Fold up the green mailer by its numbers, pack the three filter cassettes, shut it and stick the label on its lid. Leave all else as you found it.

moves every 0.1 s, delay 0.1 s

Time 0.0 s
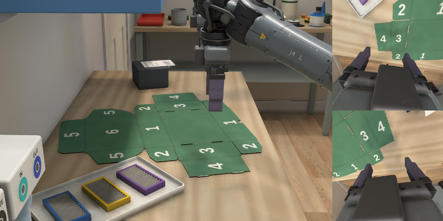C522 R532585587500600500503500600094e597487602 L529584474500600500503500600094e589558413

hold
R500498500 L500498500
R500492500e500492500 L500492500e500492500
R500484500e500484500 L500484500e500483500
R499478500e500479500 L499478501e500479500
R500475500e501478500 L500475500e499479501
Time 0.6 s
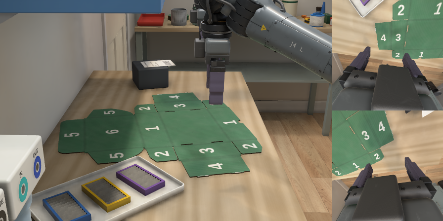C522 R532579587500600500503500600094e597481602 L529577474500600500503500600094e589552413

R500476500e501478500 L500475500e499479500
R500478500e500479500 L500478500e499479500
R500480500e500480500 L500481500e500480500
R500480500e500480500 L500481500e500480500
R500481500e500480500 L500480500e500480500
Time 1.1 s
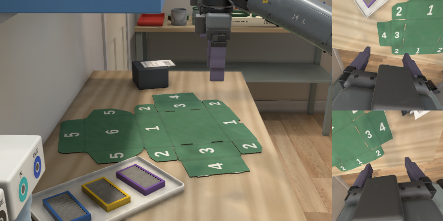C522 R532566587500600500503500600094e597470602 L529565474500600500503500600094e588540413

R500482500e500480500 L500481500e500480500
R500482500e500480500 L500482500e501480500
R500485500e499481500 L500486500e502481499
R500492500e499488499 L500492500e502487499
hold
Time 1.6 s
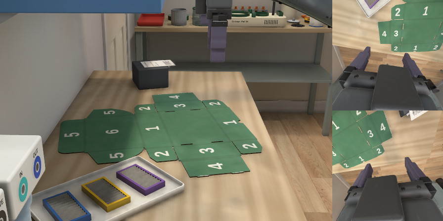C522 R532558587500600500503500600094e597460602 L529556474500600500503500600094e589530413

hold
hold
hold
hold
B500496499
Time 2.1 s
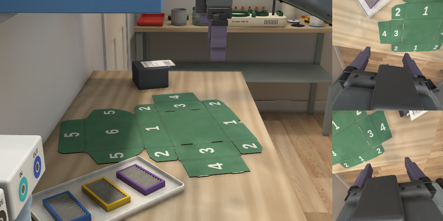C522 R532558587500600500503500600094e597460602 L529556474500600500503500600094e589530413

B501487498
B502474497
B504461495
B504451493
B505444492
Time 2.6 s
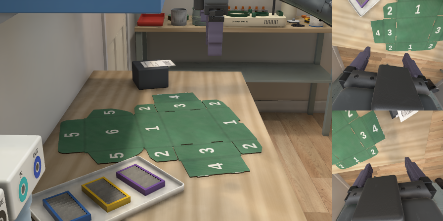C522 R533558604500600500505500600094e598460619 L528556492500600500505500600094e587530430

B505440492
B505439491
B505440491
B505445492
B504452494
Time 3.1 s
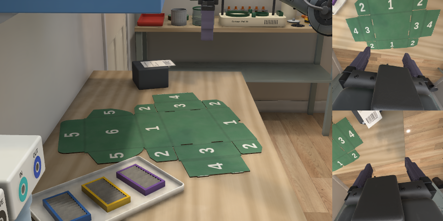C522 R537558641500600500508500600094e602460653 L528556529500600500508500600094e585530465

B503462495
B502473496
B501486498
hold
hold
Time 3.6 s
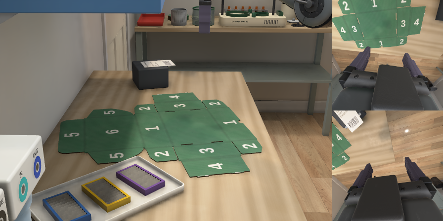C522 R538558655500600500509500600094e604460666 L528556543500600500509500600094e585530478

hold
hold
hold
hold
R494512482500500502460 L498515492500498502462
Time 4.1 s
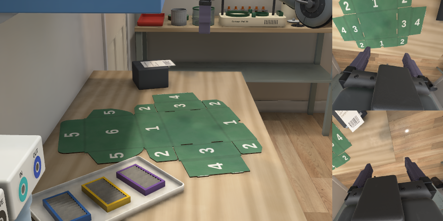C522 R538558654500600500509500600094e604460666 L528556542500600500509500600094e585530478

R489524464500500505460 L497531485500496504500
R488529455500500506460 L497537480499495504500
R488527459501500506500 L496536483500495504500
R487526459501500506460 L496536483500494504500
R488527457500500506460 L496536482500494504500
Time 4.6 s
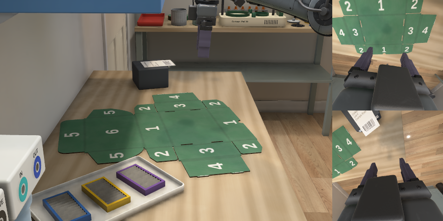C522 R532572632490600501509500600054e596468662 L526575533493600499500501600067e590533467

R487527458500500506460 L496536482500495505500
R487527459501500506460e479519487 L496535483500495505500
R487527459501500506467 L496535482500495504500
R487526459500500506500 L496535483500495504500
R488527459500500506500 L497535483500495504500
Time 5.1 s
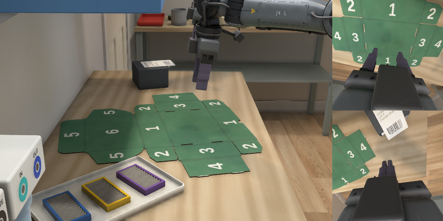C522 R524587609479598502509500600000e584481654 L524595523485599498490501599056e595534461

R488527459500500506500 L496535482500495505500
R487526458500500506500 L496535482500495505500
R488524461501500506500e483522475 L497533484500495504500
R494515476501500504500 L498519490
L499505498500499501500
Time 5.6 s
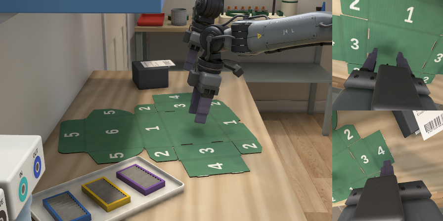C522 R519600589470595503509500600000e576493642 L522612514478598496481500598056e598534459

R500500502
hold
hold
hold
Re506505501 L500500500
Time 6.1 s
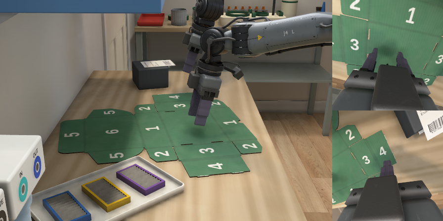C522 R519600589469595503509500600000e576493642 L522612515478597496481500598056e598534459

Re515514501
Re522519500
R500500500e524521498
Re524521495
Re524521494
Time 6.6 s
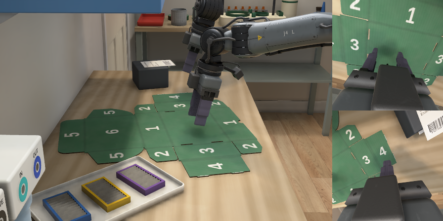C522 R518600589469595503509500600000e587503641 L522612515478597496481500598056e598535458

Re524521492
Re524521490
Re524521488
Re524521485
R500500500e524521483
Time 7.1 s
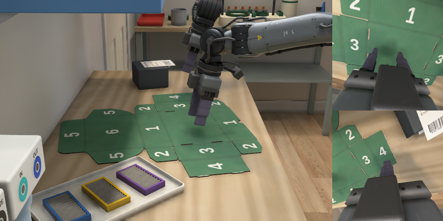C522 R518600589470595503509500600000e600515634 L522612515478597496481500598056e598535458

Re524520481
Re523519478
Re522518476
Re521517474
R500500500e520516473
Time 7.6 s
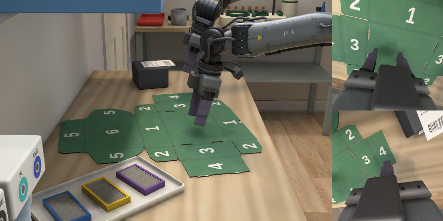C522 R518600589469595503509500600000e612525621 L522612515478597496481500598056e598535458

Re518514472
Re516512472
Re515510471
Re513509471
Re511508472
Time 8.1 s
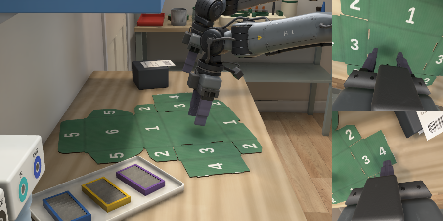C522 R518600589469595503509500600000e621532605 L522612515478597496481500598056e598535459

R500500500e508506477
R500500500e504502488
hold
hold
hold
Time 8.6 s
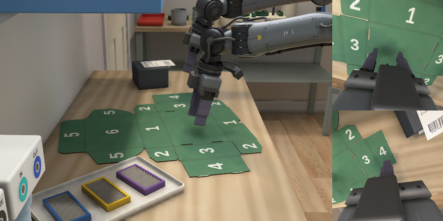C522 R518600589469595503509500600000e623534599 L522612515478597496481500598056e598535458

R500500500
R492501496500498499500
R477502489500494498500 L500501500
R464503483500491498500 L499502500
R462503481500491497500 L499502500
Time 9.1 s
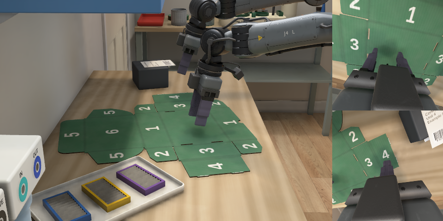C522 R509601585471596501501500600000e613534597 L522612515478597496481500598056e598535459

R464503481500491497500 L500502500
R464503481500491497500
R464505483500491497500 L500501500
R465509484500491497500 L500502500
R472519487500493498500 L500502500
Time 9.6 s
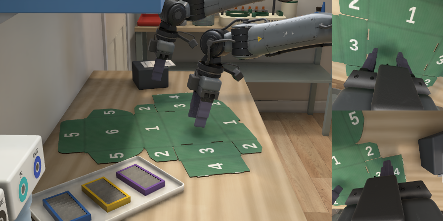C522 R489605575477597496484500599000e587528591 L522613515478597496481500598056e598535459

R482530492 L500502499
R493529497
R499514500
hold
R500500501
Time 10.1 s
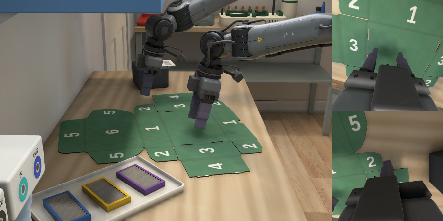C522 R484615573478597496481500598000e577523589 L522614515478597496481500598056e598535459

hold
hold
hold
R500509499502500500500 L500509500
R501518498503501501500 L500518500
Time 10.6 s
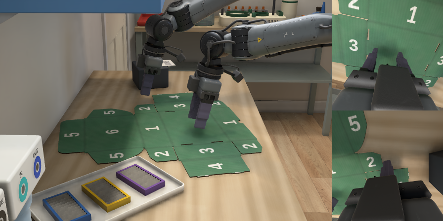C522 R484616573478598497481499598000e576523588 L522616515478597496481500598056e598535460

R501517498503501501500 L500519500
R500512500503500500500 L501514501
R499506500502500500500 L501507501
L501506500
hold
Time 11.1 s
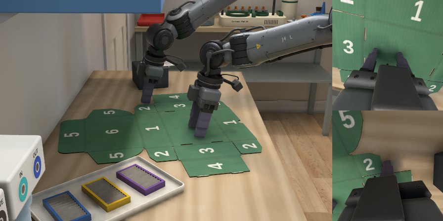C522 R485621572478598501482495598000e573521586 L522620515478597496481500598056e597534462

hold
R500502495499500501500 L502510500
R501499490497500501500 L503513500
R501495487492498500500 L503514500
R501489494488497498500
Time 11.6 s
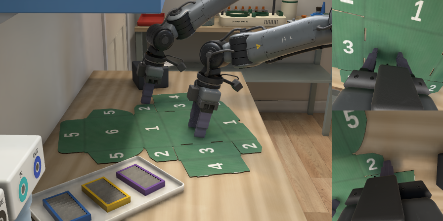C522 R485620570478598496481500598000e574522586 L522621515478598496481500598056e598534462

R502485491484496497500
R503482487481496497500
R504480480482496497500
R505479473485496498500
R507482465489497499500
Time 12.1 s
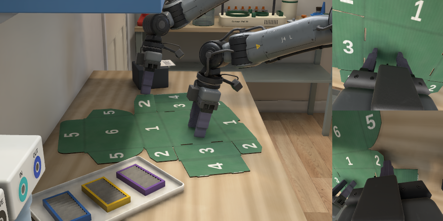C522 R485609565485593467476529593000e573521587 L522621515478598496480500598056e598534462

R509490459492498499500
R510500459494499499500
R508506466496499499500
R508516471
R506522477
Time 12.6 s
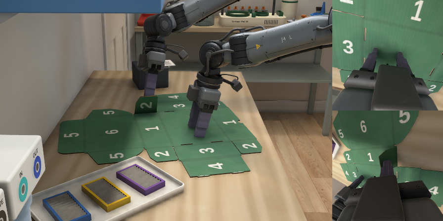C522 R489611544487590458474538589000e573521579 L522621515478598496480500598056e598534462

R504524487503501501500
R502520496506502501500
R500502510505501501500
R498485522504501501500
R498484534508502501500
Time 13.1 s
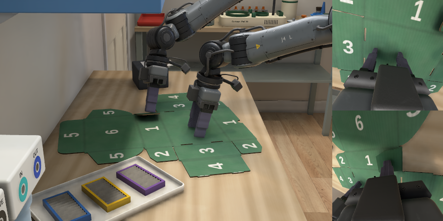C522 R489615544485592465475531592000e574522579 L522621515478598496480500598056e598534462

R501489539512503502500
R511495540513503502500
R522499536511502502500
R534503530508502502500
R543506526505502501500
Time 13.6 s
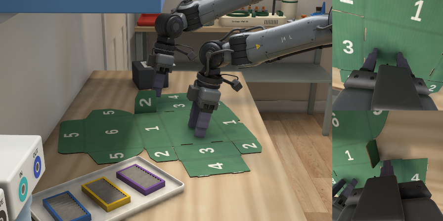C522 R497612563480597485479511597000e592530588 L522621515478598496480500598056e598534462

R548508524504501500500
R547508525504500500500
R547508525504500501500
R547508525504501501500
R547508525503501500500
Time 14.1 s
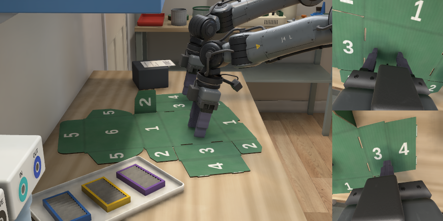C522 R523616576478597493480503598000e618534598 L522621515478598496480500598056e598534462

R543507523503501500500
R527508513504501501500
R510510503504501501500
R501508499503501500500
R501505498
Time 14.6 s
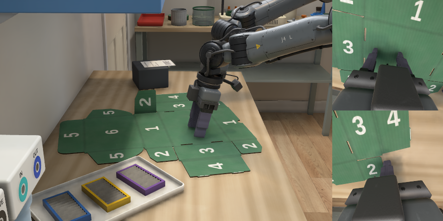C522 R535621582477597499482497598000e628532604 L522621515478598496480500598056e598534462

R502502496
R502499493499499500500
R502495494494498499500
R502490493489497498500
R502486490484496497500
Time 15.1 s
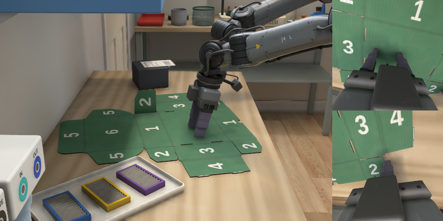C522 R536618580479597491480504598000e629533601 L522621515478598496480500598056e598534462

R503484487481496497500e491506475
R504481480482496497500
R506480473485496497500
R507483464488498498500
R508490458492499499500
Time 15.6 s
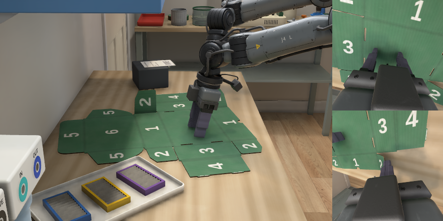C522 R537607570486592464475532591000e623535589 L522621515478598496481500598056e598535462

R509500460494499500500
R508507466495499500500
R508516470
R506522477
R504524487504501500500
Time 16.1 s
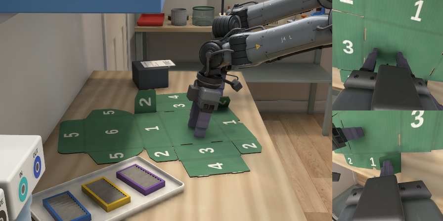C522 R541613551487590458474538589000e627535583 L522621515478598496481500598056e597535462

R502521497507501501500
R500502509505501501500
R498484522503501501540
R492481541511503502540
R486487553518504503540
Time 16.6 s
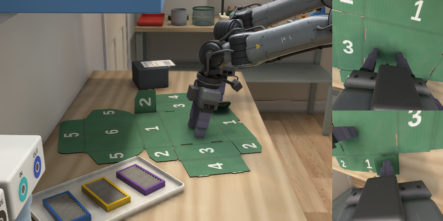C522 R539613559483594471476525594000e630534588 L522621515478597496481500598056e598535462

R479495542514503503540
R473503527507502501540
R471506520503501500540
R471506519502500501540
R471507519503500501540
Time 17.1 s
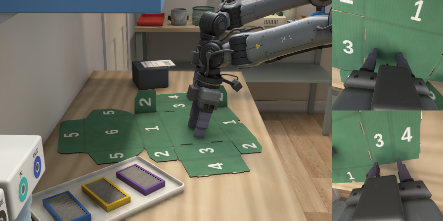C522 R524613575480597485479510597065e618534596 L522621515478598496481500598056e598535462

R471507519503501500529
R471506519502501500500
R473506518502500501500
R484504512502500501500
hold
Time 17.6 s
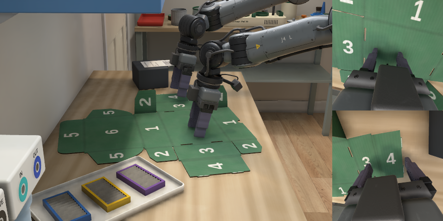C522 R510617584479597489479506598094e604532599 L522621515478598496481500598056e598535462

R502500501
hold
hold
hold
R502501501
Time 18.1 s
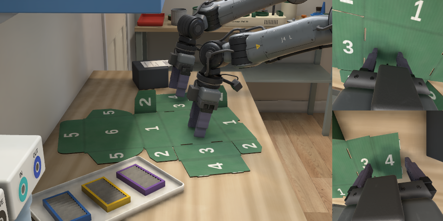C522 R510617584479597490480506598094e604532599 L522621515478597496481500598056e598535462

hold
hold
hold
R500506500 L504515500
R500511499
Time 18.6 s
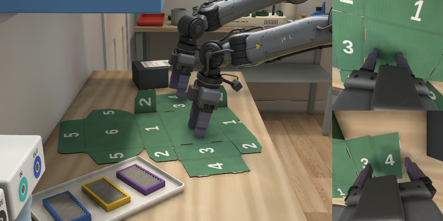C522 R510618584479597490480506598094e603532599 L522621515478597496481500598056e598535462

R500509498 L504516500
R502505498
R503502495
R503500493501500500500
R502498494507501501500
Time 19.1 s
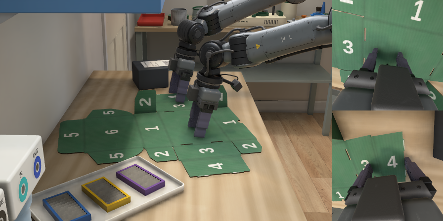C522 R510620582479597491480505598094e603532598 L522621515478598496481500598056e598535462

R502495493513503502500
R502493491515503503500
R503492489511502502500
R504485485495499499500e505501498
R506478481480496496500e513506481
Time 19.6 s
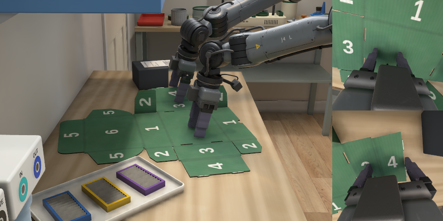C522 R510615580476597509484487598094e604531602 L522621515478598496481500598056e598534462

R508474476473494495500e510509462
R510475468471493495500
R512480459472493495500
R512491461479494496500
R511503464486496498500
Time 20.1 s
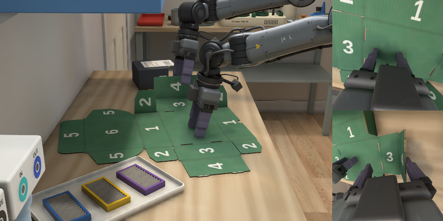C522 R514603564485592464475532591094e603534580 L522621515478598496481500598056e598535462

R510515469492498498500
R507523477498500499500
R505527486503501500500
R504523495506501501500
R501503508
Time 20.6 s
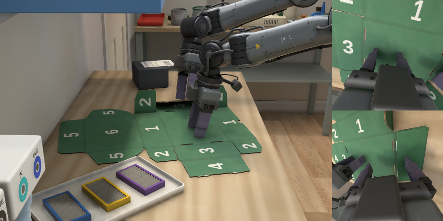C522 R516613553486592463474533591093e605534581 L522621515478598496481500598056e598535462

R498484522503501500500
R494479535507502501500
R493479539510503502500
R495476530511503502500
R498475514511503502462 L504513500
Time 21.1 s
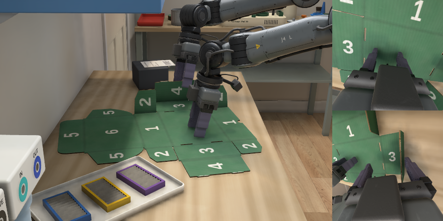C522 R513602568482595476477519595094e607534584 L522621515478598496481500598056e598535462

R502484492508502501500 L504504500
R506496475505501500500 L502495495500501500460
R507504467504500500500 L493491476500501500460
R505509467503501501500 L481491457500500501460
R503516471503501501500 L478494450500500500460
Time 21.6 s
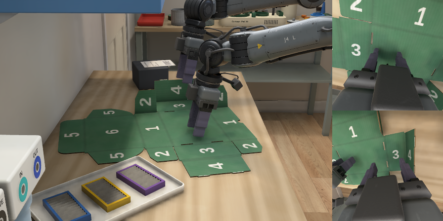C522 R515600556480597487479508597056e610535588 L519618505478597496481500598036e600535457

R504523475503501501500 L479494451500500500464
R502526477503501501500 L479494450
R502526476503500501500 L479496450
R502525476503500501500 L478505452
R502523479503501501500 L480512458500499500500
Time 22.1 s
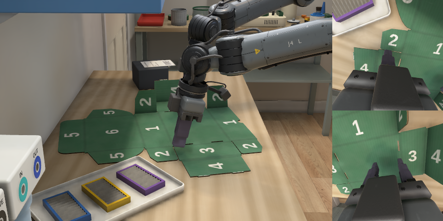C522 R517613542479597494480502598056e603533590 L507616477478597496481500598000e600534451

R501513488 L488508476
R501504497
hold
L500501501
hold
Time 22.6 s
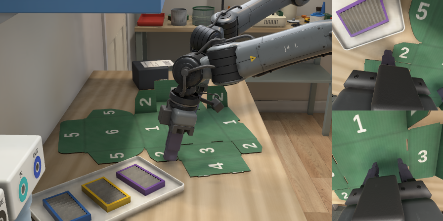C522 R517617539478597495481500598056e601533588 L504618471478597496480500598000e598534451

hold
hold
R499501499
hold
hold
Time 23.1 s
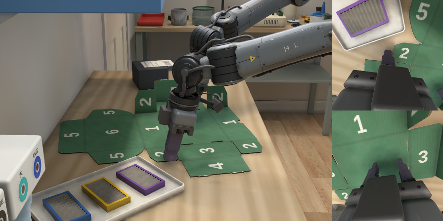C522 R517617539478597495481500598056e600533588 L504618471478597496480500598000e598534451

hold
R501505500 L501505501498500500500
R502510500 L501509502496500499500
R503513500 L501508502
R502512500 L500505503
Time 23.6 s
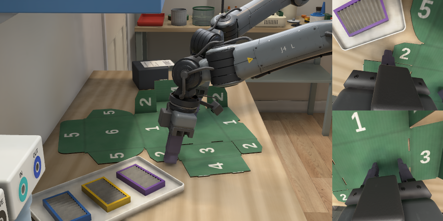C522 R518620539478597495481500598056e600533588 L504621472479597492480504598000e596534451

R502510500 L499502505
R503513500 L498500509501500501500
L498496509506501502500e505502502
R503513500 L499490508512503502500
L498484511517504503500
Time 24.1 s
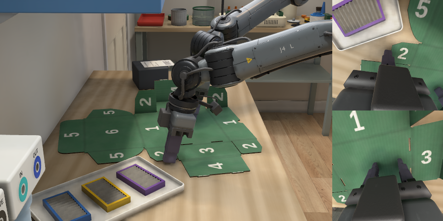C522 R518620539478597496481500598056e600533588 L503619473477597500482496598000e598534452

L498482514519504504500
L498480520518504504500
L497479528515504504500
L495483536511503502500
L494490543508502501500
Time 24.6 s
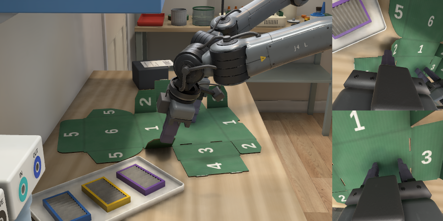C522 R517620539478597496481500598056e600533587 L501608484473592528489468594000e601535465

L493497539505501501500
L494506534504501501500
L495516530
L497522523
L499524513497499500500
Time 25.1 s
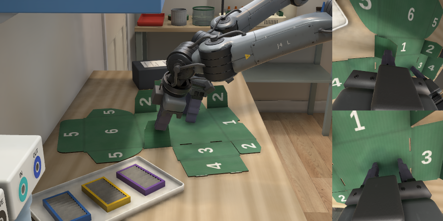C522 R517620539478597496481500598056e600533587 L498614502472590534491462592000e595534469

L500520504494498499500
L503502491495499499500
L505484479497500499500
L510483468492498498500
R504513500500499500500 L515490464487497498500
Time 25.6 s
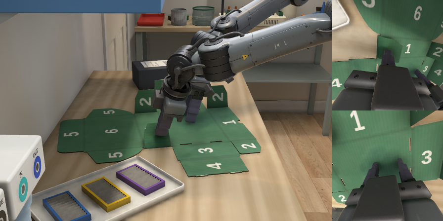C522 R517620539478597496481500598056e600533587 L499613496473594523487473595000e598534465

L524496468487497498500
L533499474489498498500
L543503484493498498500
L549506491495499499500
L552508495496499499500
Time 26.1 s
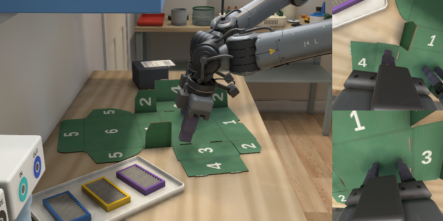C522 R517620539478597496481500598056e600533587 L519613484476597505483491598000e614535452

L552508495496499499500
L552508495496499499500
L553508494496499499500
L552507494496499499500
L548507495496499499500e515488475
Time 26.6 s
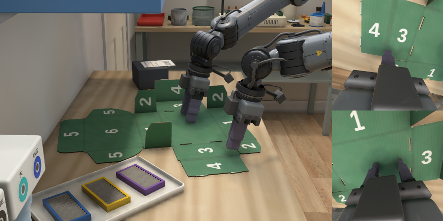C522 R517620539478597496481500598056e600533587 L548617482477597497481498598000e631529438

L529509498496499499500e502495485
L510510500496499499500
L500508502
L500505502
L500502505
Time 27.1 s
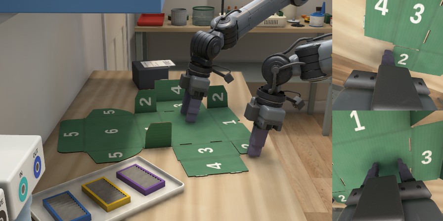C522 R517620539478597496481500598056e600533587 L555621482478597492479503598000e629529435

L499500508501501500500
L499496510506502501500
L499491508511503502500
L498485511517504504500
L497481514520504504500
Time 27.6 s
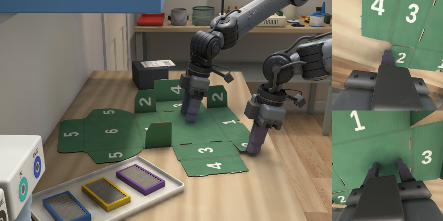C522 R517620539478597496481500598056e599533587 L555618484476597506483490598000e638527438

L496478520519504504500
L494477527515504504500
L492481536511502503500
L491489542508501502500
R500500502500500500500 L501502498500500500510
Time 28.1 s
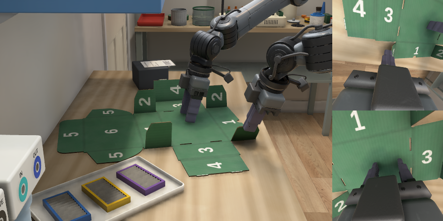C522 R517620539478597496481500598056e599533587 L553609492474593526489470595000e644526443

L502496494499500500505
L501498497
hold
R500500500
hold
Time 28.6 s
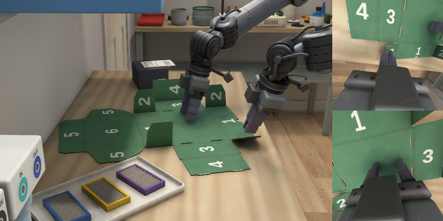C522 R517620540478597496481500598056e600533588 L553608491474593525489471595000e644525443

R500501500 L501501499
R500503500 L502502492498498499500
R501506500 L504505484495497499500
R502508500 L504508484493497499500
R503511500 L504512487493497499500
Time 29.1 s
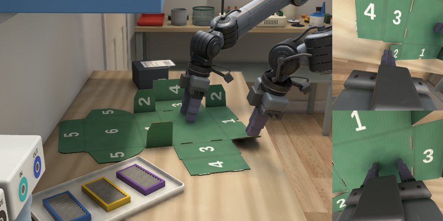C522 R517620540478597496481500598056e600533588 L555610486474595519485477596000e645524440

L502515493493498499500
L501516499494499498500
L499511507
L497502512502500501500
L497493513507501502500
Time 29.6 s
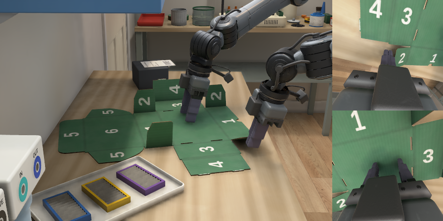C522 R517620540478597496481500598056e600533588 L554616487475596512483483597000e641526441

L498486511509502502500
L498484514510503502500
L498487516509503502500
L496487524507502501500
L494489532505501501500
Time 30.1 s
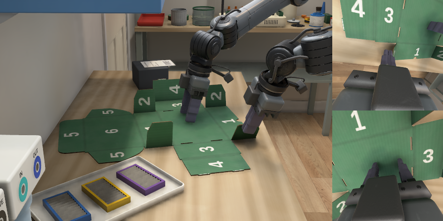C522 R517620540478597496481500598056e600533588 L552609496473592528488467594000e644526446

L492497536505501501500
L493507535504501501500
L494516530
L496522523
L498524513497499499500
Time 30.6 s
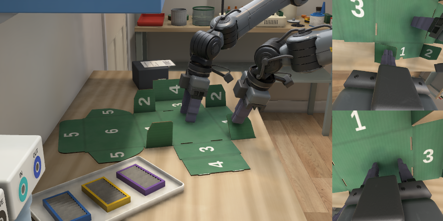C522 R517620540478597496481500598056e600533588 L548614514472590534489462592000e637530454

L500521504494498498500
L503502491495499499500
L506484478496500499540
L508482458489498498540
L506487447483496497540
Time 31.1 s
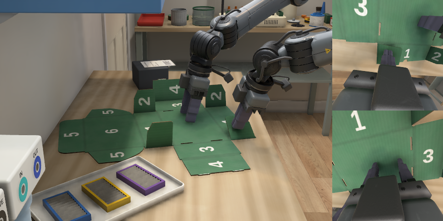C522 R517620540478597496481500598056e600533588 L550613506473594521486475596000e637530449

L497495453486496497540
L485503464493498498540
L479507470497499499540
L479507471497499499540
L479506471497499499540
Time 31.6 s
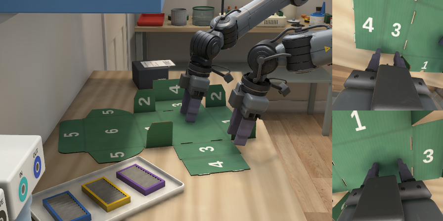C522 R517620540478597496481500598056e600533588 L542614485476597506481490598050e632530445

L480506471497500500540
L480507471498500500530
L481507472498499499500
L489503483
L497501494499500500500
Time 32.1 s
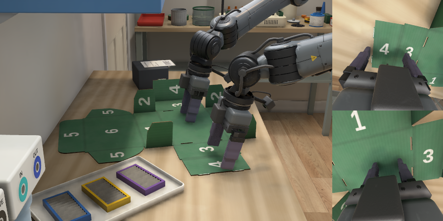C522 R517620540478597496481500598056e600533588 L532617472477597502480493598094e626532446

hold
hold
hold
hold
hold
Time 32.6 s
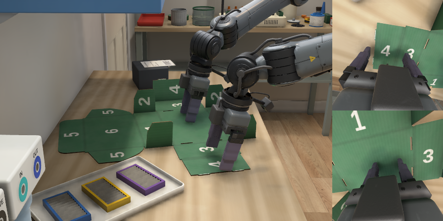C522 R517620540478597496481500598056e600533588 L532617472477597502480494598094e626532446

hold
L502500499
hold
hold
hold
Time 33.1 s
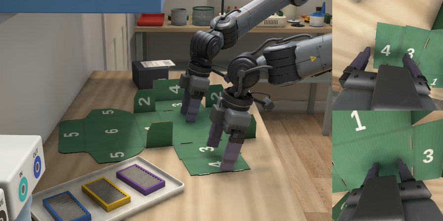C522 R517620540478597496481500598056e600533588 L533617472477597502480494598094e626532446

R503512500 L500506500
R503513500 L500510501
L500509502
L501506502
L500502505
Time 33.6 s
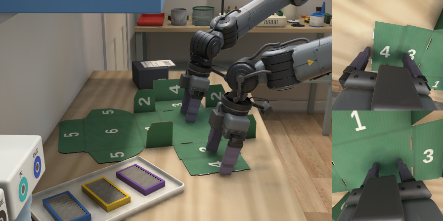C522 R517620540478597496481500598056e600533587 L532620472477597501480494598094e625532446

L499501509499500500500
L498499509494499499500
L497495507488497497500
L497493509486496497500
L497491510489497498500
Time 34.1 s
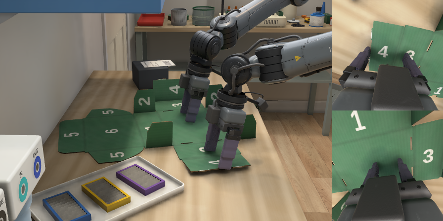C522 R517620540478598496481500598056e599533588 L532619474482597483477513596094e613533440

L498485516504501501500e501499496
L498477521520504505500e540499509
R504513500 L499472525528506506500e555500533
L497472534529507507500
L495477543528506507500
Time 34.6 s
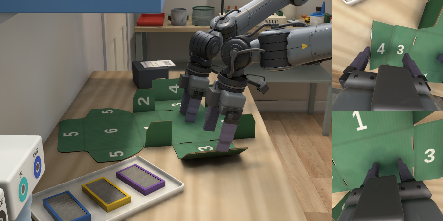C522 R517620540478597496481500598056e599532588 L530606482476596511483485597094e627532450

L494491544522504505500
L496502535514503503500
L496514531508502502500
L497523524502500500500
L498526514497499499500
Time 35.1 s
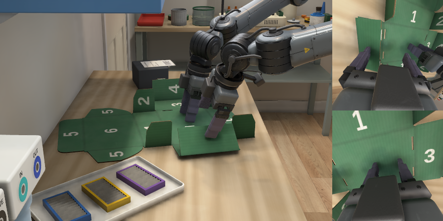C522 R517620540478597496481500598056e599533588 L527609501472590533489463592094e626533465

L500522505494498499500
L502502492
L506484478498499499500
L508480465494498498500
L508480462489498497500
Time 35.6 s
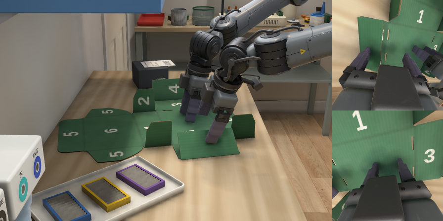C522 R517620540478597496481500598056e599533587 L528608495473593524486472595094e627533460

L506476470488498497500
R505508501500500502500 L500474483490498497462
R509489503498500509500 L486484495494498495500
R516470506496501515500 L473495504498499493500
R525464513494501519500 L468499510501500491500
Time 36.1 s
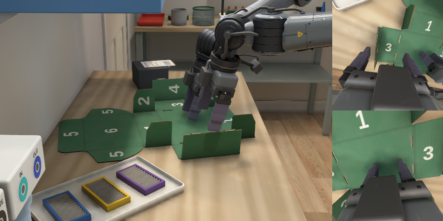C522 R521614541466594493481501598056e608533596 L524599487481598509481487597086e620534457

R536471516494500519500 L466499509501500491500
R543477517494500519500 L468500507500500491500
R542479518494500519500 L467500506500501492500
R540484524494500519500 L466500506500500492500
R536490531494501520500 L467502504500500491500
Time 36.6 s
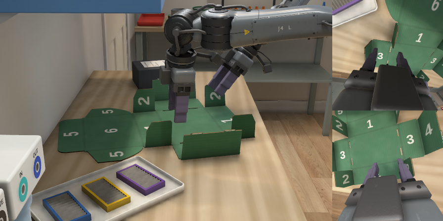C522 R542601551436575483480505598056e630524623 L505598491498599510480489597056e594533469

R527499539494501520500 L467505500500500491500
R518506541495500518500 L470507497500500493500
R509505526497500511500 L482504497500500496500
hold
L501501499
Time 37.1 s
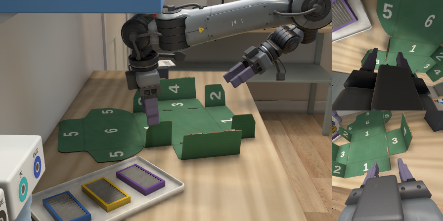C522 R551602566420556479479508598056e639517631 L493600490509599511479492597056e575528471

hold
hold
hold
hold
hold
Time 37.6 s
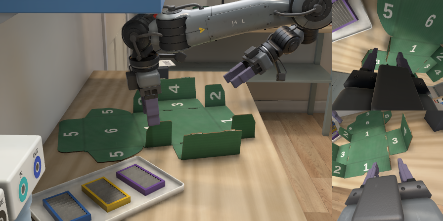C522 R551602566420556479480508598056e639517631 L493601490509599510479492597056e575528471

R486509499500500500488e489506496 L500512504499500500488
R474517497500500500468 L500523507498500500468
R472516496 L499524505
R482513496500500499460 L501521502500500500462
R489509497 L502515501
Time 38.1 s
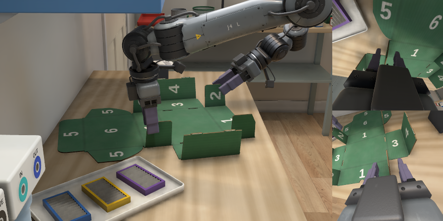C522 R540609565420556479480508598043e632522626 L493610493509599509479493597024e572526470

R494505498500500500500 L501508501
hold
L500501500
R500500500500500500491 L500500500500500500492
hold
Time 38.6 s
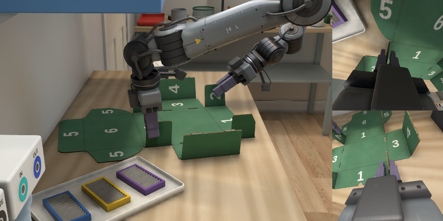C522 R539610564420556479480508598007e631523624 L493613493509599509479493597007e571526470

R500500500 L500500500500500500497
hold
hold
R499499500501500497500 L501499500499500503500
R497499500501500494500 L502498500498500506500
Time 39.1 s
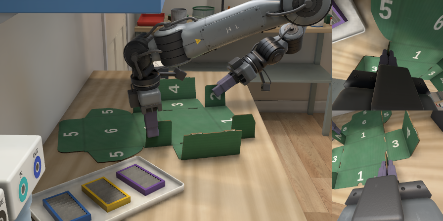C522 R539610564421557479480507598007e631523625 L493612493507599508479493598006e572527470

R496499500502500491500 L504497500498500509500
R495498498502500487500 L504496501498500512500
R493498497503500485500 L505496501497500514500
R491497498503500483500 L506495502497500516500
R490497497503500482500 L508495503496500517500
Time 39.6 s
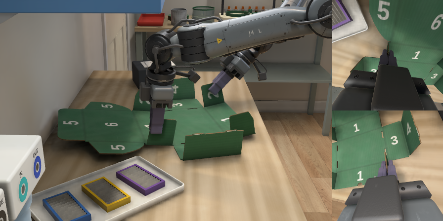C522 R536609564438576483481507598007e625522628 L496610493484599503480494598006e587533463

R489498497504500482500 L508495504494499517500
R487498495504500484500 L509496505492499517500
R484499494504500486500 L510497506492498515500
R481501494505500486500 L514500507493497511500
R481504493505500485497e470514466 L517502509494497506500
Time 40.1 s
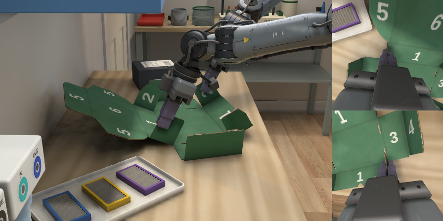C522 R528608562464593491482502598008e614526621 L500607495456589487476502597006e591532447

R482507493504499484505e466513460 L519505510495496503500
R484510494504499483500 L520508511495495503500
R487513494504500483500 L521511511496494503500
R489516494504500484500 L520513510497494503500
R492517496503500486500 L518515509499495503500
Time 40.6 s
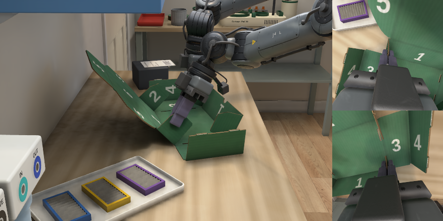C522 R518612560494600499479500598007e593529598 L508608498450582471462509592006e584531451

R496516497503500488500 L518518508501497503500
R501516498502500492500 L518521507502500503500
R504516499 L516522505502501502506
R506512500 L511522503502502502500
R506508501 L507521500501502502500
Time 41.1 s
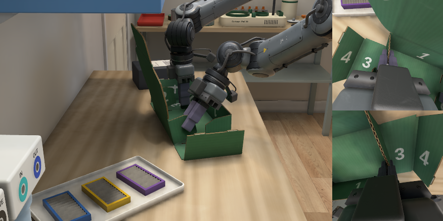C522 R516617559506600502479500598007e583526591 L515613501443577471456502590007e587533456

L505520499501502501500
R505506501500500499500 L503516500502501500500
L503512499
hold
L502510498
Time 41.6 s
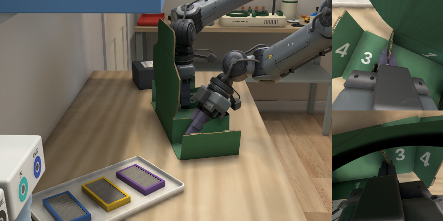C522 R516617559506600502479500598007e583526591 L516617501443577473457499590007e590533457

L502509498
R502501501500500500500
hold
hold
hold
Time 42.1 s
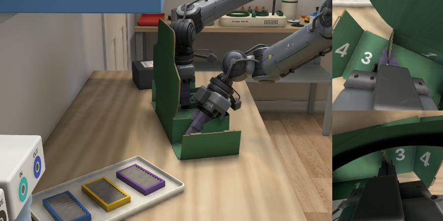C522 R516617559506600502479500598007e583527591 L516617501443578473457499590007e590533457

hold
hold
hold
hold
R502500501500500500515
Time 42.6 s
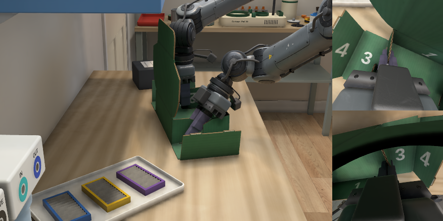C522 R516617559506600502480500598007e583527591 L516617501443578473457499590007e590533457

hold
hold
hold
hold
hold
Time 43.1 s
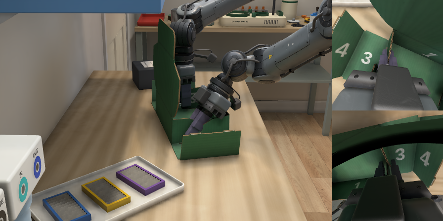C522 R516617559506600502480500598022e583527591 L516617501443578473457499590007e590533457

R501501501500500500540
R501493499498499501540
R501479498494499503540
R499470500491499506540
R497468504491500507529
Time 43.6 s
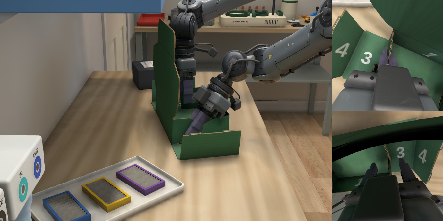C522 R516609558501600493478507597079e589529593 L516617501443578473457499590007e590533457

R492471511491499506500
R487478520491499506500
R484484527491499507500
R484487529491499506500
R488490521494500504500
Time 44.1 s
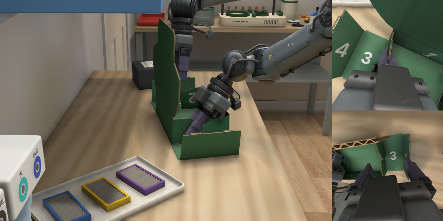C522 R508597569488596476475520595093e592529599 L516617501443578473457499590007e590533456

R495496509497500502500
R501500501
hold
hold
hold
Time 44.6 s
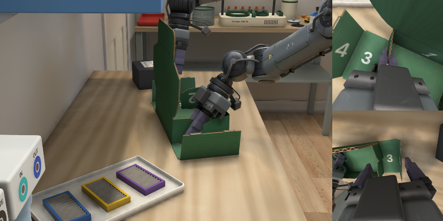C522 R507596571487596474474522594093e591528601 L516617501443578473457499590007e590533456

hold
R502501501
hold
hold
R502503501
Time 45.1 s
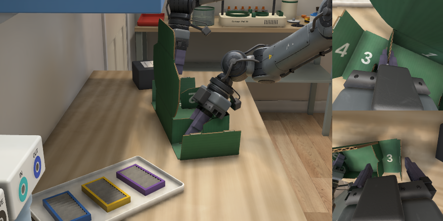C522 R507596571487596474474522594093e592528601 L516617501443578473457499590007e590533456

R506516502499498497500
R509528501499496493500
R509525492501495492500
R508519483504494492500
R504527488510497494500
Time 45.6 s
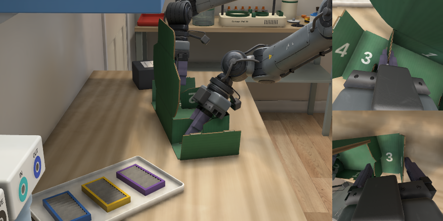C522 R510607568499597475470524592094e585526598 L516617501443578473457499590007e590533456

R501537499514500497500
R502534504514500499500
R501523505511500501500
R503514503506500501500
R502505500
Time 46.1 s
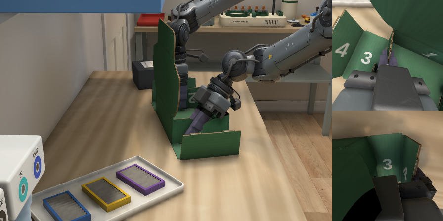C522 R510621568502600495470505595094e581525595 L516617501443578473457499590007e590533457

R502502497501500500500
R502500494500500501500
R502496494497500503500
R501491495494499505500
R500485493489499507500
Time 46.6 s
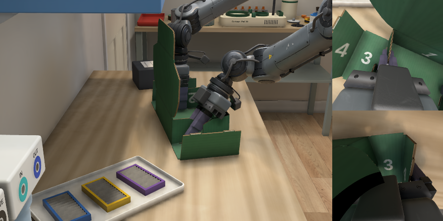C522 R510619567497600492470506595094e584526597 L516617501443578474457499590007e590533456

R499480492484498510500
R499477490481497511500
R500475488479496511494
R497474484477498510500
R496474482475501509488
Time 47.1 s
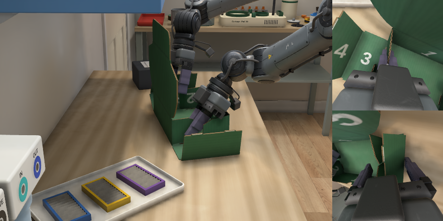C522 R508607562480589459464532588094e596529603 L516618501443578473457500590007e590533457

R498477482477503507500
R501482486481503505500
R502486486486502503500
R503491486489500502500
R504494486492499501500
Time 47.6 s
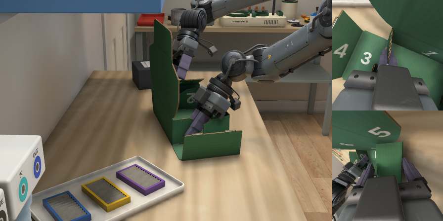C522 R508598554471569434464556575082e600531602 L516618501444578473456500590007e590533457

R503497489495498500480
R501502497
R499505505
R500505504500500499500
hold
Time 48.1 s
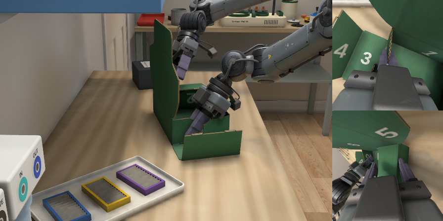C522 R508598552472566431463559572062e598530601 L516618501444578473457500590007e590533457

hold
hold
R503506499509503501500
R503511497518506502497
R503512495520508503500
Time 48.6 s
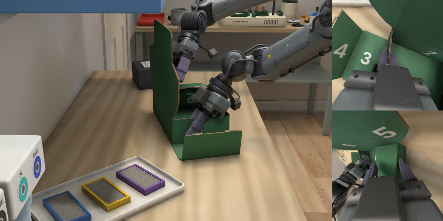C522 R508600551468575441465548580062e603532600 L516618501444578473457500590007e590533457

R501511498520508504500
R501511499519507504495
R500512500518506503494
R500512501517506504500
R501512501516505505492
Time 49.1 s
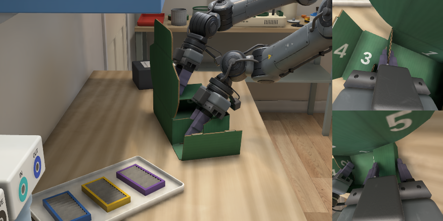C522 R507606551457586475474515595053e610533598 L516618501444578473457500590007e590533457

R502512503512503504500 L502506499
R502512502507502503490 L501504499
R502513504504501503490 L501502499
R503513501501501504492 L501501499
R502512503500501504500 L501500499
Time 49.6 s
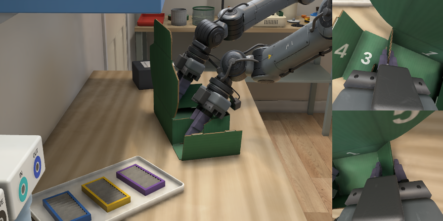C522 R506611553449585488477500597036e610533599 L516617501444578473457500590007e590533456

R501511504500500503490 L500499500
R500510505500500502500 L500499500
R500509505500500502490
R498508505500501502490 L499499500
R497506503500500502490
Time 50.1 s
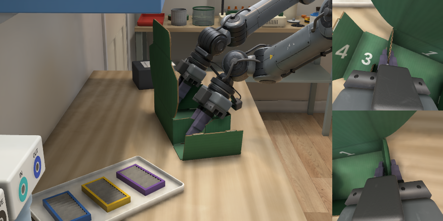C522 R506614555445582487477500597020e610533600 L516617501443578473457500590007e590533456

R497505502
hold
R499504501501501500500
R499504501501501500496
hold
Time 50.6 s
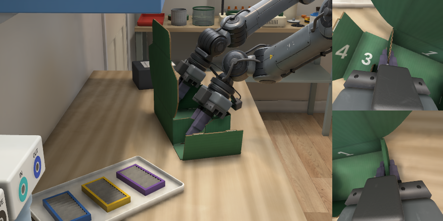C522 R506615555444582487477500597014e610533600 L516617501443578473457500590007e590533456

hold
hold
hold
hold
hold
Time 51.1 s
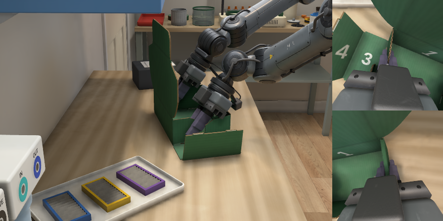C522 R506615555444582487477500597014e610533600 L516617501443578473457500590007e590533456

hold
hold
hold
hold
hold
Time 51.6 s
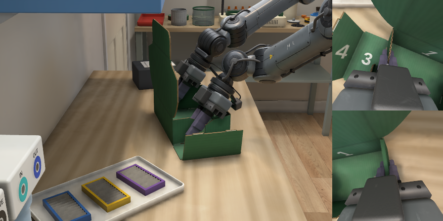C522 R505615555444582487477500597014e610533600 L516617501443578473457500590007e590533456

R499503500500500500504
R499502500
hold
R499501500501500500496
R499501500
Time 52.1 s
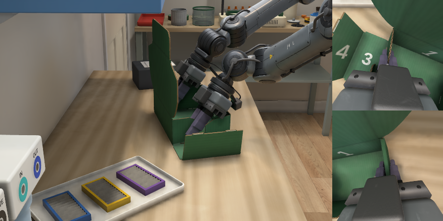C522 R505615555444582487477500597018e610533600 L516617501443577473457500590007e590533456

hold
hold
hold
hold
hold
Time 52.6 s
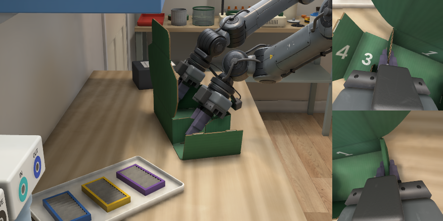C522 R505615555444582487477500597014e610533600 L516617501442577473457500590007e590533456

hold
hold
hold
hold
hold
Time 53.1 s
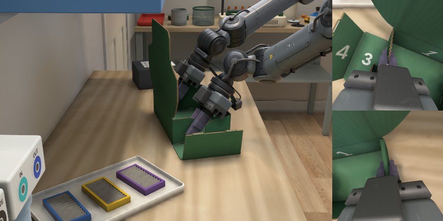C522 R505615555444582487477500597014e610533600 L516617501442577473457500590007e590533456

hold
hold
R500503499
R500505499
R501508499
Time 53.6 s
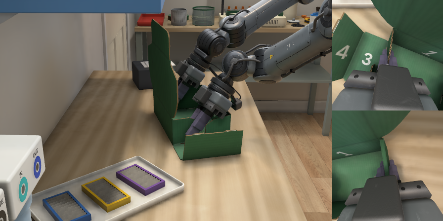C522 R505615555445582487477500597013e609533600 L516617501443577473457500590007e590533456

R501511499
R501514499
R502515500
R502516500500501500500
R502517499
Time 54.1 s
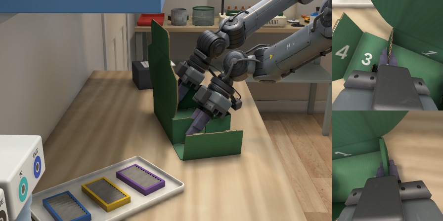C522 R505617555445582487477500597013e609533599 L516617501443577473457500590007e590533456

R502517499
hold
R502516499
hold
hold
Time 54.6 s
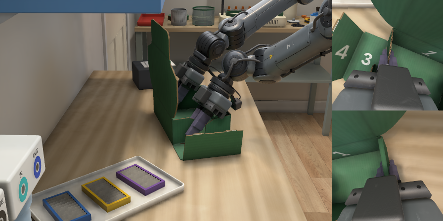C522 R505617555445583487478500598013e608533599 L516617501443577473457500590007e590533456

R502512499 L500499500500501501510
R502509499 L500496500500501501540
L501479500501501500540
L501462501503502498540
L503462499506506493540
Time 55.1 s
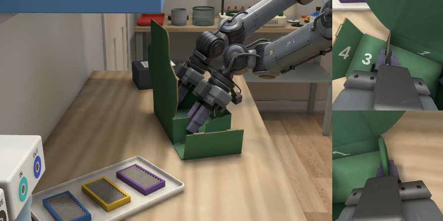C522 R505617555445583487477500597013e608533599 L516608502444579476459498591030e589533451

R501508500 L505470498509509489540
L508479491510509488540
L509487485510509489540
L510493480510509489529e554501493
L510496477509509490500
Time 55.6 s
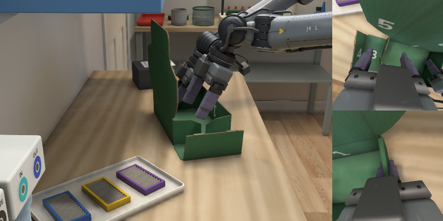C522 R505617555445583487477500597013e608533599 L520597497460592500473488596094e609532438

L510498475509508490500
L511499475509508490500
L512499475508508490500
L508500483505505494500
L503501494
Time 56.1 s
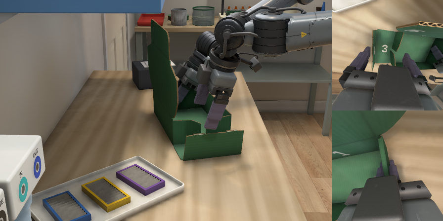C522 R505617555445583487477500597013e608533599 L526597485477595519484477596094e626533464

L500500497
hold
L500502499500500499500
L503515500502501497500
L506527503504503495500
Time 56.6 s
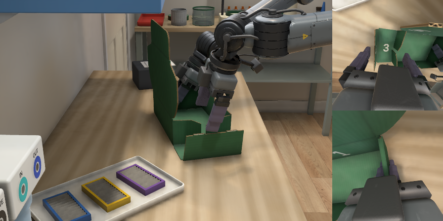C522 R505617555445583487477500597013e608533599 L526599485479596520484476596094e625533466

L504525512503505493500
L499520519499506491500
L497527512493503491500
L500537500488501491500
L503533494488500493500
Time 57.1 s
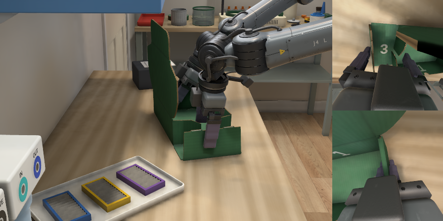C522 R505617555445583487477500597013e608533599 L526616490496599514487486598094e612535462

L501521495490499496500
L501511498
L500505501
L500502504
L499501507
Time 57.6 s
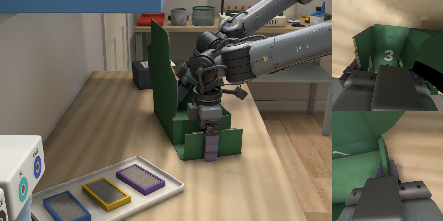C522 R505617555445583487477500597013e608533599 L526621489500600504485496599094e606535457

L499497507502501503500
L498491506504501507500
L498485504507501512500
L496480505511502516500
L496477507513503518500e533497492
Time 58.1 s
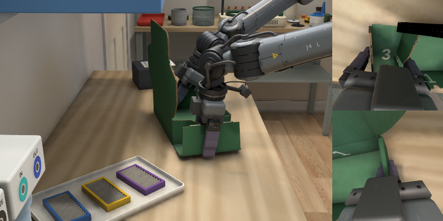C522 R505617555445583488478500598013e608533599 L525616491484598513488485598094e615535454

L494474509515504519494e531496494
L490472512518502519500e527496501
L488472514520499518488
L490476515519497516500
L494481512515497512500
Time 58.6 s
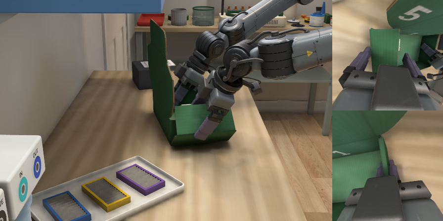C522 R505617556445583488479500598013e608533598 L521602497454579541498453588084e628533455

L495486512512498509500
L495490512509500507500
L497494512507501504500
L497497510505502502480
L498501503
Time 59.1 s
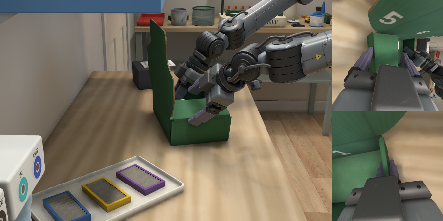C522 R505617556445583488478500598013e608533598 L518597504446566552503440580068e629532457

L499504495
L500504494
hold
hold
hold
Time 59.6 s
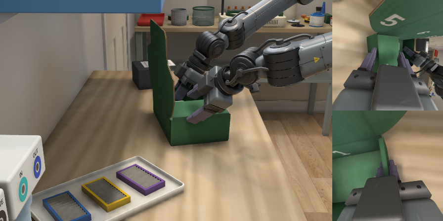C522 R505617556445583488479500598013e608533598 L518598502446566553504439579062e628533456

hold
hold
L502501499
hold
hold
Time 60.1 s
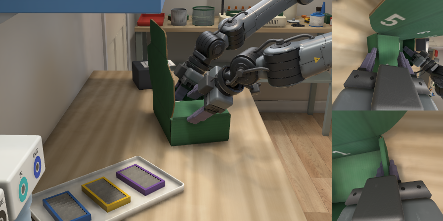C522 R505617556445583488478500598013e608533598 L518599502446566553504439580062e629533456

hold
L501505502492497497500
L501510503483493495497
L501511504480491495500
L500511502480492495500
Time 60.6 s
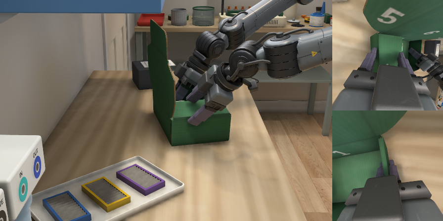C522 R505617556445583488478500598013e608533598 L518602503446577534494457590062e630532461

L499511500481493494495
L499512500481494495494
L500512499482494496500
L501512498483495497492
L501511497487496499500
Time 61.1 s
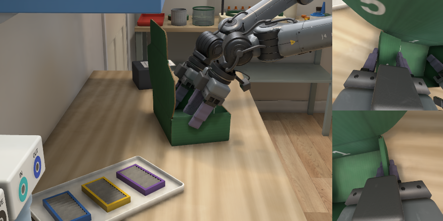C522 R505617556445583488478500598013e608533598 L517608503451587499481490598046e619534465

L501510496491498500490
L501510495494499502492
L501510498497499503490
L502510496498499503493
L502510495499500502490
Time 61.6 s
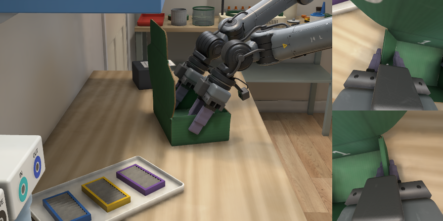C522 R505617556445583488478500598013e608533598 L518613501448585489478500598038e616535466

L502509493500500502482
L502508492499500502478
L500506493499500502500
L498503495499500502500
L498502496
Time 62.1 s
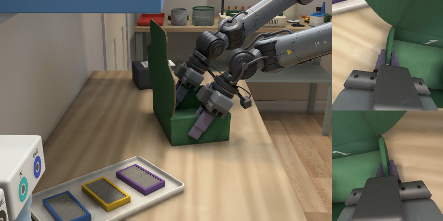C522 R505617556445583488478500598013e608533598 L518615499444582489479499598015e617535465

hold
L498502497499500500495
hold
hold
hold
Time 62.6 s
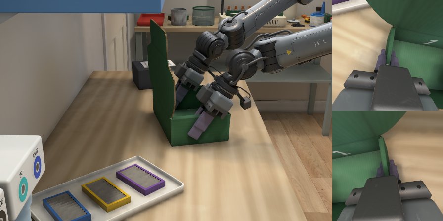C522 R505617556445583488478500598013e608533598 L518615499444582488478499598014e617535465

hold
hold
hold
hold
hold
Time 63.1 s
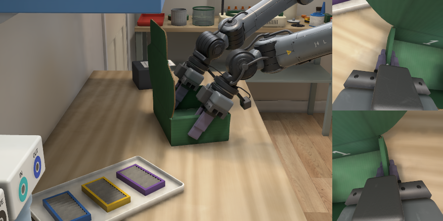C522 R505617556445583488478500598013e608533598 L518616499444582488478499598014e617535465

hold
hold
R502510499 L499503498
R502513499 L499506498
R502516499 L499509498
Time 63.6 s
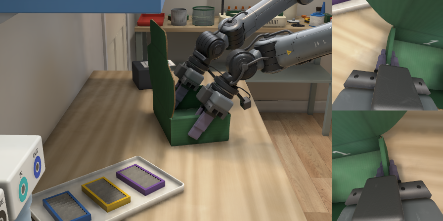C522 R505617556445583488478500598013e608533598 L518616499444582488478499598014e617535465

R503518499 L499512498
L499513498
R503518499 L500514498
L499514498
L499513498
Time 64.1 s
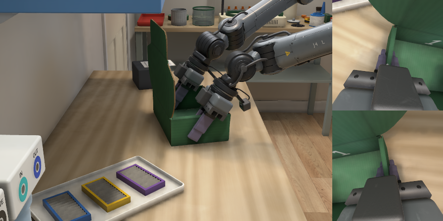C522 R505618556446583488478500598013e608533598 L518617498446583488478500598014e616535466

L499513498
R502517499499499502516 L499513498500501503516
hold
hold
hold
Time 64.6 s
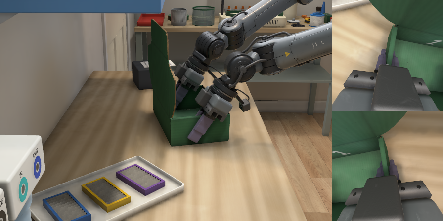C522 R505618556446583488478500598013e608533598 L518618499446583488478499597018e616535466

hold
L499511497498500503500
R502514499 L499509497
hold
R501515499 L498511497
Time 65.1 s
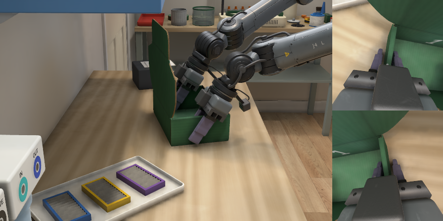C522 R505618555447584488478500597029e608533598 L518618499447584489479499598030e616535465

L498512497
hold
hold
R500505500500501504505 L498504496498499504504
R500493501 L498493496498500503500
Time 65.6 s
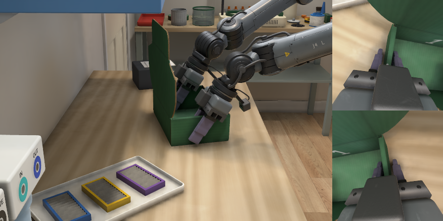C522 R505618555447584488478500598029e608533598 L518618499447584490479499598030e616535465

R504473502499503503500 L502479498497506499500
R509455505499505501471 L507467502497513494500
R515452511500506499500 L511464501497516491500
R519455518500507498500 L512466497497517489538
R521461527500506497500 L511476486497518488500
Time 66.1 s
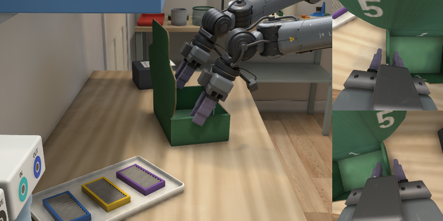C522 R512597560447584492487501599034e619532605 L522601498456590496502505600048e619535456

R523466534501506497500 L510487473497518488500
R526473539501506497500 L510497464496518488500
R528480543500506497500 L509502461497517489500
R528489546500506497500 L508504461498516489500
R529496546501506496500 L509506461497515489500
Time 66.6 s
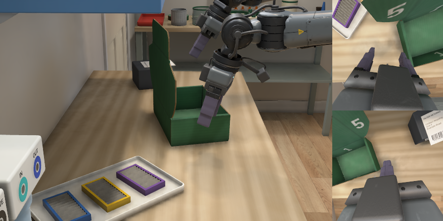C522 R526583581451587498498501600000e638529609 L527599479477597502536506593072e626533455

R530500545501506496500e530492498 L508506460497516489500
R530501545500506497500e527491498 L508506460497516489500
R530501546500505497500 L508505461497516489500
R527501542500505497500 L507505463497514490500
R517501525 L504503477498508494500
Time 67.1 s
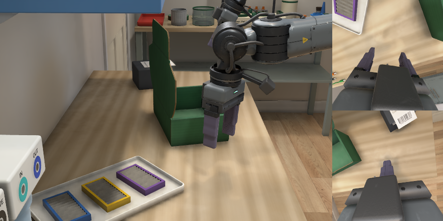C522 R542583606457590503508500600000e653524607 L532601458498600501563500578072e622534461

R505501509 L501501492499503498500
R500501501
hold
hold
hold
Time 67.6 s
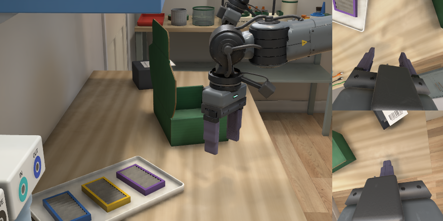C522 R544583608458590504509500600000e654524608 L532602456500600500565500576072e621534461

R499500500
R498500499 L499501501
hold
R499501500 L499500500
hold
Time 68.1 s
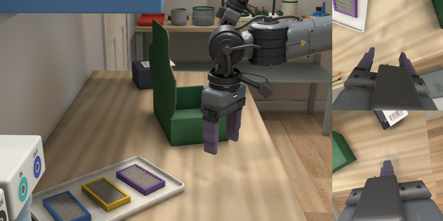C522 R543583608458590504509500600000e653524608 L532602456500600500565500576072e621534460

hold
R500500500 B503502499
B511507495
B524514490
B536520485
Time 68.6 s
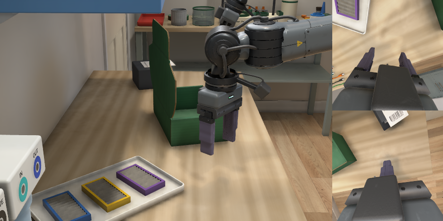C522 R540583607458591504510500599000e649524605 L526602455500600500566500575072e615534458

B545525481
B549527480
B547527480
B542524482
B533519486
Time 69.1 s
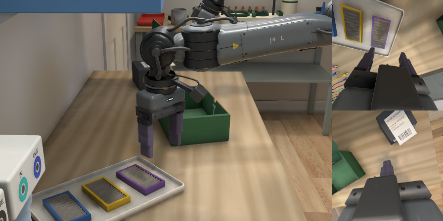C522 R519583601458590507518500598000e629524591 L494602451500600500571500570072e583534447

B521512491
B508505496
hold
hold
hold
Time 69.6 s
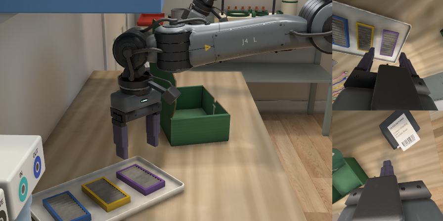C522 R515583601458591508519500598000e624524588 L488602450500600500573500569072e577534445

hold
L500500500
hold
hold
L500510500500501500500
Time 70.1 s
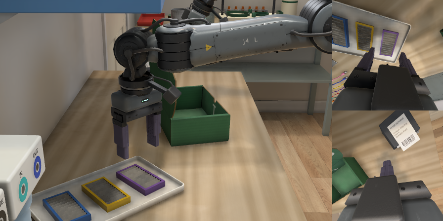C522 R515583601458590508519500598000e624524588 L488602450500600500573500569072e577534445

L501520500500502500497
L501524501
L500525500
L500525500
L500524500
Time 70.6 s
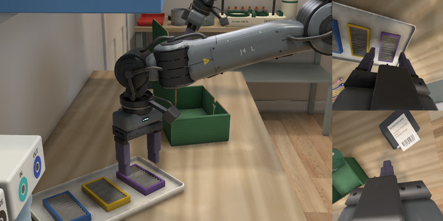C522 R515583601458590508519500598000e624524588 L488615450500600500574500568069e574534443

L500519500
L500512500
L500505500
L499501500500500500497
hold
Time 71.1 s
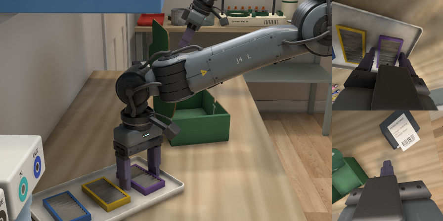C522 R515583601458590508519500598000e624524588 L488620450500600500574500568069e572535442

L500500500
L501500500500500500484
hold
hold
hold
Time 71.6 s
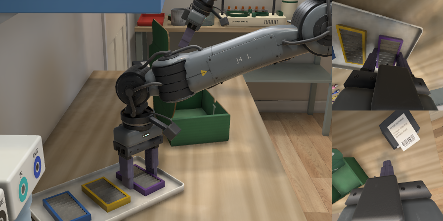C522 R515583601458590508519500598000e624524588 L488620450500600500574500568054e572535442

hold
hold
hold
hold
hold
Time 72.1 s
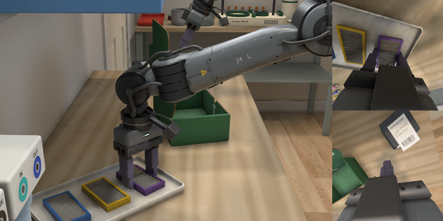C522 R515583601458590508519500598000e624524588 L488620450500600500574500568054e572535442

L501476501
L504454501500499500500
L518453502500495500500
L534463504500491500500
L546478507500488500500
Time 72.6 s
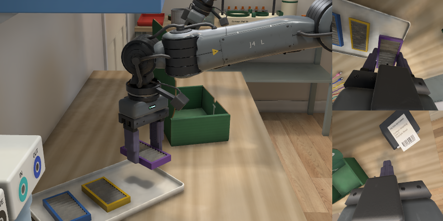C522 R515583601458590508519500598000e624524588 L495602452500600500569500573054e585533444

L552489510500486499500
L553496513500486499500
L551499518500486500500
L542500529500486500500
L533500539500486500500
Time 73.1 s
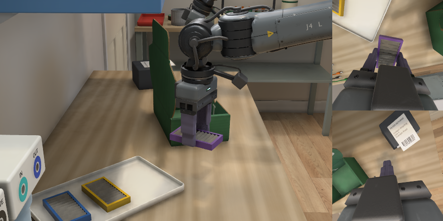C522 R515583601458591508519500598000e624524588 L522599461500600500547500588054e605523431

L526500547500486500500
L521500550500486500500
L511500552501486499500
L500500553501486499500
L490500555500486500500
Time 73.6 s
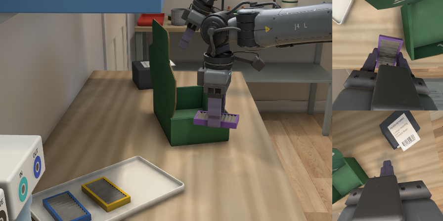C522 R515583601458590508519500598000e624524588 L531599489500600500521500598054e585528419

L483500552500487500500
L481499552501487500500
L482499553501487500500
L482499552500487500500
L482499552500486500500
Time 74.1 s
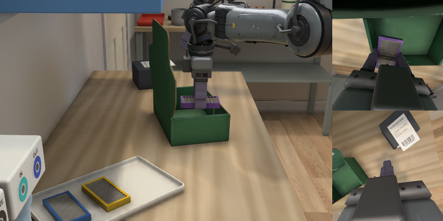C522 R515583601458590508519500598000e624524588 L522599518500600500495500600054e566535442

L482499552500487500500
L484499548501488500500
L490499529501492500500
L497500508
hold
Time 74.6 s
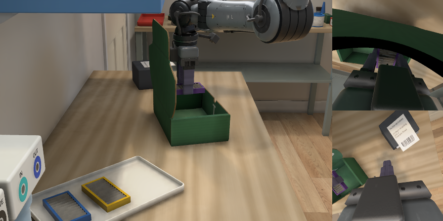C522 R515583601458590508519500598000e624524588 L515599537500600500478500598054e559534461

hold
hold
hold
hold
Le499501494
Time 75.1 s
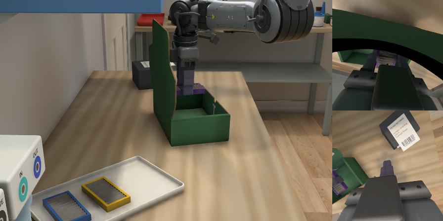C522 R515583601458590508519500598000e624524588 L515599537500600500478500598054e559534461

hold
L500510499
L500528501e503499503
L501540501e502499507
L500543499500501500500e501498512
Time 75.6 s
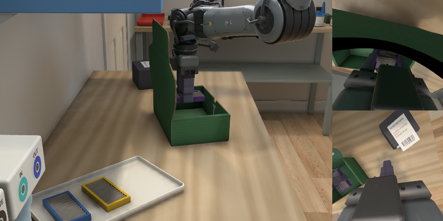C522 R515583601458590508519500598000e624524588 L515610537500600500478500598054e559534462

L501535501
L500521500
L499510500500500501508
hold
hold
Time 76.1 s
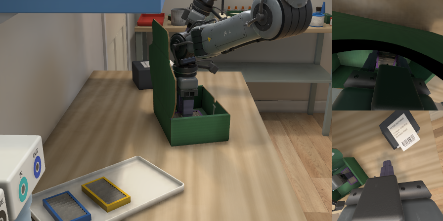C522 R515583601458590508519500598000e624524588 L515620537500600500479500598054e559533466

hold
hold
hold
hold
hold
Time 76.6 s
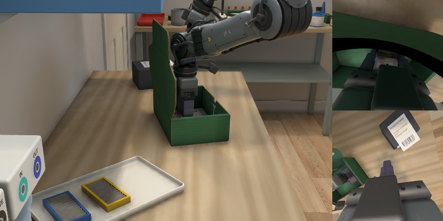C522 R515583601458590508519500598000e624524588 L515620537500600500479500598062e559533465

L500477500
L501454498500500500509
L504451488500502500500
L508460476500505499500
L513477462500509499500
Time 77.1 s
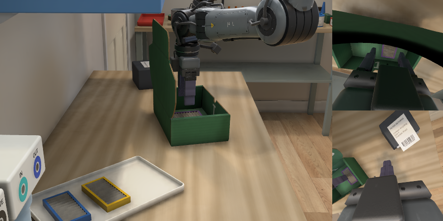C522 R515583601458590508519500598000e624524588 L517601532500600500482500598071e561535454

L516492452500512500500
L518499447499512500500
L518500448499512500500
L517501449500512500500
L517501448500512499500
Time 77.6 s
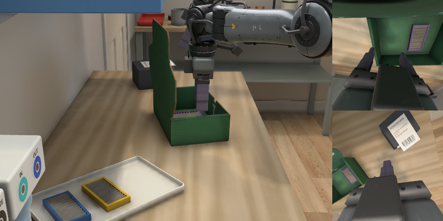C522 R515583601458590508519500598000e624524588 L526599504500600500505500600071e575532429

L516500447499512499500
L512500448500512500500
L502500448500512500500
L492501449500513500500
L482500451500513501500
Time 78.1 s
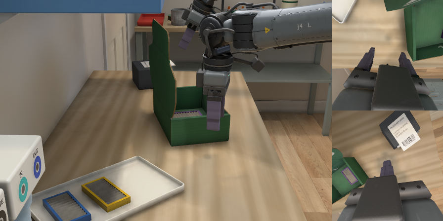C522 R515583601458590508519500598000e624524588 L530599475500600501529499596071e598523420

L476500452499512500500
L466500459499512500500
L458500468500512500500
L451500478500512500500
L448501485499512500500
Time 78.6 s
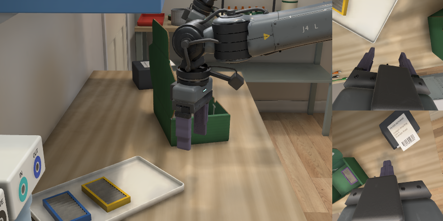C522 R515583601458590508519500598000e624524588 L511599455501600501551499586071e598528442

L446503484499512501500
L449506480500512501500
L451509478500512500500
L452511476500512500500
L453511474500512500500
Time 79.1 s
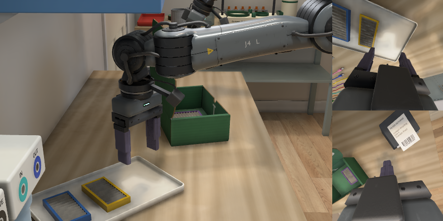C522 R515583601458590508519500598000e624524588 L483604443500600500570499572071e570535445

L457510476500511501500
L474506485499506501500
L492502495499502500500
hold
hold
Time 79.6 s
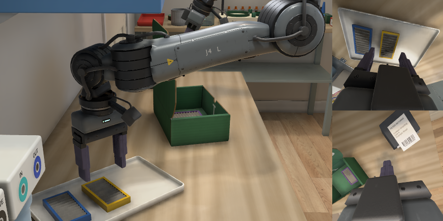C522 R515583601458590508519500598000e624524588 L471606437501600500577500564071e557535441

L500511500
L500523500
L501526500
L501524500500500501495
L500519500
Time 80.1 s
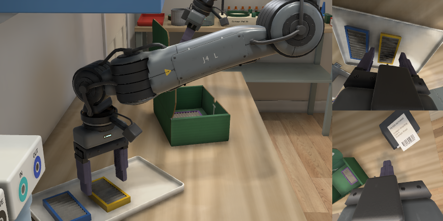C522 R515583601458590508519500598000e624524588 L471617437500600500577500564071e555534436

L500512500
L500505500
hold
hold
L500500500500500500486
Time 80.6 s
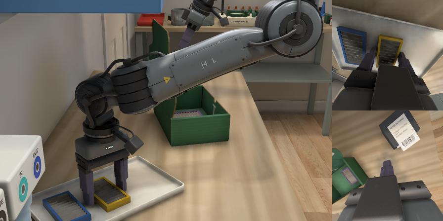C522 R515583601458590508519500598000e624524588 L471620436500600500577501564066e554534435

hold
hold
hold
hold
hold
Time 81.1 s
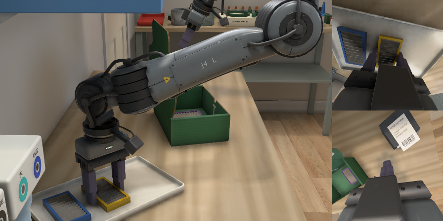C522 R515583601458590508519500598000e624524588 L471620436500600500577501564054e554534435

L501477502
L505455504
L519458511500495500500
L535471519500489499500
L545482524500486499500
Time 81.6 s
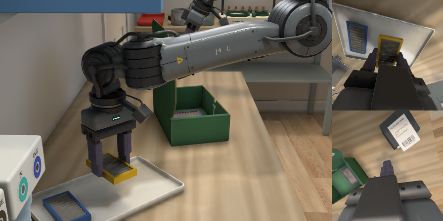C522 R515583601458590508519500598000e624524588 L479604441500600500572500570054e567535444

L547488525500486500500
L549491524500486500500
L551493522500486499500
L552496518500486499500
L551499515500486500500
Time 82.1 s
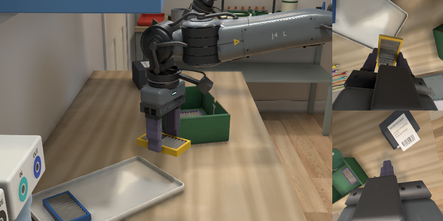C522 R515583601458590508519500598000e624524588 L506599454500600499550500586054e594529442

L549500519500485500500
L544500528501485500500
L534500539501486500500
L526500547500486500500
L517500551500486500500
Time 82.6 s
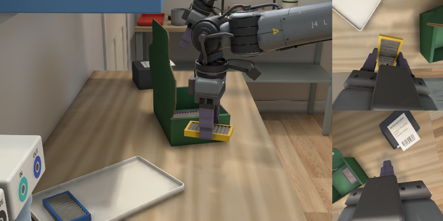C522 R515583601458591508519500598000e624524588 L528599472500600500524500597054e599523420

L511501552500486500500
L499500553500485500500
L487500552501485500500
L481499553501486500500
L480499552500487499500
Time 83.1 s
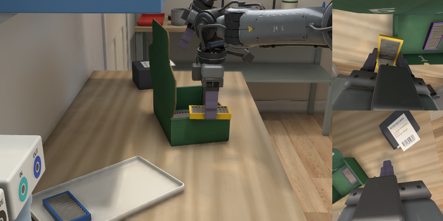C522 R515583601458590508519500598000e624524588 L527599500500600500496500600054e576532426

L479499552500487500500
L481499548501487500500
L488499529501492500500
hold
hold
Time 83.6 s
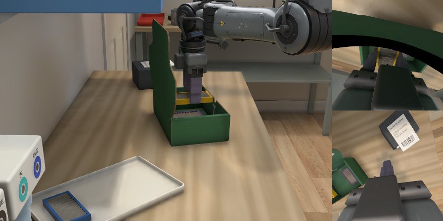C522 R515583601458590508519500598000e624524588 L519599520500600500479500598054e565535443

hold
L500519501
L500538500
L501544500
L499540500
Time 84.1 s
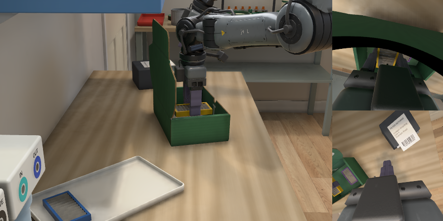C522 R515583601458590508519500598000e624524588 L519612519500600500479500598054e568535447

L499528500
L500515500500500500508
L500506500
hold
hold
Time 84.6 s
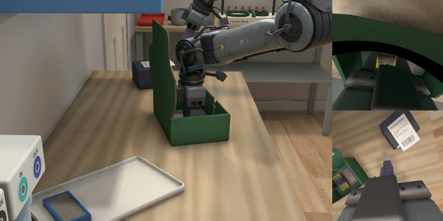C522 R515583601458590508519500598000e624524588 L519620520500600500479500598062e568535451

hold
hold
L500478500
L501456498500500500510
L503452490500502500500
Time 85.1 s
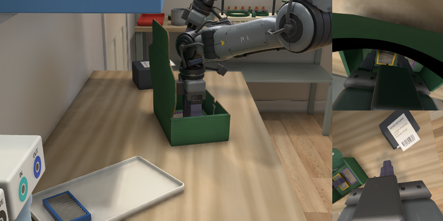C522 R515583601458590508519500598000e624524588 L519611519500600500479500598072e568535447

L508460480500504500500
L514476467500508500500
L518491456499511500500
L519498451499512500500
L518500451500512499500
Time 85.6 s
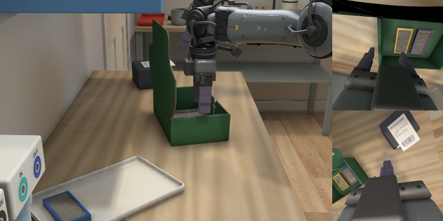C522 R515583601458590508519500598000e624524588 L527599501499600500495500600072e576532426

L516501451500512499500
L511501451500512500500
L499500451500512500500
L488500452500512500500
L481500454499512500500
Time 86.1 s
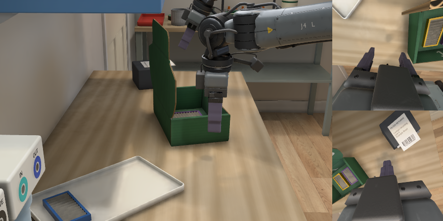C522 R515583601458590508519500598000e624524588 L529599473500600501518499598072e600523421

L476500455499512501500
L467500462500512501500
L459501471500512500500
L452500481499512500500
L450500485499511500500
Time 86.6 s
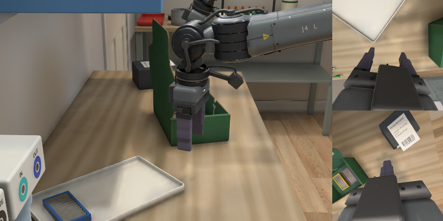C522 R515583601458590508519500598000e624524588 L510599455500600500541500591072e597528442

L451501483500511500500
L453503480500512500500
L455505476499512500500
L456506472499511500500
L457506472500511501500
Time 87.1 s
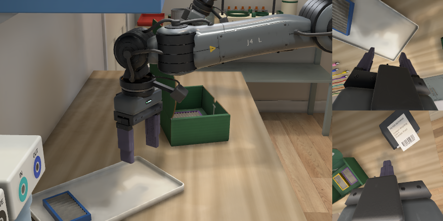C522 R515583601458590508519500598000e624524588 L484602442501600500560500580072e572535446

L457507472500512501500
L458507471500512500500
L457506471500511500500
L457506472500511501500e452490475
L461506474500511501500e456487474
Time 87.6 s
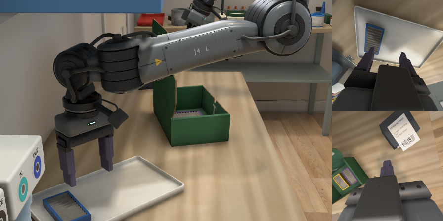C522 R515583601458590508519500598000e624524588 L460606427500600500577500564072e546533437

L477503483e474491485
L493501496500502500500e493498496
hold
hold
L500511500500500500497
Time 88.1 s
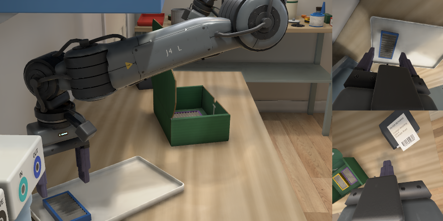C522 R515583601458590508519500598000e624524588 L454606423500600500581500559072e539530433

L500523500
L500526500
L500524500
L500519500
L500512500
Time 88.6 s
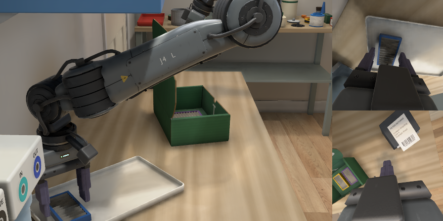C522 R515583601458590508519500598000e624524588 L454619423501600500581499559069e535528430

L500505500
hold
L500500500499500500497
L500500500499500500483
hold
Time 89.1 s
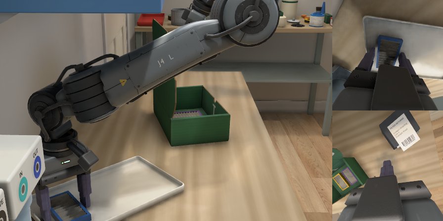C522 R515583601458590508519500598000e624524588 L454620423500600500581500559068e534528429

hold
hold
hold
hold
L501477501501500500500
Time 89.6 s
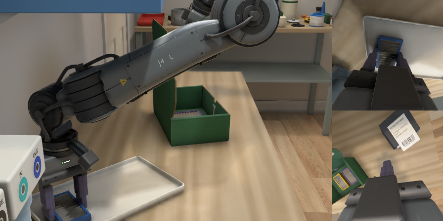C522 R515583601458590508519500598000e624524588 L454620423500600499581500559054e534528429

L504457504501499500500
L517460511500495500500
L532474521500491500500
L542485527500489500500
L544491528500489500500
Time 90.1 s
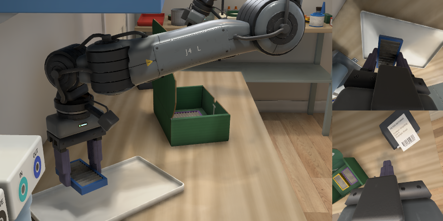C522 R515583601458591508519500598000e624524588 L466603431499600500573500568054e553534440

L544494529500489499500
L544495530500489499500
L545495530500489500500
L545495528500488500500
L545495525500488499500
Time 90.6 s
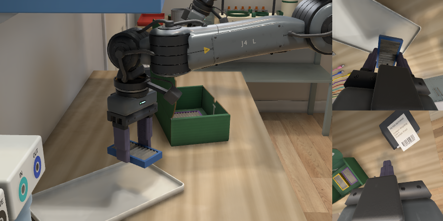C522 R515583601458591508519500598000e624524588 L491600447500600500557501582054e579534446

L546496523500489499500
L549498519500489500500
L550500515500489500500
L547500518501488500500
L542500526501488500500
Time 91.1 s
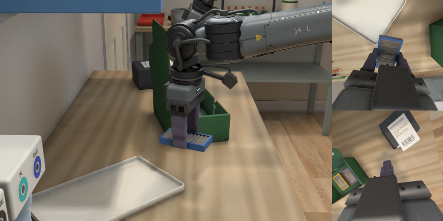C522 R515583601458591508519500598000e624524588 L517599458500600500537500593054e602525435

L534500537500489500500
L525500544500489500500
L518500548500488500500
L513501550500488500500
L502501550500489500500
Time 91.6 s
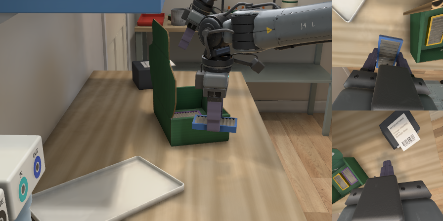C522 R515583601458590508519500598000e624524588 L532599482500600499515501599054e590525416

L490500552501489500500
L484499553501489500500
L483499551500489499500
L481499550500489500500
L481499550501489500500
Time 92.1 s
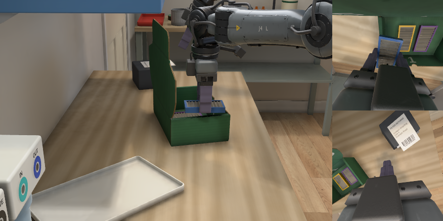C522 R515583601458590508519500598000e624524588 L524599510500600499493501600054e570534434

L482499549501489500500
L484499546500489500500
L490500528
L496500509
L501500499501500500500
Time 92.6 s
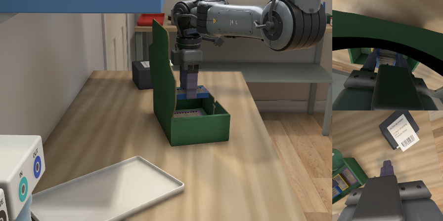C522 R515583601458590508519500598000e624524588 L517599529500600499479501598054e561535451

hold
L500503500
L500516499
L500529499
L500534500
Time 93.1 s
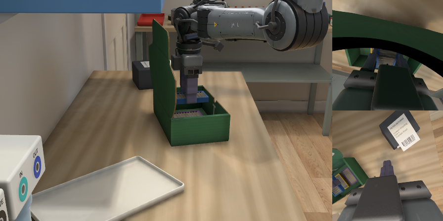C522 R515583601458590508519500598000e624524588 L517606528500600500479500598054e563535452

L500533501
L500524500
L500514500500500500509
hold
L499501500
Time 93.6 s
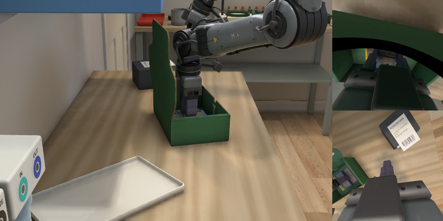C522 R515583601458590508519500598000e624524588 L517617529501600500479500598054e563535456

hold
L500500499
hold
hold
hold
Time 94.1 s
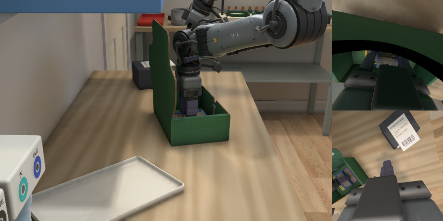C522 R515583601458590508519500598000e624524588 L517617528500600500479500598063e563535456

L498478500499500505500
L497457499498500510460
L502452493497500512460
L508457485497500512460
L517467475497500511500
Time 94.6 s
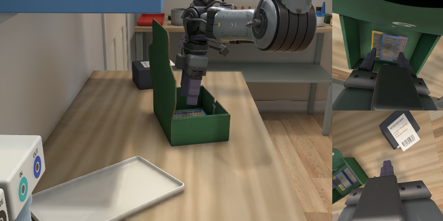C522 R515583601458590508519500598000e624524588 L518597525483599497479500598048e551534442

L524476467497500510460
L527481463498500510466
L525484463498499510500
L515492476498499506500
L505498491
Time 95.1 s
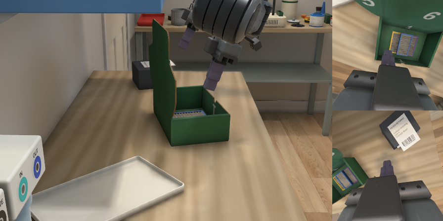C522 R515583600458590508519500598000e624524588 L530588508466594493479499598000e524523429

hold
hold
B499499501
B494494507
B484485519
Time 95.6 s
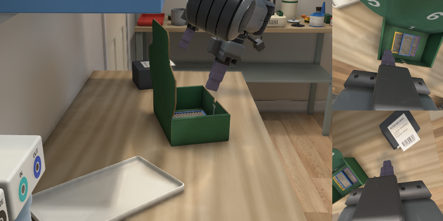C522 R515583601458590508519500598000e624524589 L531588508466594493478500598000e526524429

B473476532
B465468543
L501500501 B460462549
B459460551
B461462548
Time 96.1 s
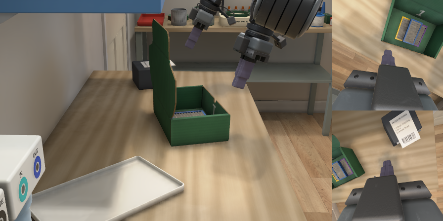C522 R522583603458591501503500600000e632524609 L554588515468594487462500593000e561524435

B466468542
B475476532
B485486519
hold
hold
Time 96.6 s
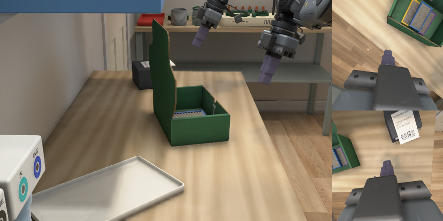C522 R527583605458591496492500600000e635524623 L567588521470594484453500588000e582524442

hold
hold
hold
hold
hold
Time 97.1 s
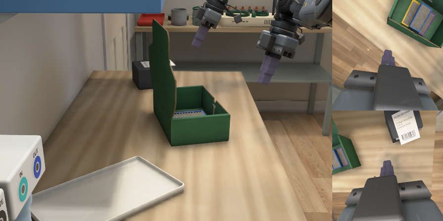C522 R526583605458590496492500600000e635524622 L566588520470594484453500588000e582524441

R500503500e500503500 L500503500e500503500
R500510500e500510500 L500510500e500510500
R500518500e500517500 L500518500e500518500
R500524500e500520501 L500524500e501522500
R500525500e501520502 L500525500e502522500
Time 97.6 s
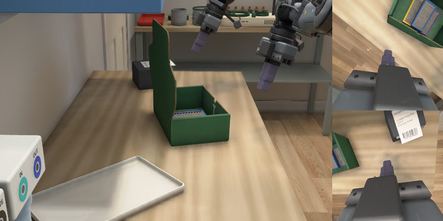C522 R526590605458590496492500600000e635531622 L566595520470594484453500588000e582530441

R501523500e501520501 L500522500e501521500
R500521500e500520500 L500520500e500520500
R500517500e500520499 L500517500e498519500
R500509500e500517498 L500510500e497515499
hold
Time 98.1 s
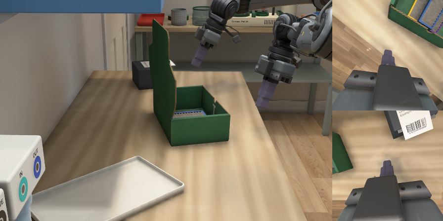C522 R526600605457590496492500600000e635541622 L566605520470594484453500588000e582541441

hold
hold
hold
R499498498499499501500 L498499498500501500500
R494487487497497508500 L486490486500509499500
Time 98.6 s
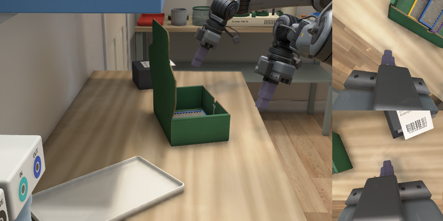C522 R526600604457590496492501600000e635542622 L566605520470594484454500589000e582541441

R489476475494494516500 L474481473500517499500
R487471468493493519500 L469478467500520499500
R487469470493493519500 L469478469501521499500
R488470474494493518500 L471479472500520499500e557506487
R490473476494494517500 L474481473500518500500e555511506
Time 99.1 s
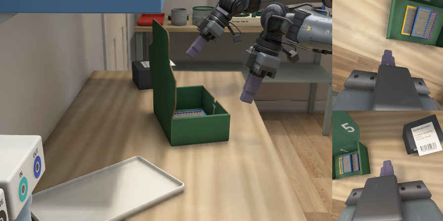C522 R519585589432570479478508597000e643538621 L550593504468595496488500599000e605540426

R489474477494494516500 L473480476500517500500e554515524
R490474476495494515500 L474480477500517500500e550517540
R490474476495494516500 L474479479500516501500e540516548
R490472473494493517500 L474475487501512510500
R490468471493493519500 L473469498503507521500
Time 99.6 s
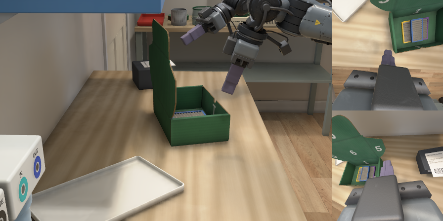C522 R514569575418544464464509593000e646538617 L536581492463593507518500598000e631548446

R490467470492493519500 L475465507505503528500e540497535
R490468470492492519500 L477462513506500531500e544493534
R490467471493492520500 L478460517507499532500e534490516
R490467470493493520500 L478458518507500533500e526490507
R489468470493492519500 L480457518508500533500e518492503
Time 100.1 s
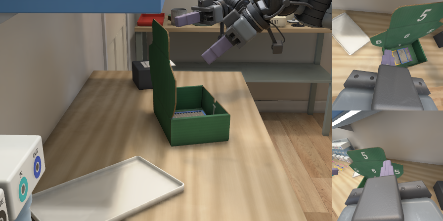C522 R508551559415505448448505585000e641542612 L523560497420558516520501598000e649545459

R487471471493492519500 L480459519508500532500
R480479472495495513500 L473464517508500532500
R474488473498498506500 L466470515508500532500
R469494475499499502500 L458479514507501532500
R469499479 L455488511506501528500
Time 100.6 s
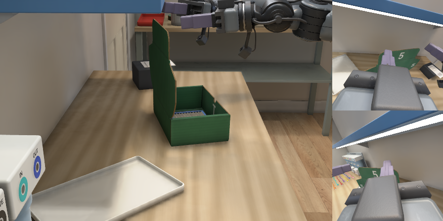C522 R496541543420484442441500581000e624550606 L506542505402500520520501598000e642548459

R481501488 L471495506504501517500
R495501496 L492499502
L502501501501500500500
hold
R499499501
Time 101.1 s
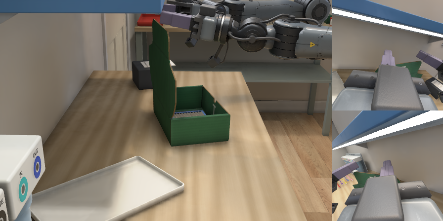C522 R491541540420484442441500581000e619551603 L499541507403484520520500598000e635550461

hold
R500500501 L500500500
L499500500
R500500501
hold
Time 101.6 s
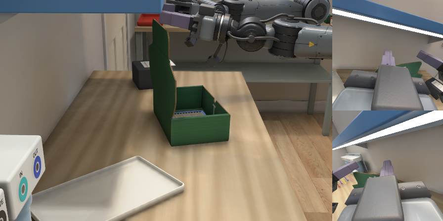C522 R491541541420485442441500581000e619551604 L498541507403484520520500598000e635550461

hold
hold
R500507500 L501507500
R501513500 L501513500
R502511500 L501513500
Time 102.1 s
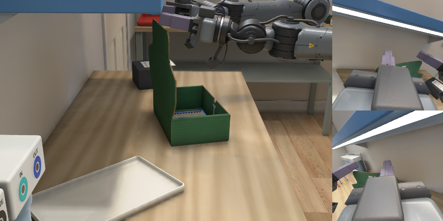C522 R491544541420484442441500581000e619551604 L499544507403485520520500598000e635550461

R502508501 L502508500
R507505502 L507506501
R513506503 L513507503
R518508504 L519509504
R520509505501500499500 L521510504
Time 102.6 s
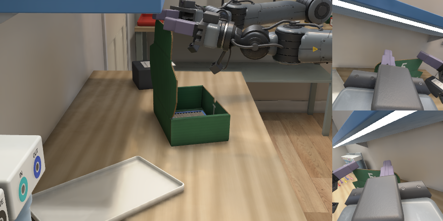C522 R496545542421483442441500581000e624550605 L503545508403483520520500598000e639549461

R523511505 L523512505
R524512505 L524513505
R522515505 L523517505
R519517504 L519519504
R515520504 L515521503
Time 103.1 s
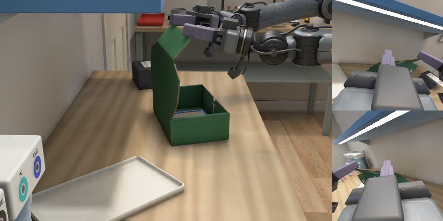C522 R507551544420484442441500581000e634546608 L515551510403484520520500598000e647546460

R513521503 L513522503
R509523502501500498500 L509524502499500498500
R506524501503500496500 L506525501499500495500
R500521500505500493500 L500522500498500491500
R496517499507500490500 L496518500497500488500
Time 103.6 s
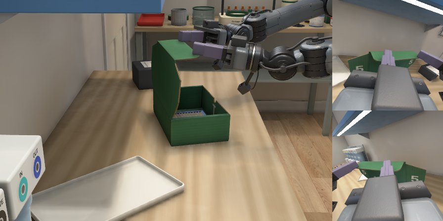C522 R512563545420492441441500581000e637545609 L519563511402491520520500598000e650545461

R493515498508500489500 L493516499497500487500
R493512498507500491500 L493513499498500488500
R498499500501500499500 L498500499500500498500
R504485501494500508500 L503485500502500510500
R505475501491500512500 L504476500503500515500
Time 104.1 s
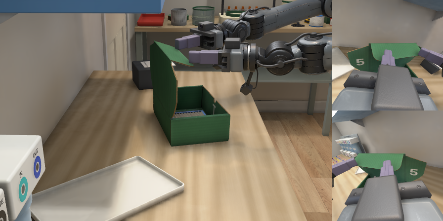C522 R510565545419499441441500581000e636545609 L517565511402498520520500598000e649545461

R500470501491500512500 L501471499503500514500
R491469499494500508500e495503493 L492470498502500509500
R486473497 L487473497
R490484497 L490482498
hold
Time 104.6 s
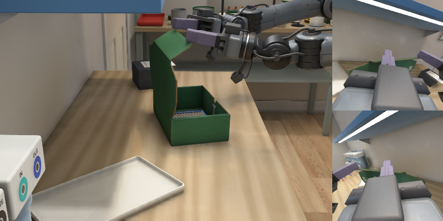C522 R506551544420484442441500581000e634547607 L514551510403485520520500598000e647546460

R502500500
R501500500
hold
hold
hold
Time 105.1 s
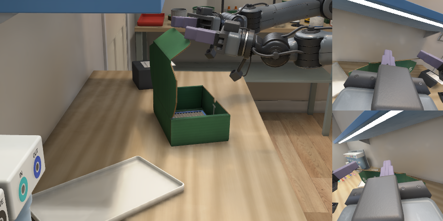C522 R507551544420484442441500581000e634547607 L514551510403485520520500598000e647546460

R500500499
hold
hold
hold
R492502515503492499540 L499502483498507498540
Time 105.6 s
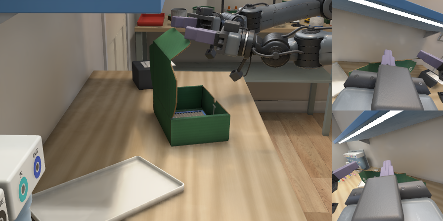C522 R507551544420484441441500581000e634547607 L514551510403485520520500598000e647546460

R484504529506485497540 L497503466496515495540
R479503534507482497540 L495502460496518494540
R480504534506482496540 L497503460496518494540
R482505534506482496536 L498506463496518494533
R484508531507482496500 L497508465495518495500
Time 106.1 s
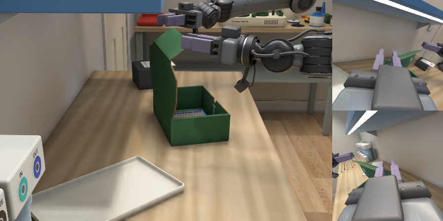C522 R497553561443497418418497557035e611542633 L513553490414497550550503587038e641536426

R486514525507482497500 L497514472495518495500
R489522517506482497500 L498521480496518494500
R492530509506482496500 L497530488496518494500
R496537503507482496500 L497537495495518494500
R498541499507482496500 L497541500496518494500
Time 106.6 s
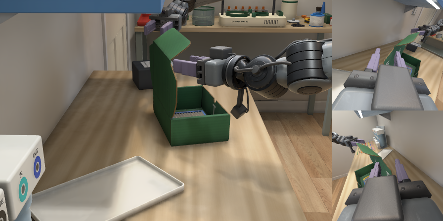C522 R492567569474510404403498526042e581531644 L511567480436511576577502564042e624527409

R499541498507484496500 L498540502496517494500
R498525499505490498500 L498525501497510496500
L500509500
R502503500
hold
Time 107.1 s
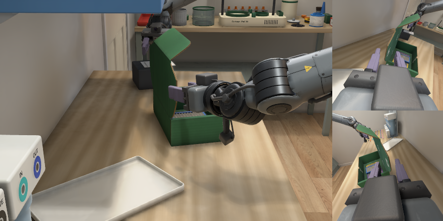C522 R492578569490517402401500510042e564525639 L511579481450517585586500551042e613528409

R499500498500500500492 L498500501500500500492
R499502486 L494502511
R499505474500499500478 L489504522500500500478
R498505472 L487505524
R497504477500500500465 L488503520500500500483
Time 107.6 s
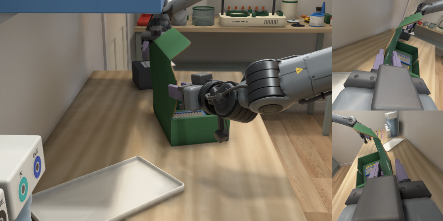C522 R491580560491517402400500509029e562527635 L507580488450517585586500551020e608532414

R500503486 L494503513
R504502494 L500502507
R507501497500499500500 L505502506499501500500
R510501497 L508502507
R511501495500507500497 L509502508500493500500
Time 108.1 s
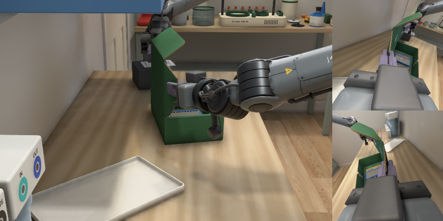C522 R492580557491517402400500509007e564529634 L506580492450517585586501550006e608533415

R511502494500517500500 L508502509500483500500
R512502494500525499500e574526507 L510502511500475499500
R509502492500531499500e580524497 L507501511501470499500
R509501490499535499500 L505501510501466500500
R508501489499536499500 L503501509500464500500
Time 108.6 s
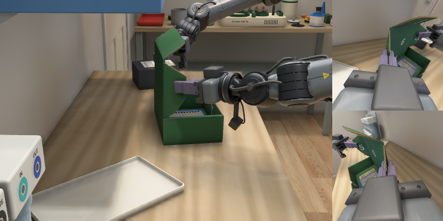C522 R496580556445517418417499556006e603541634 L509580495415516551551501586006e633541430

R506501491499536500500 L502501509500465499500
R505501492499535500500 L501501509501466499508
R504501492499534500500 L500501508501466499500
R503501493499530499500 L500501507500470499500
R501501495499516499500 L500501504500484499500
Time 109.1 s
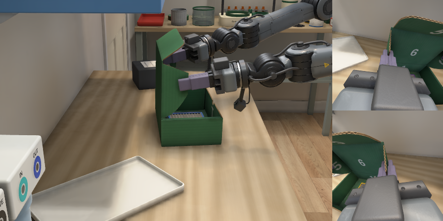C522 R498580552407517469468500595006e631548602 L510581498402517490490500599004e643548474

hold
R500501499500500500500
L501500500500500500500
hold
hold
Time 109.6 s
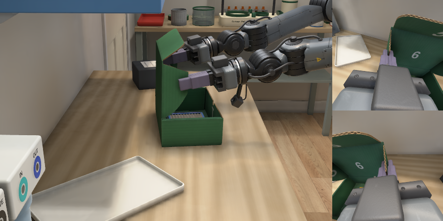C522 R498580552405517472472500596006e632548599 L510581498402517486486500599004e643547477

R500500500500500500500 L500500500
hold
hold
hold
hold
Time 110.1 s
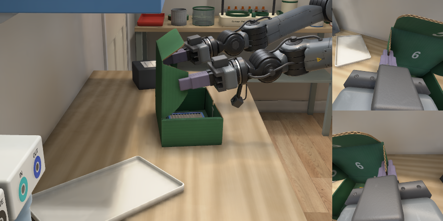C522 R498580552405517472472500596006e632548599 L510581498402517486486500599004e643547477

R500501501500504500540 L498499499500501500540
R501503502500506500540 L496498498500503500540
R503502502500500499540 L493499495500512500540
R505502504500491499540 L491501494500521499540
R505501505500484500540 L493501492500526500540
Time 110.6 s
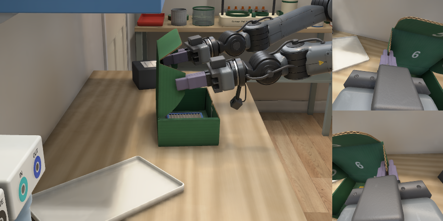C522 R500581553406518471470500595025e633548601 L507581496402518503503500600018e642548464

R504498507500483500540 L497500492500526501540
R507494514499493503540 L505496487500513503540
R511493521498505505540 L513493481501497505540
R514495527498508505535 L518495477501492505540
R510495531498507504500 L516495473501493505540
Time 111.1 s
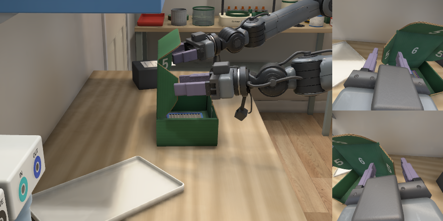C522 R504579562408511464463500593088e636545612 L511579488403512519519500598068e644544447

R505496534499504503500 L511496467
R505499534500502501500 L510499467500498501500
R503499521 L506500479
R500500507 L502500493
hold
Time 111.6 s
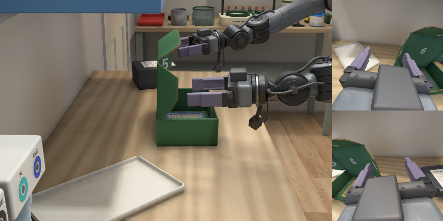C522 R506578575406509467467500594094e640541617 L515578476402509515515500599093e649540442

hold
hold
hold
hold
R498499519500504500500 L489500485500504500500
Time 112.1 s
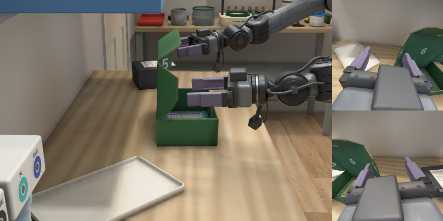C522 R506578575406509467467500594094e640541617 L515577476402509515515500599093e649540442

R493499535500508500500 L476500473500507500500
R479497522500507500500 L464496479500504500500
R466495505500506500500 L459495494500499500500
R460494496500505500500 L456494506500496500500
R463495491500504500500 L460494510500496499500
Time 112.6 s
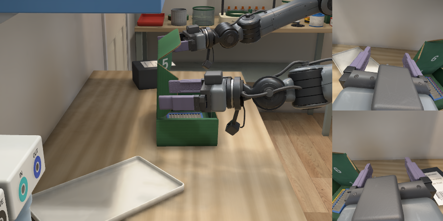C522 R493576584403509479479500598094e632546613 L496576469402508518519500598093e634545438

R477497488500503500500 L476497512500497499500
R494499486 L493499513
R508501484 L506501515
R512500482 L509501516
R512500480 L508501517
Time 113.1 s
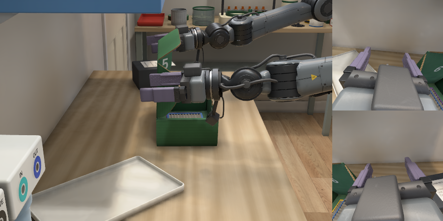C522 R490575575402509482481500598094e629548607 L492575477402509516516500599093e630548445

R510501479 L507500518
R506500482 L504500516
R503500486 L502500514
R504502490 L504501510
R508503494 L509503507
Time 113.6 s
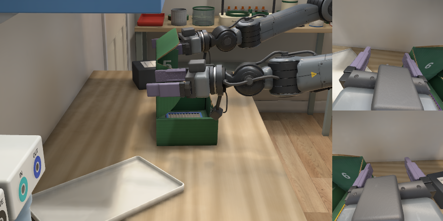C522 R493575567402508482482500598093e631548602 L494575484402509515516500599093e632549449

R515506496500498500500 L519506505500499500500
R520508497500496499500 L528508505500498500500
R521511498501495499500 L535512507500497499500
R520513498501493499500 L538515509500497498500
R518517499501488499500 L538519511
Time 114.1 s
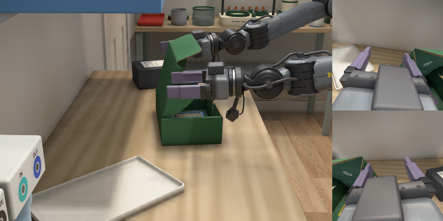C522 R502578568403508476476501597092e637545607 L508578485401507509509499600092e643546453

R517519499501485499500 L538521513499502498500
R515519499502484498500 L534523513499504498500
R514520499501484498500 L531524513499504497500
R513520499501487498500 L529524514499502496500
R513520500501492497500 L527524513499499496500
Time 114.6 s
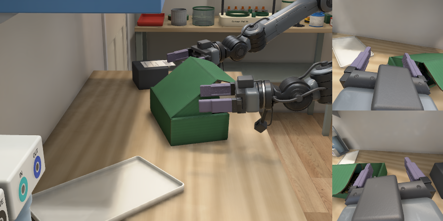C522 R509589570413510453452499588092e634542623 L525588489401510510510500600092e653542454

R513519498501496497500 L521522510499499496500
R511517497501498497500 L515519508
R507510496 L507512506500502498500
L503506505
R502501496
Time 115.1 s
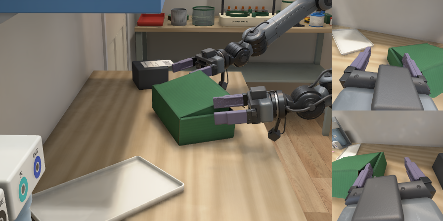C522 R513596570414514450450499587093e634541624 L531595490401513508508500600092e656541457

hold
R501501496
R501505496
R501509497 L502502503
R499505504 L504500495
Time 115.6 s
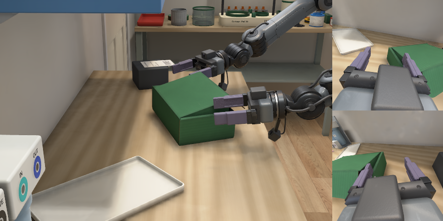C522 R513598571414514450450499587093e633542623 L531595491401513508508500600092e656541457

R496497511501498500460 L505498487501501497460e504494483
R495481514509498502460 L501498479507503489460e504490470
R496467510517497505460 L494498477515506481460e502488462
R497463503520496506500 L490499479517507478500e494489460
R497465496521496507500 L488502485517506477460e484493460
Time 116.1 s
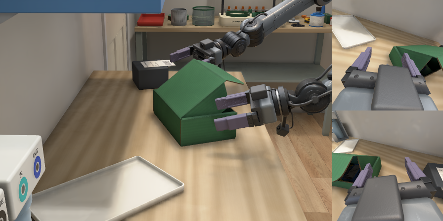C522 R512586575416520450446478581083e634537633 L530594481408534520514479597074e656536441

R497469486521497507460 L483507494518506476460e471499465
R498474475521497506460 L478511500518507476460
R497477469521497506460 L477512503518507477460
R497480466520496507460 L477513504518507477460
R498482465520496507460 L477513505518507476468
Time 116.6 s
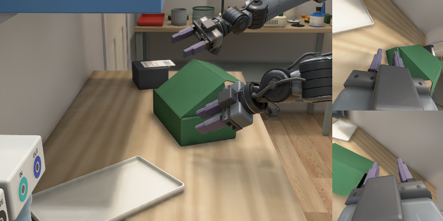C522 R510572562416529454446442561040e633537633 L519600481434559547507443582018e634538426

R499483464521496506460 L476511505518506476500
R501487463521496506500 L477510506518507476500
R503493462521496507500 L479510509518507476500
R506500461522497507500 L481510513517506477500
R508504461521497506500 L483510520514506481500
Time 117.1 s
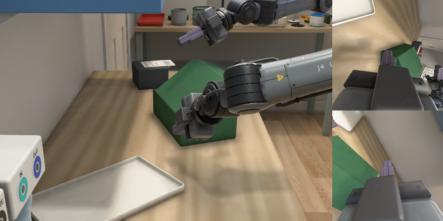C522 R511566541415535461452417528000e630545616 L507606485468560573484420558000e598540428

R509507461521496506500 L484512532508504489500
R509507462521496506500 L484514544
R510507463521496506500 L488516550500500499500
R509507465519497506500 L490515546
R505504478512498504500 L494509527
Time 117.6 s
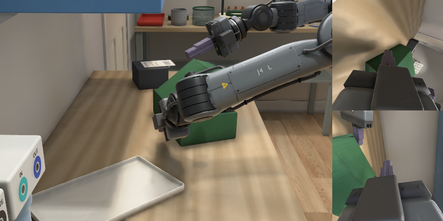C522 R516570520413539470462408491000e629549595 L499614507477557579478418553000e580541443

L498503508
L500501500
hold
hold
hold
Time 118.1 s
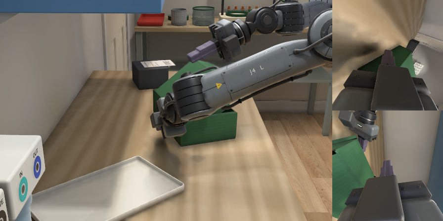C522 R517570518413539471463408487000e629549594 L498614510477557579478418553000e580541445

hold
R500500501 L501500499
hold
hold
hold
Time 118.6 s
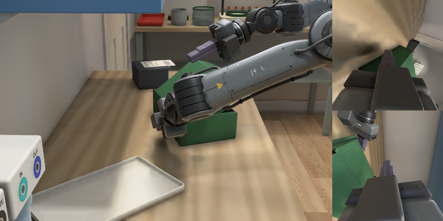C522 R517570518413539471463408488000e629549594 L499614509477557579478418553000e580541445

R507508501499500502500 L505500500
R513516502498500505500 L510500500
R516520503498500506500 L510501501
R514518503499500505500 L505500502
R511516502499500503500
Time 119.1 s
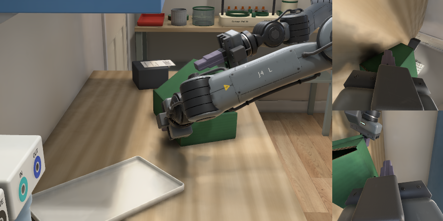C522 R523578520410532470470405490000e632548599 L502614510477557578478418553000e584543444

R506515501
R497514499
R490513497 L500500500
R487510496500500502500
R488506496499500504500
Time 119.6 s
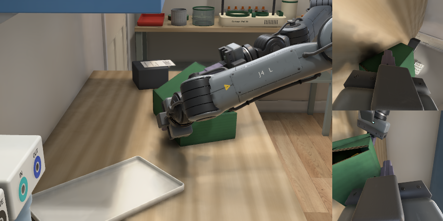C522 R521585519409530470472404491000e630549597 L502614510477557579478418553000e584543444

R490501497497500510500
R491496498495500515500
R491493498495500516500
R491492498495500515500
R497501499497500510500
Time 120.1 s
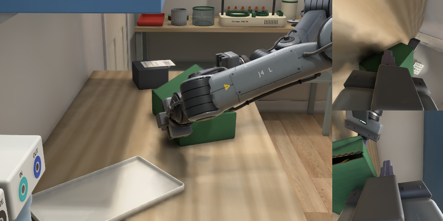C522 R517583517405506468494400498000e625550596 L502614509476557578478418553000e584542443

R504511501
R510513503499501501500
R515511505500501500500
R517517505
R514525505
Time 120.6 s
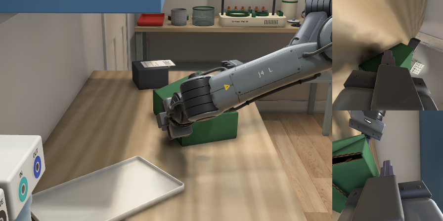C522 R523590519405504469497400499000e627550596 L502614510477557579478418553000e584543444

R507530503
R503532501500500500500
R501520500
R500507500
hold
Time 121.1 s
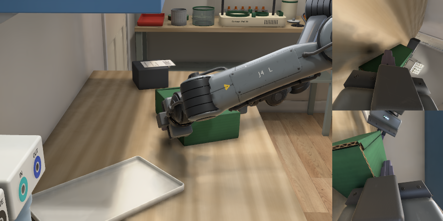C522 R525601520405503469497400499000e626550591 L502614510477557579478418553000e584542444

hold
R503485505500500499530 L499480491
R505465511501501498500 L500461484500499500500
R505457521501501499500 L511459485498499500500
R503466532500501498500 L522465492495500500500
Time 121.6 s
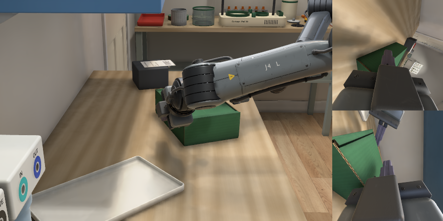C522 R526589525405507470493400498013e631548601 L504602504476558577477419554000e590542437

R501481543500500498500 L536479500491500500500
R499493549501500498500e510487538 L542491504489500500500
R499499551501501498500e508486536 L529498505493500500500
R499500550500501498500 L509499502
R497500551500501498500
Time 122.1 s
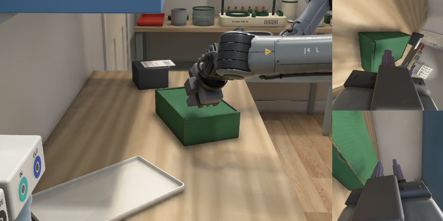C522 R526584551405512471488401497030e636541623 L519596505476568569477427564000e604543432

R498500551501501498500
R499501551501501498500 L501501500
R498501550501501498500
R498501550501501498500
R499501550501501497500
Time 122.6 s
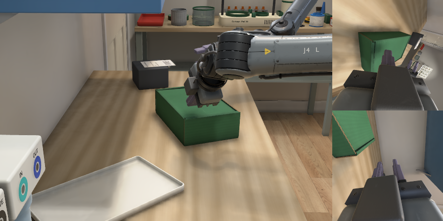C522 R525585579405517472484401495030e636530641 L518596505476568569477427564000e604543432

R499500551
R498500551500501498500
R498501551501501497500
R498501550501501497500
R499501551501501498500
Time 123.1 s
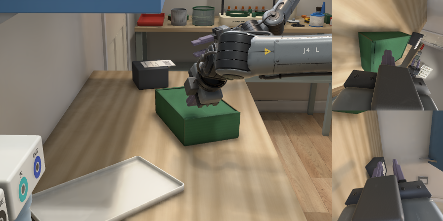C522 R524585608406522473479402494030e634516656 L518596505476568569477427564000e604543432

R499501550501501498500
R499501550501501498500
R498501547501501498500
R499500529
hold
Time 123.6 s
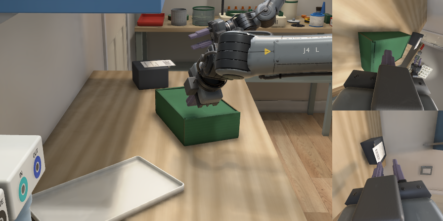C522 R523585632407526475475403493030e631506664 L518596506476568569477427564000e604543432

hold
hold
hold
hold
hold
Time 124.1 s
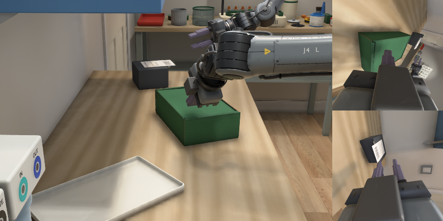C522 R524585632407526475475403493030e631506664 L518596505476568569477427564000e604543432

L500500501
hold
hold
hold
R492515499498500504500
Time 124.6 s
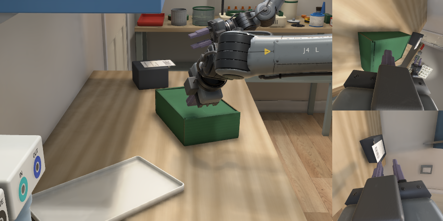C522 R524585632407526475475403493030e631506664 L518596506476568569477427564000e604543432

R485529497497500509500
R482534493497500511500
R481532494497500510500
R474523493498500507500
R468514491500500503494
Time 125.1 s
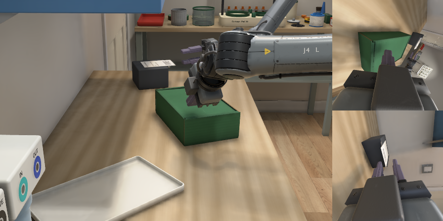C522 R513601629404508474493400498030e624530646 L519596506476568569477427564000e604543432

R472507493
R481502496500500500500
R492501498
hold
R500500500
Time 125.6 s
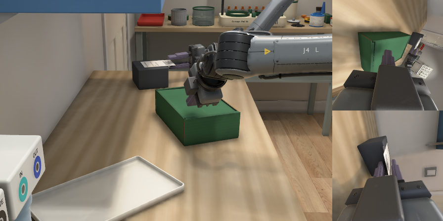C522 R504603627404507474494400498024e618535643 L518596506476568569477427564000e604543432

R500500500500500500476
hold
hold
hold
hold
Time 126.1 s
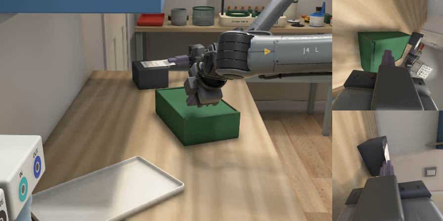C522 R504603627404506474494400498000e618535643 L518596506476568569477427564000e604543432

hold
R503498501
R507496502
R514495504
R520493506
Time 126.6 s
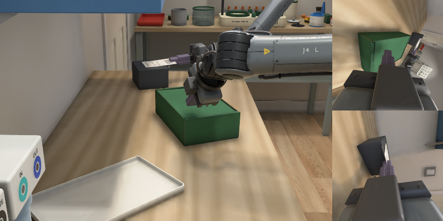C522 R507601628404507474493400498000e620533645 L518596506476568569477427564000e604543432

R531488509
R540482509
R536479497
R522479480
R505486463500499500500
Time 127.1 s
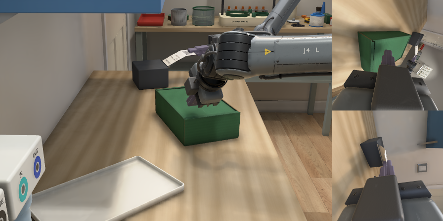C522 R524592627404507474493400498000e633522651 L519596506476568569477427564000e604543432

R495493452
R491496448500499500500
R491497447
R491497447500498499500
R492497447
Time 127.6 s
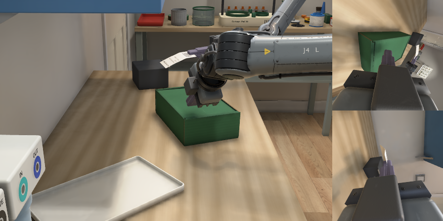C522 R520589598404508472492400498000e632528645 L518596506476568569477427564000e604543432

R492497448
R493498448500499499500
R498499447
R503500448500498500500
R510503448
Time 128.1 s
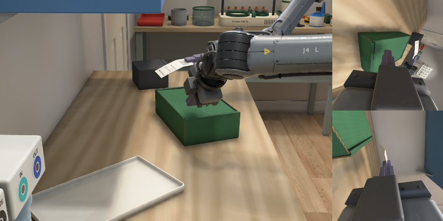C522 R518588569405509470492400497000e630539632 L518596506476568569477427564000e604543432

R515505449500499499500
R517505449500499499500
R517505451501499499500
R517505451
R516505453500499500500
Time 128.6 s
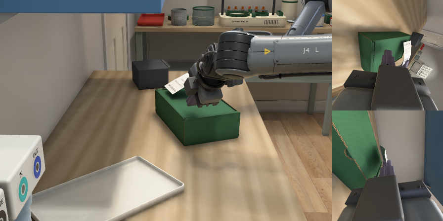C522 R527591541406510469490401496000e633545614 L518596506476568569477427564000e604543432

R510503471
R503501491500499500500
R500500502
hold
R500502500 L500500502
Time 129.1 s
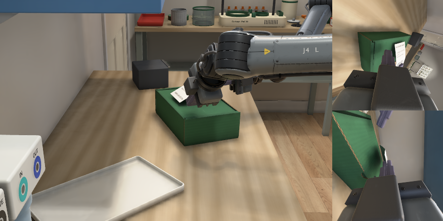C522 R529592534406510468491401496000e633546610 L518596506476568569477427564000e604543432

R499509500 L497499513
R499516500 L493499526
R500517501 L490500535
R501514501 L490503538
R501508501 L490509536
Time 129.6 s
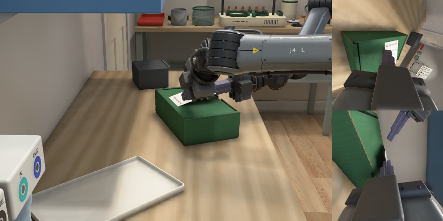C522 R529599534406510467491401496000e632547607 L515596520476568569477427564000e598546441

L490515532
L494515519
L499512506
L500507499
L501505498499500500500
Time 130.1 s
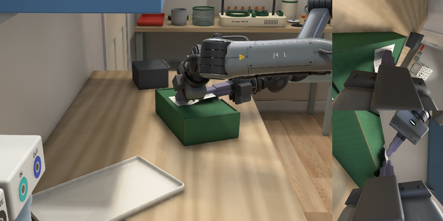C522 R529599534406510468491401496000e632547606 L512601529476567570478426564000e595547447

hold
hold
hold
R501500499500500500514
hold
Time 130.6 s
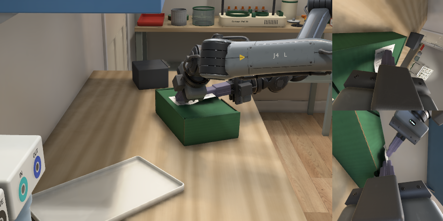C522 R529599534406510468491401497000e632547606 L512601529476567570478426564000e595547447

hold
hold
hold
hold
R501501499
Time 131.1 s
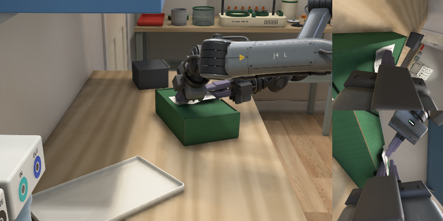C522 R529599534406510468491400496013e632547606 L512601529476567570478426564000e595547447

R502498499
R504496500 L501504499
R513496505 L504499500
R523497509500500500540 L509494502
R533496514500500500540 L520495506
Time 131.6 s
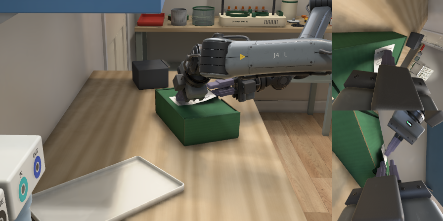C522 R535597536406510468490401496014e636545609 L514600530476568569478427564000e596548447

R535493520500500500540 L526500508
R526489528500500500540 L518506506
R513485536500500500540 L506509502
R504482541500500501540 L499507500
R504484539500500500530 L500504500
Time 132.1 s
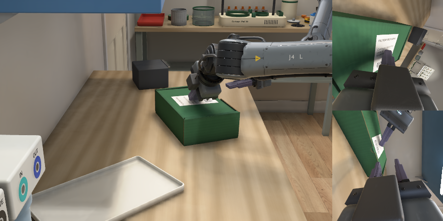C522 R546591552406511468490401496054e644535626 L521602532476568569478426564000e603549447

R503491523 L504499501
L509493503
L519494506
L525499508
L518506507
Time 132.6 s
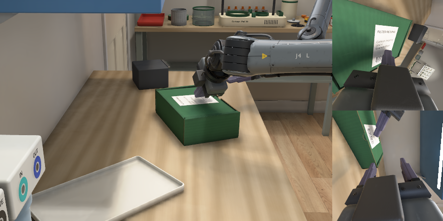C522 R547588558406511468490401496070e645532631 L528600534476568569478427565000e609549446

L506510503
L500508500
R500500500
L500505500
hold
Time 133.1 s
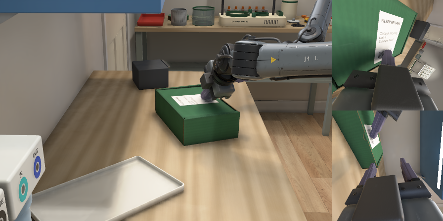C522 R547588558406511468490401496070e645532631 L530602535475568569478426564000e611549447

hold
L508490491499500499540
L518476483499500499540
L527474480500500500540
L534480482500500500540
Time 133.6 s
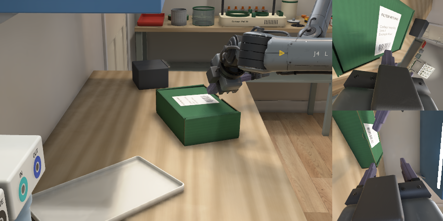C522 R547588558406511467490401496070e645532631 L537594529476568569478427565000e617548440

L537483483500500500540
L538484482500500500540
L537484482501500500540
L535485484501501500531
L521491490
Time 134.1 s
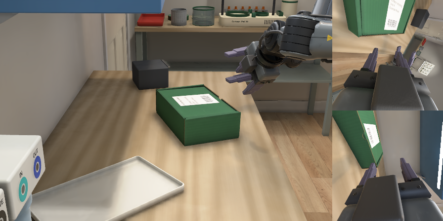C522 R547588558406511467490401496070e645532631 L558585520476568569478427564068e635539427

L506497497500500500500
Le498499497
hold
hold
hold
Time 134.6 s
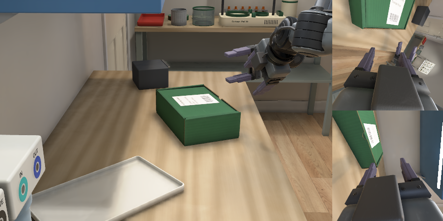C522 R547588558406511468490401496070e645532631 L559584519476568569478427564070e636537425

hold
hold
hold
hold
hold
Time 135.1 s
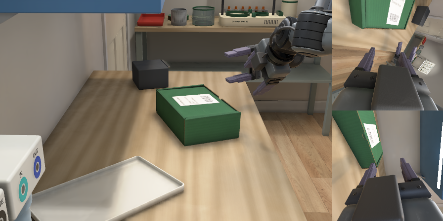C522 R547588558406511468490401496070e645532631 L559584519476568569478427564070e636537425

hold
hold
hold
hold
hold
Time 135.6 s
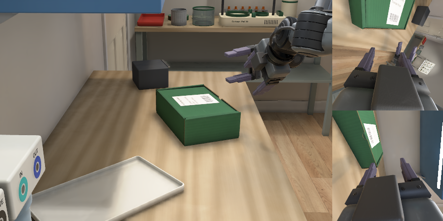C522 R547588558406511468490401496070e645532631 L559584519476568569478427564070e636537425

hold
hold
hold
hold
hold
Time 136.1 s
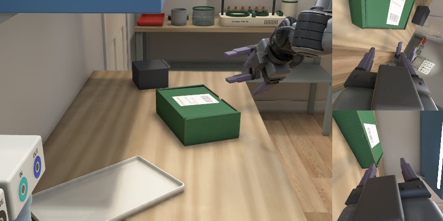C522 R547588558406511468490401496070e645532631 L559584519476568569478427564070e636537425

done
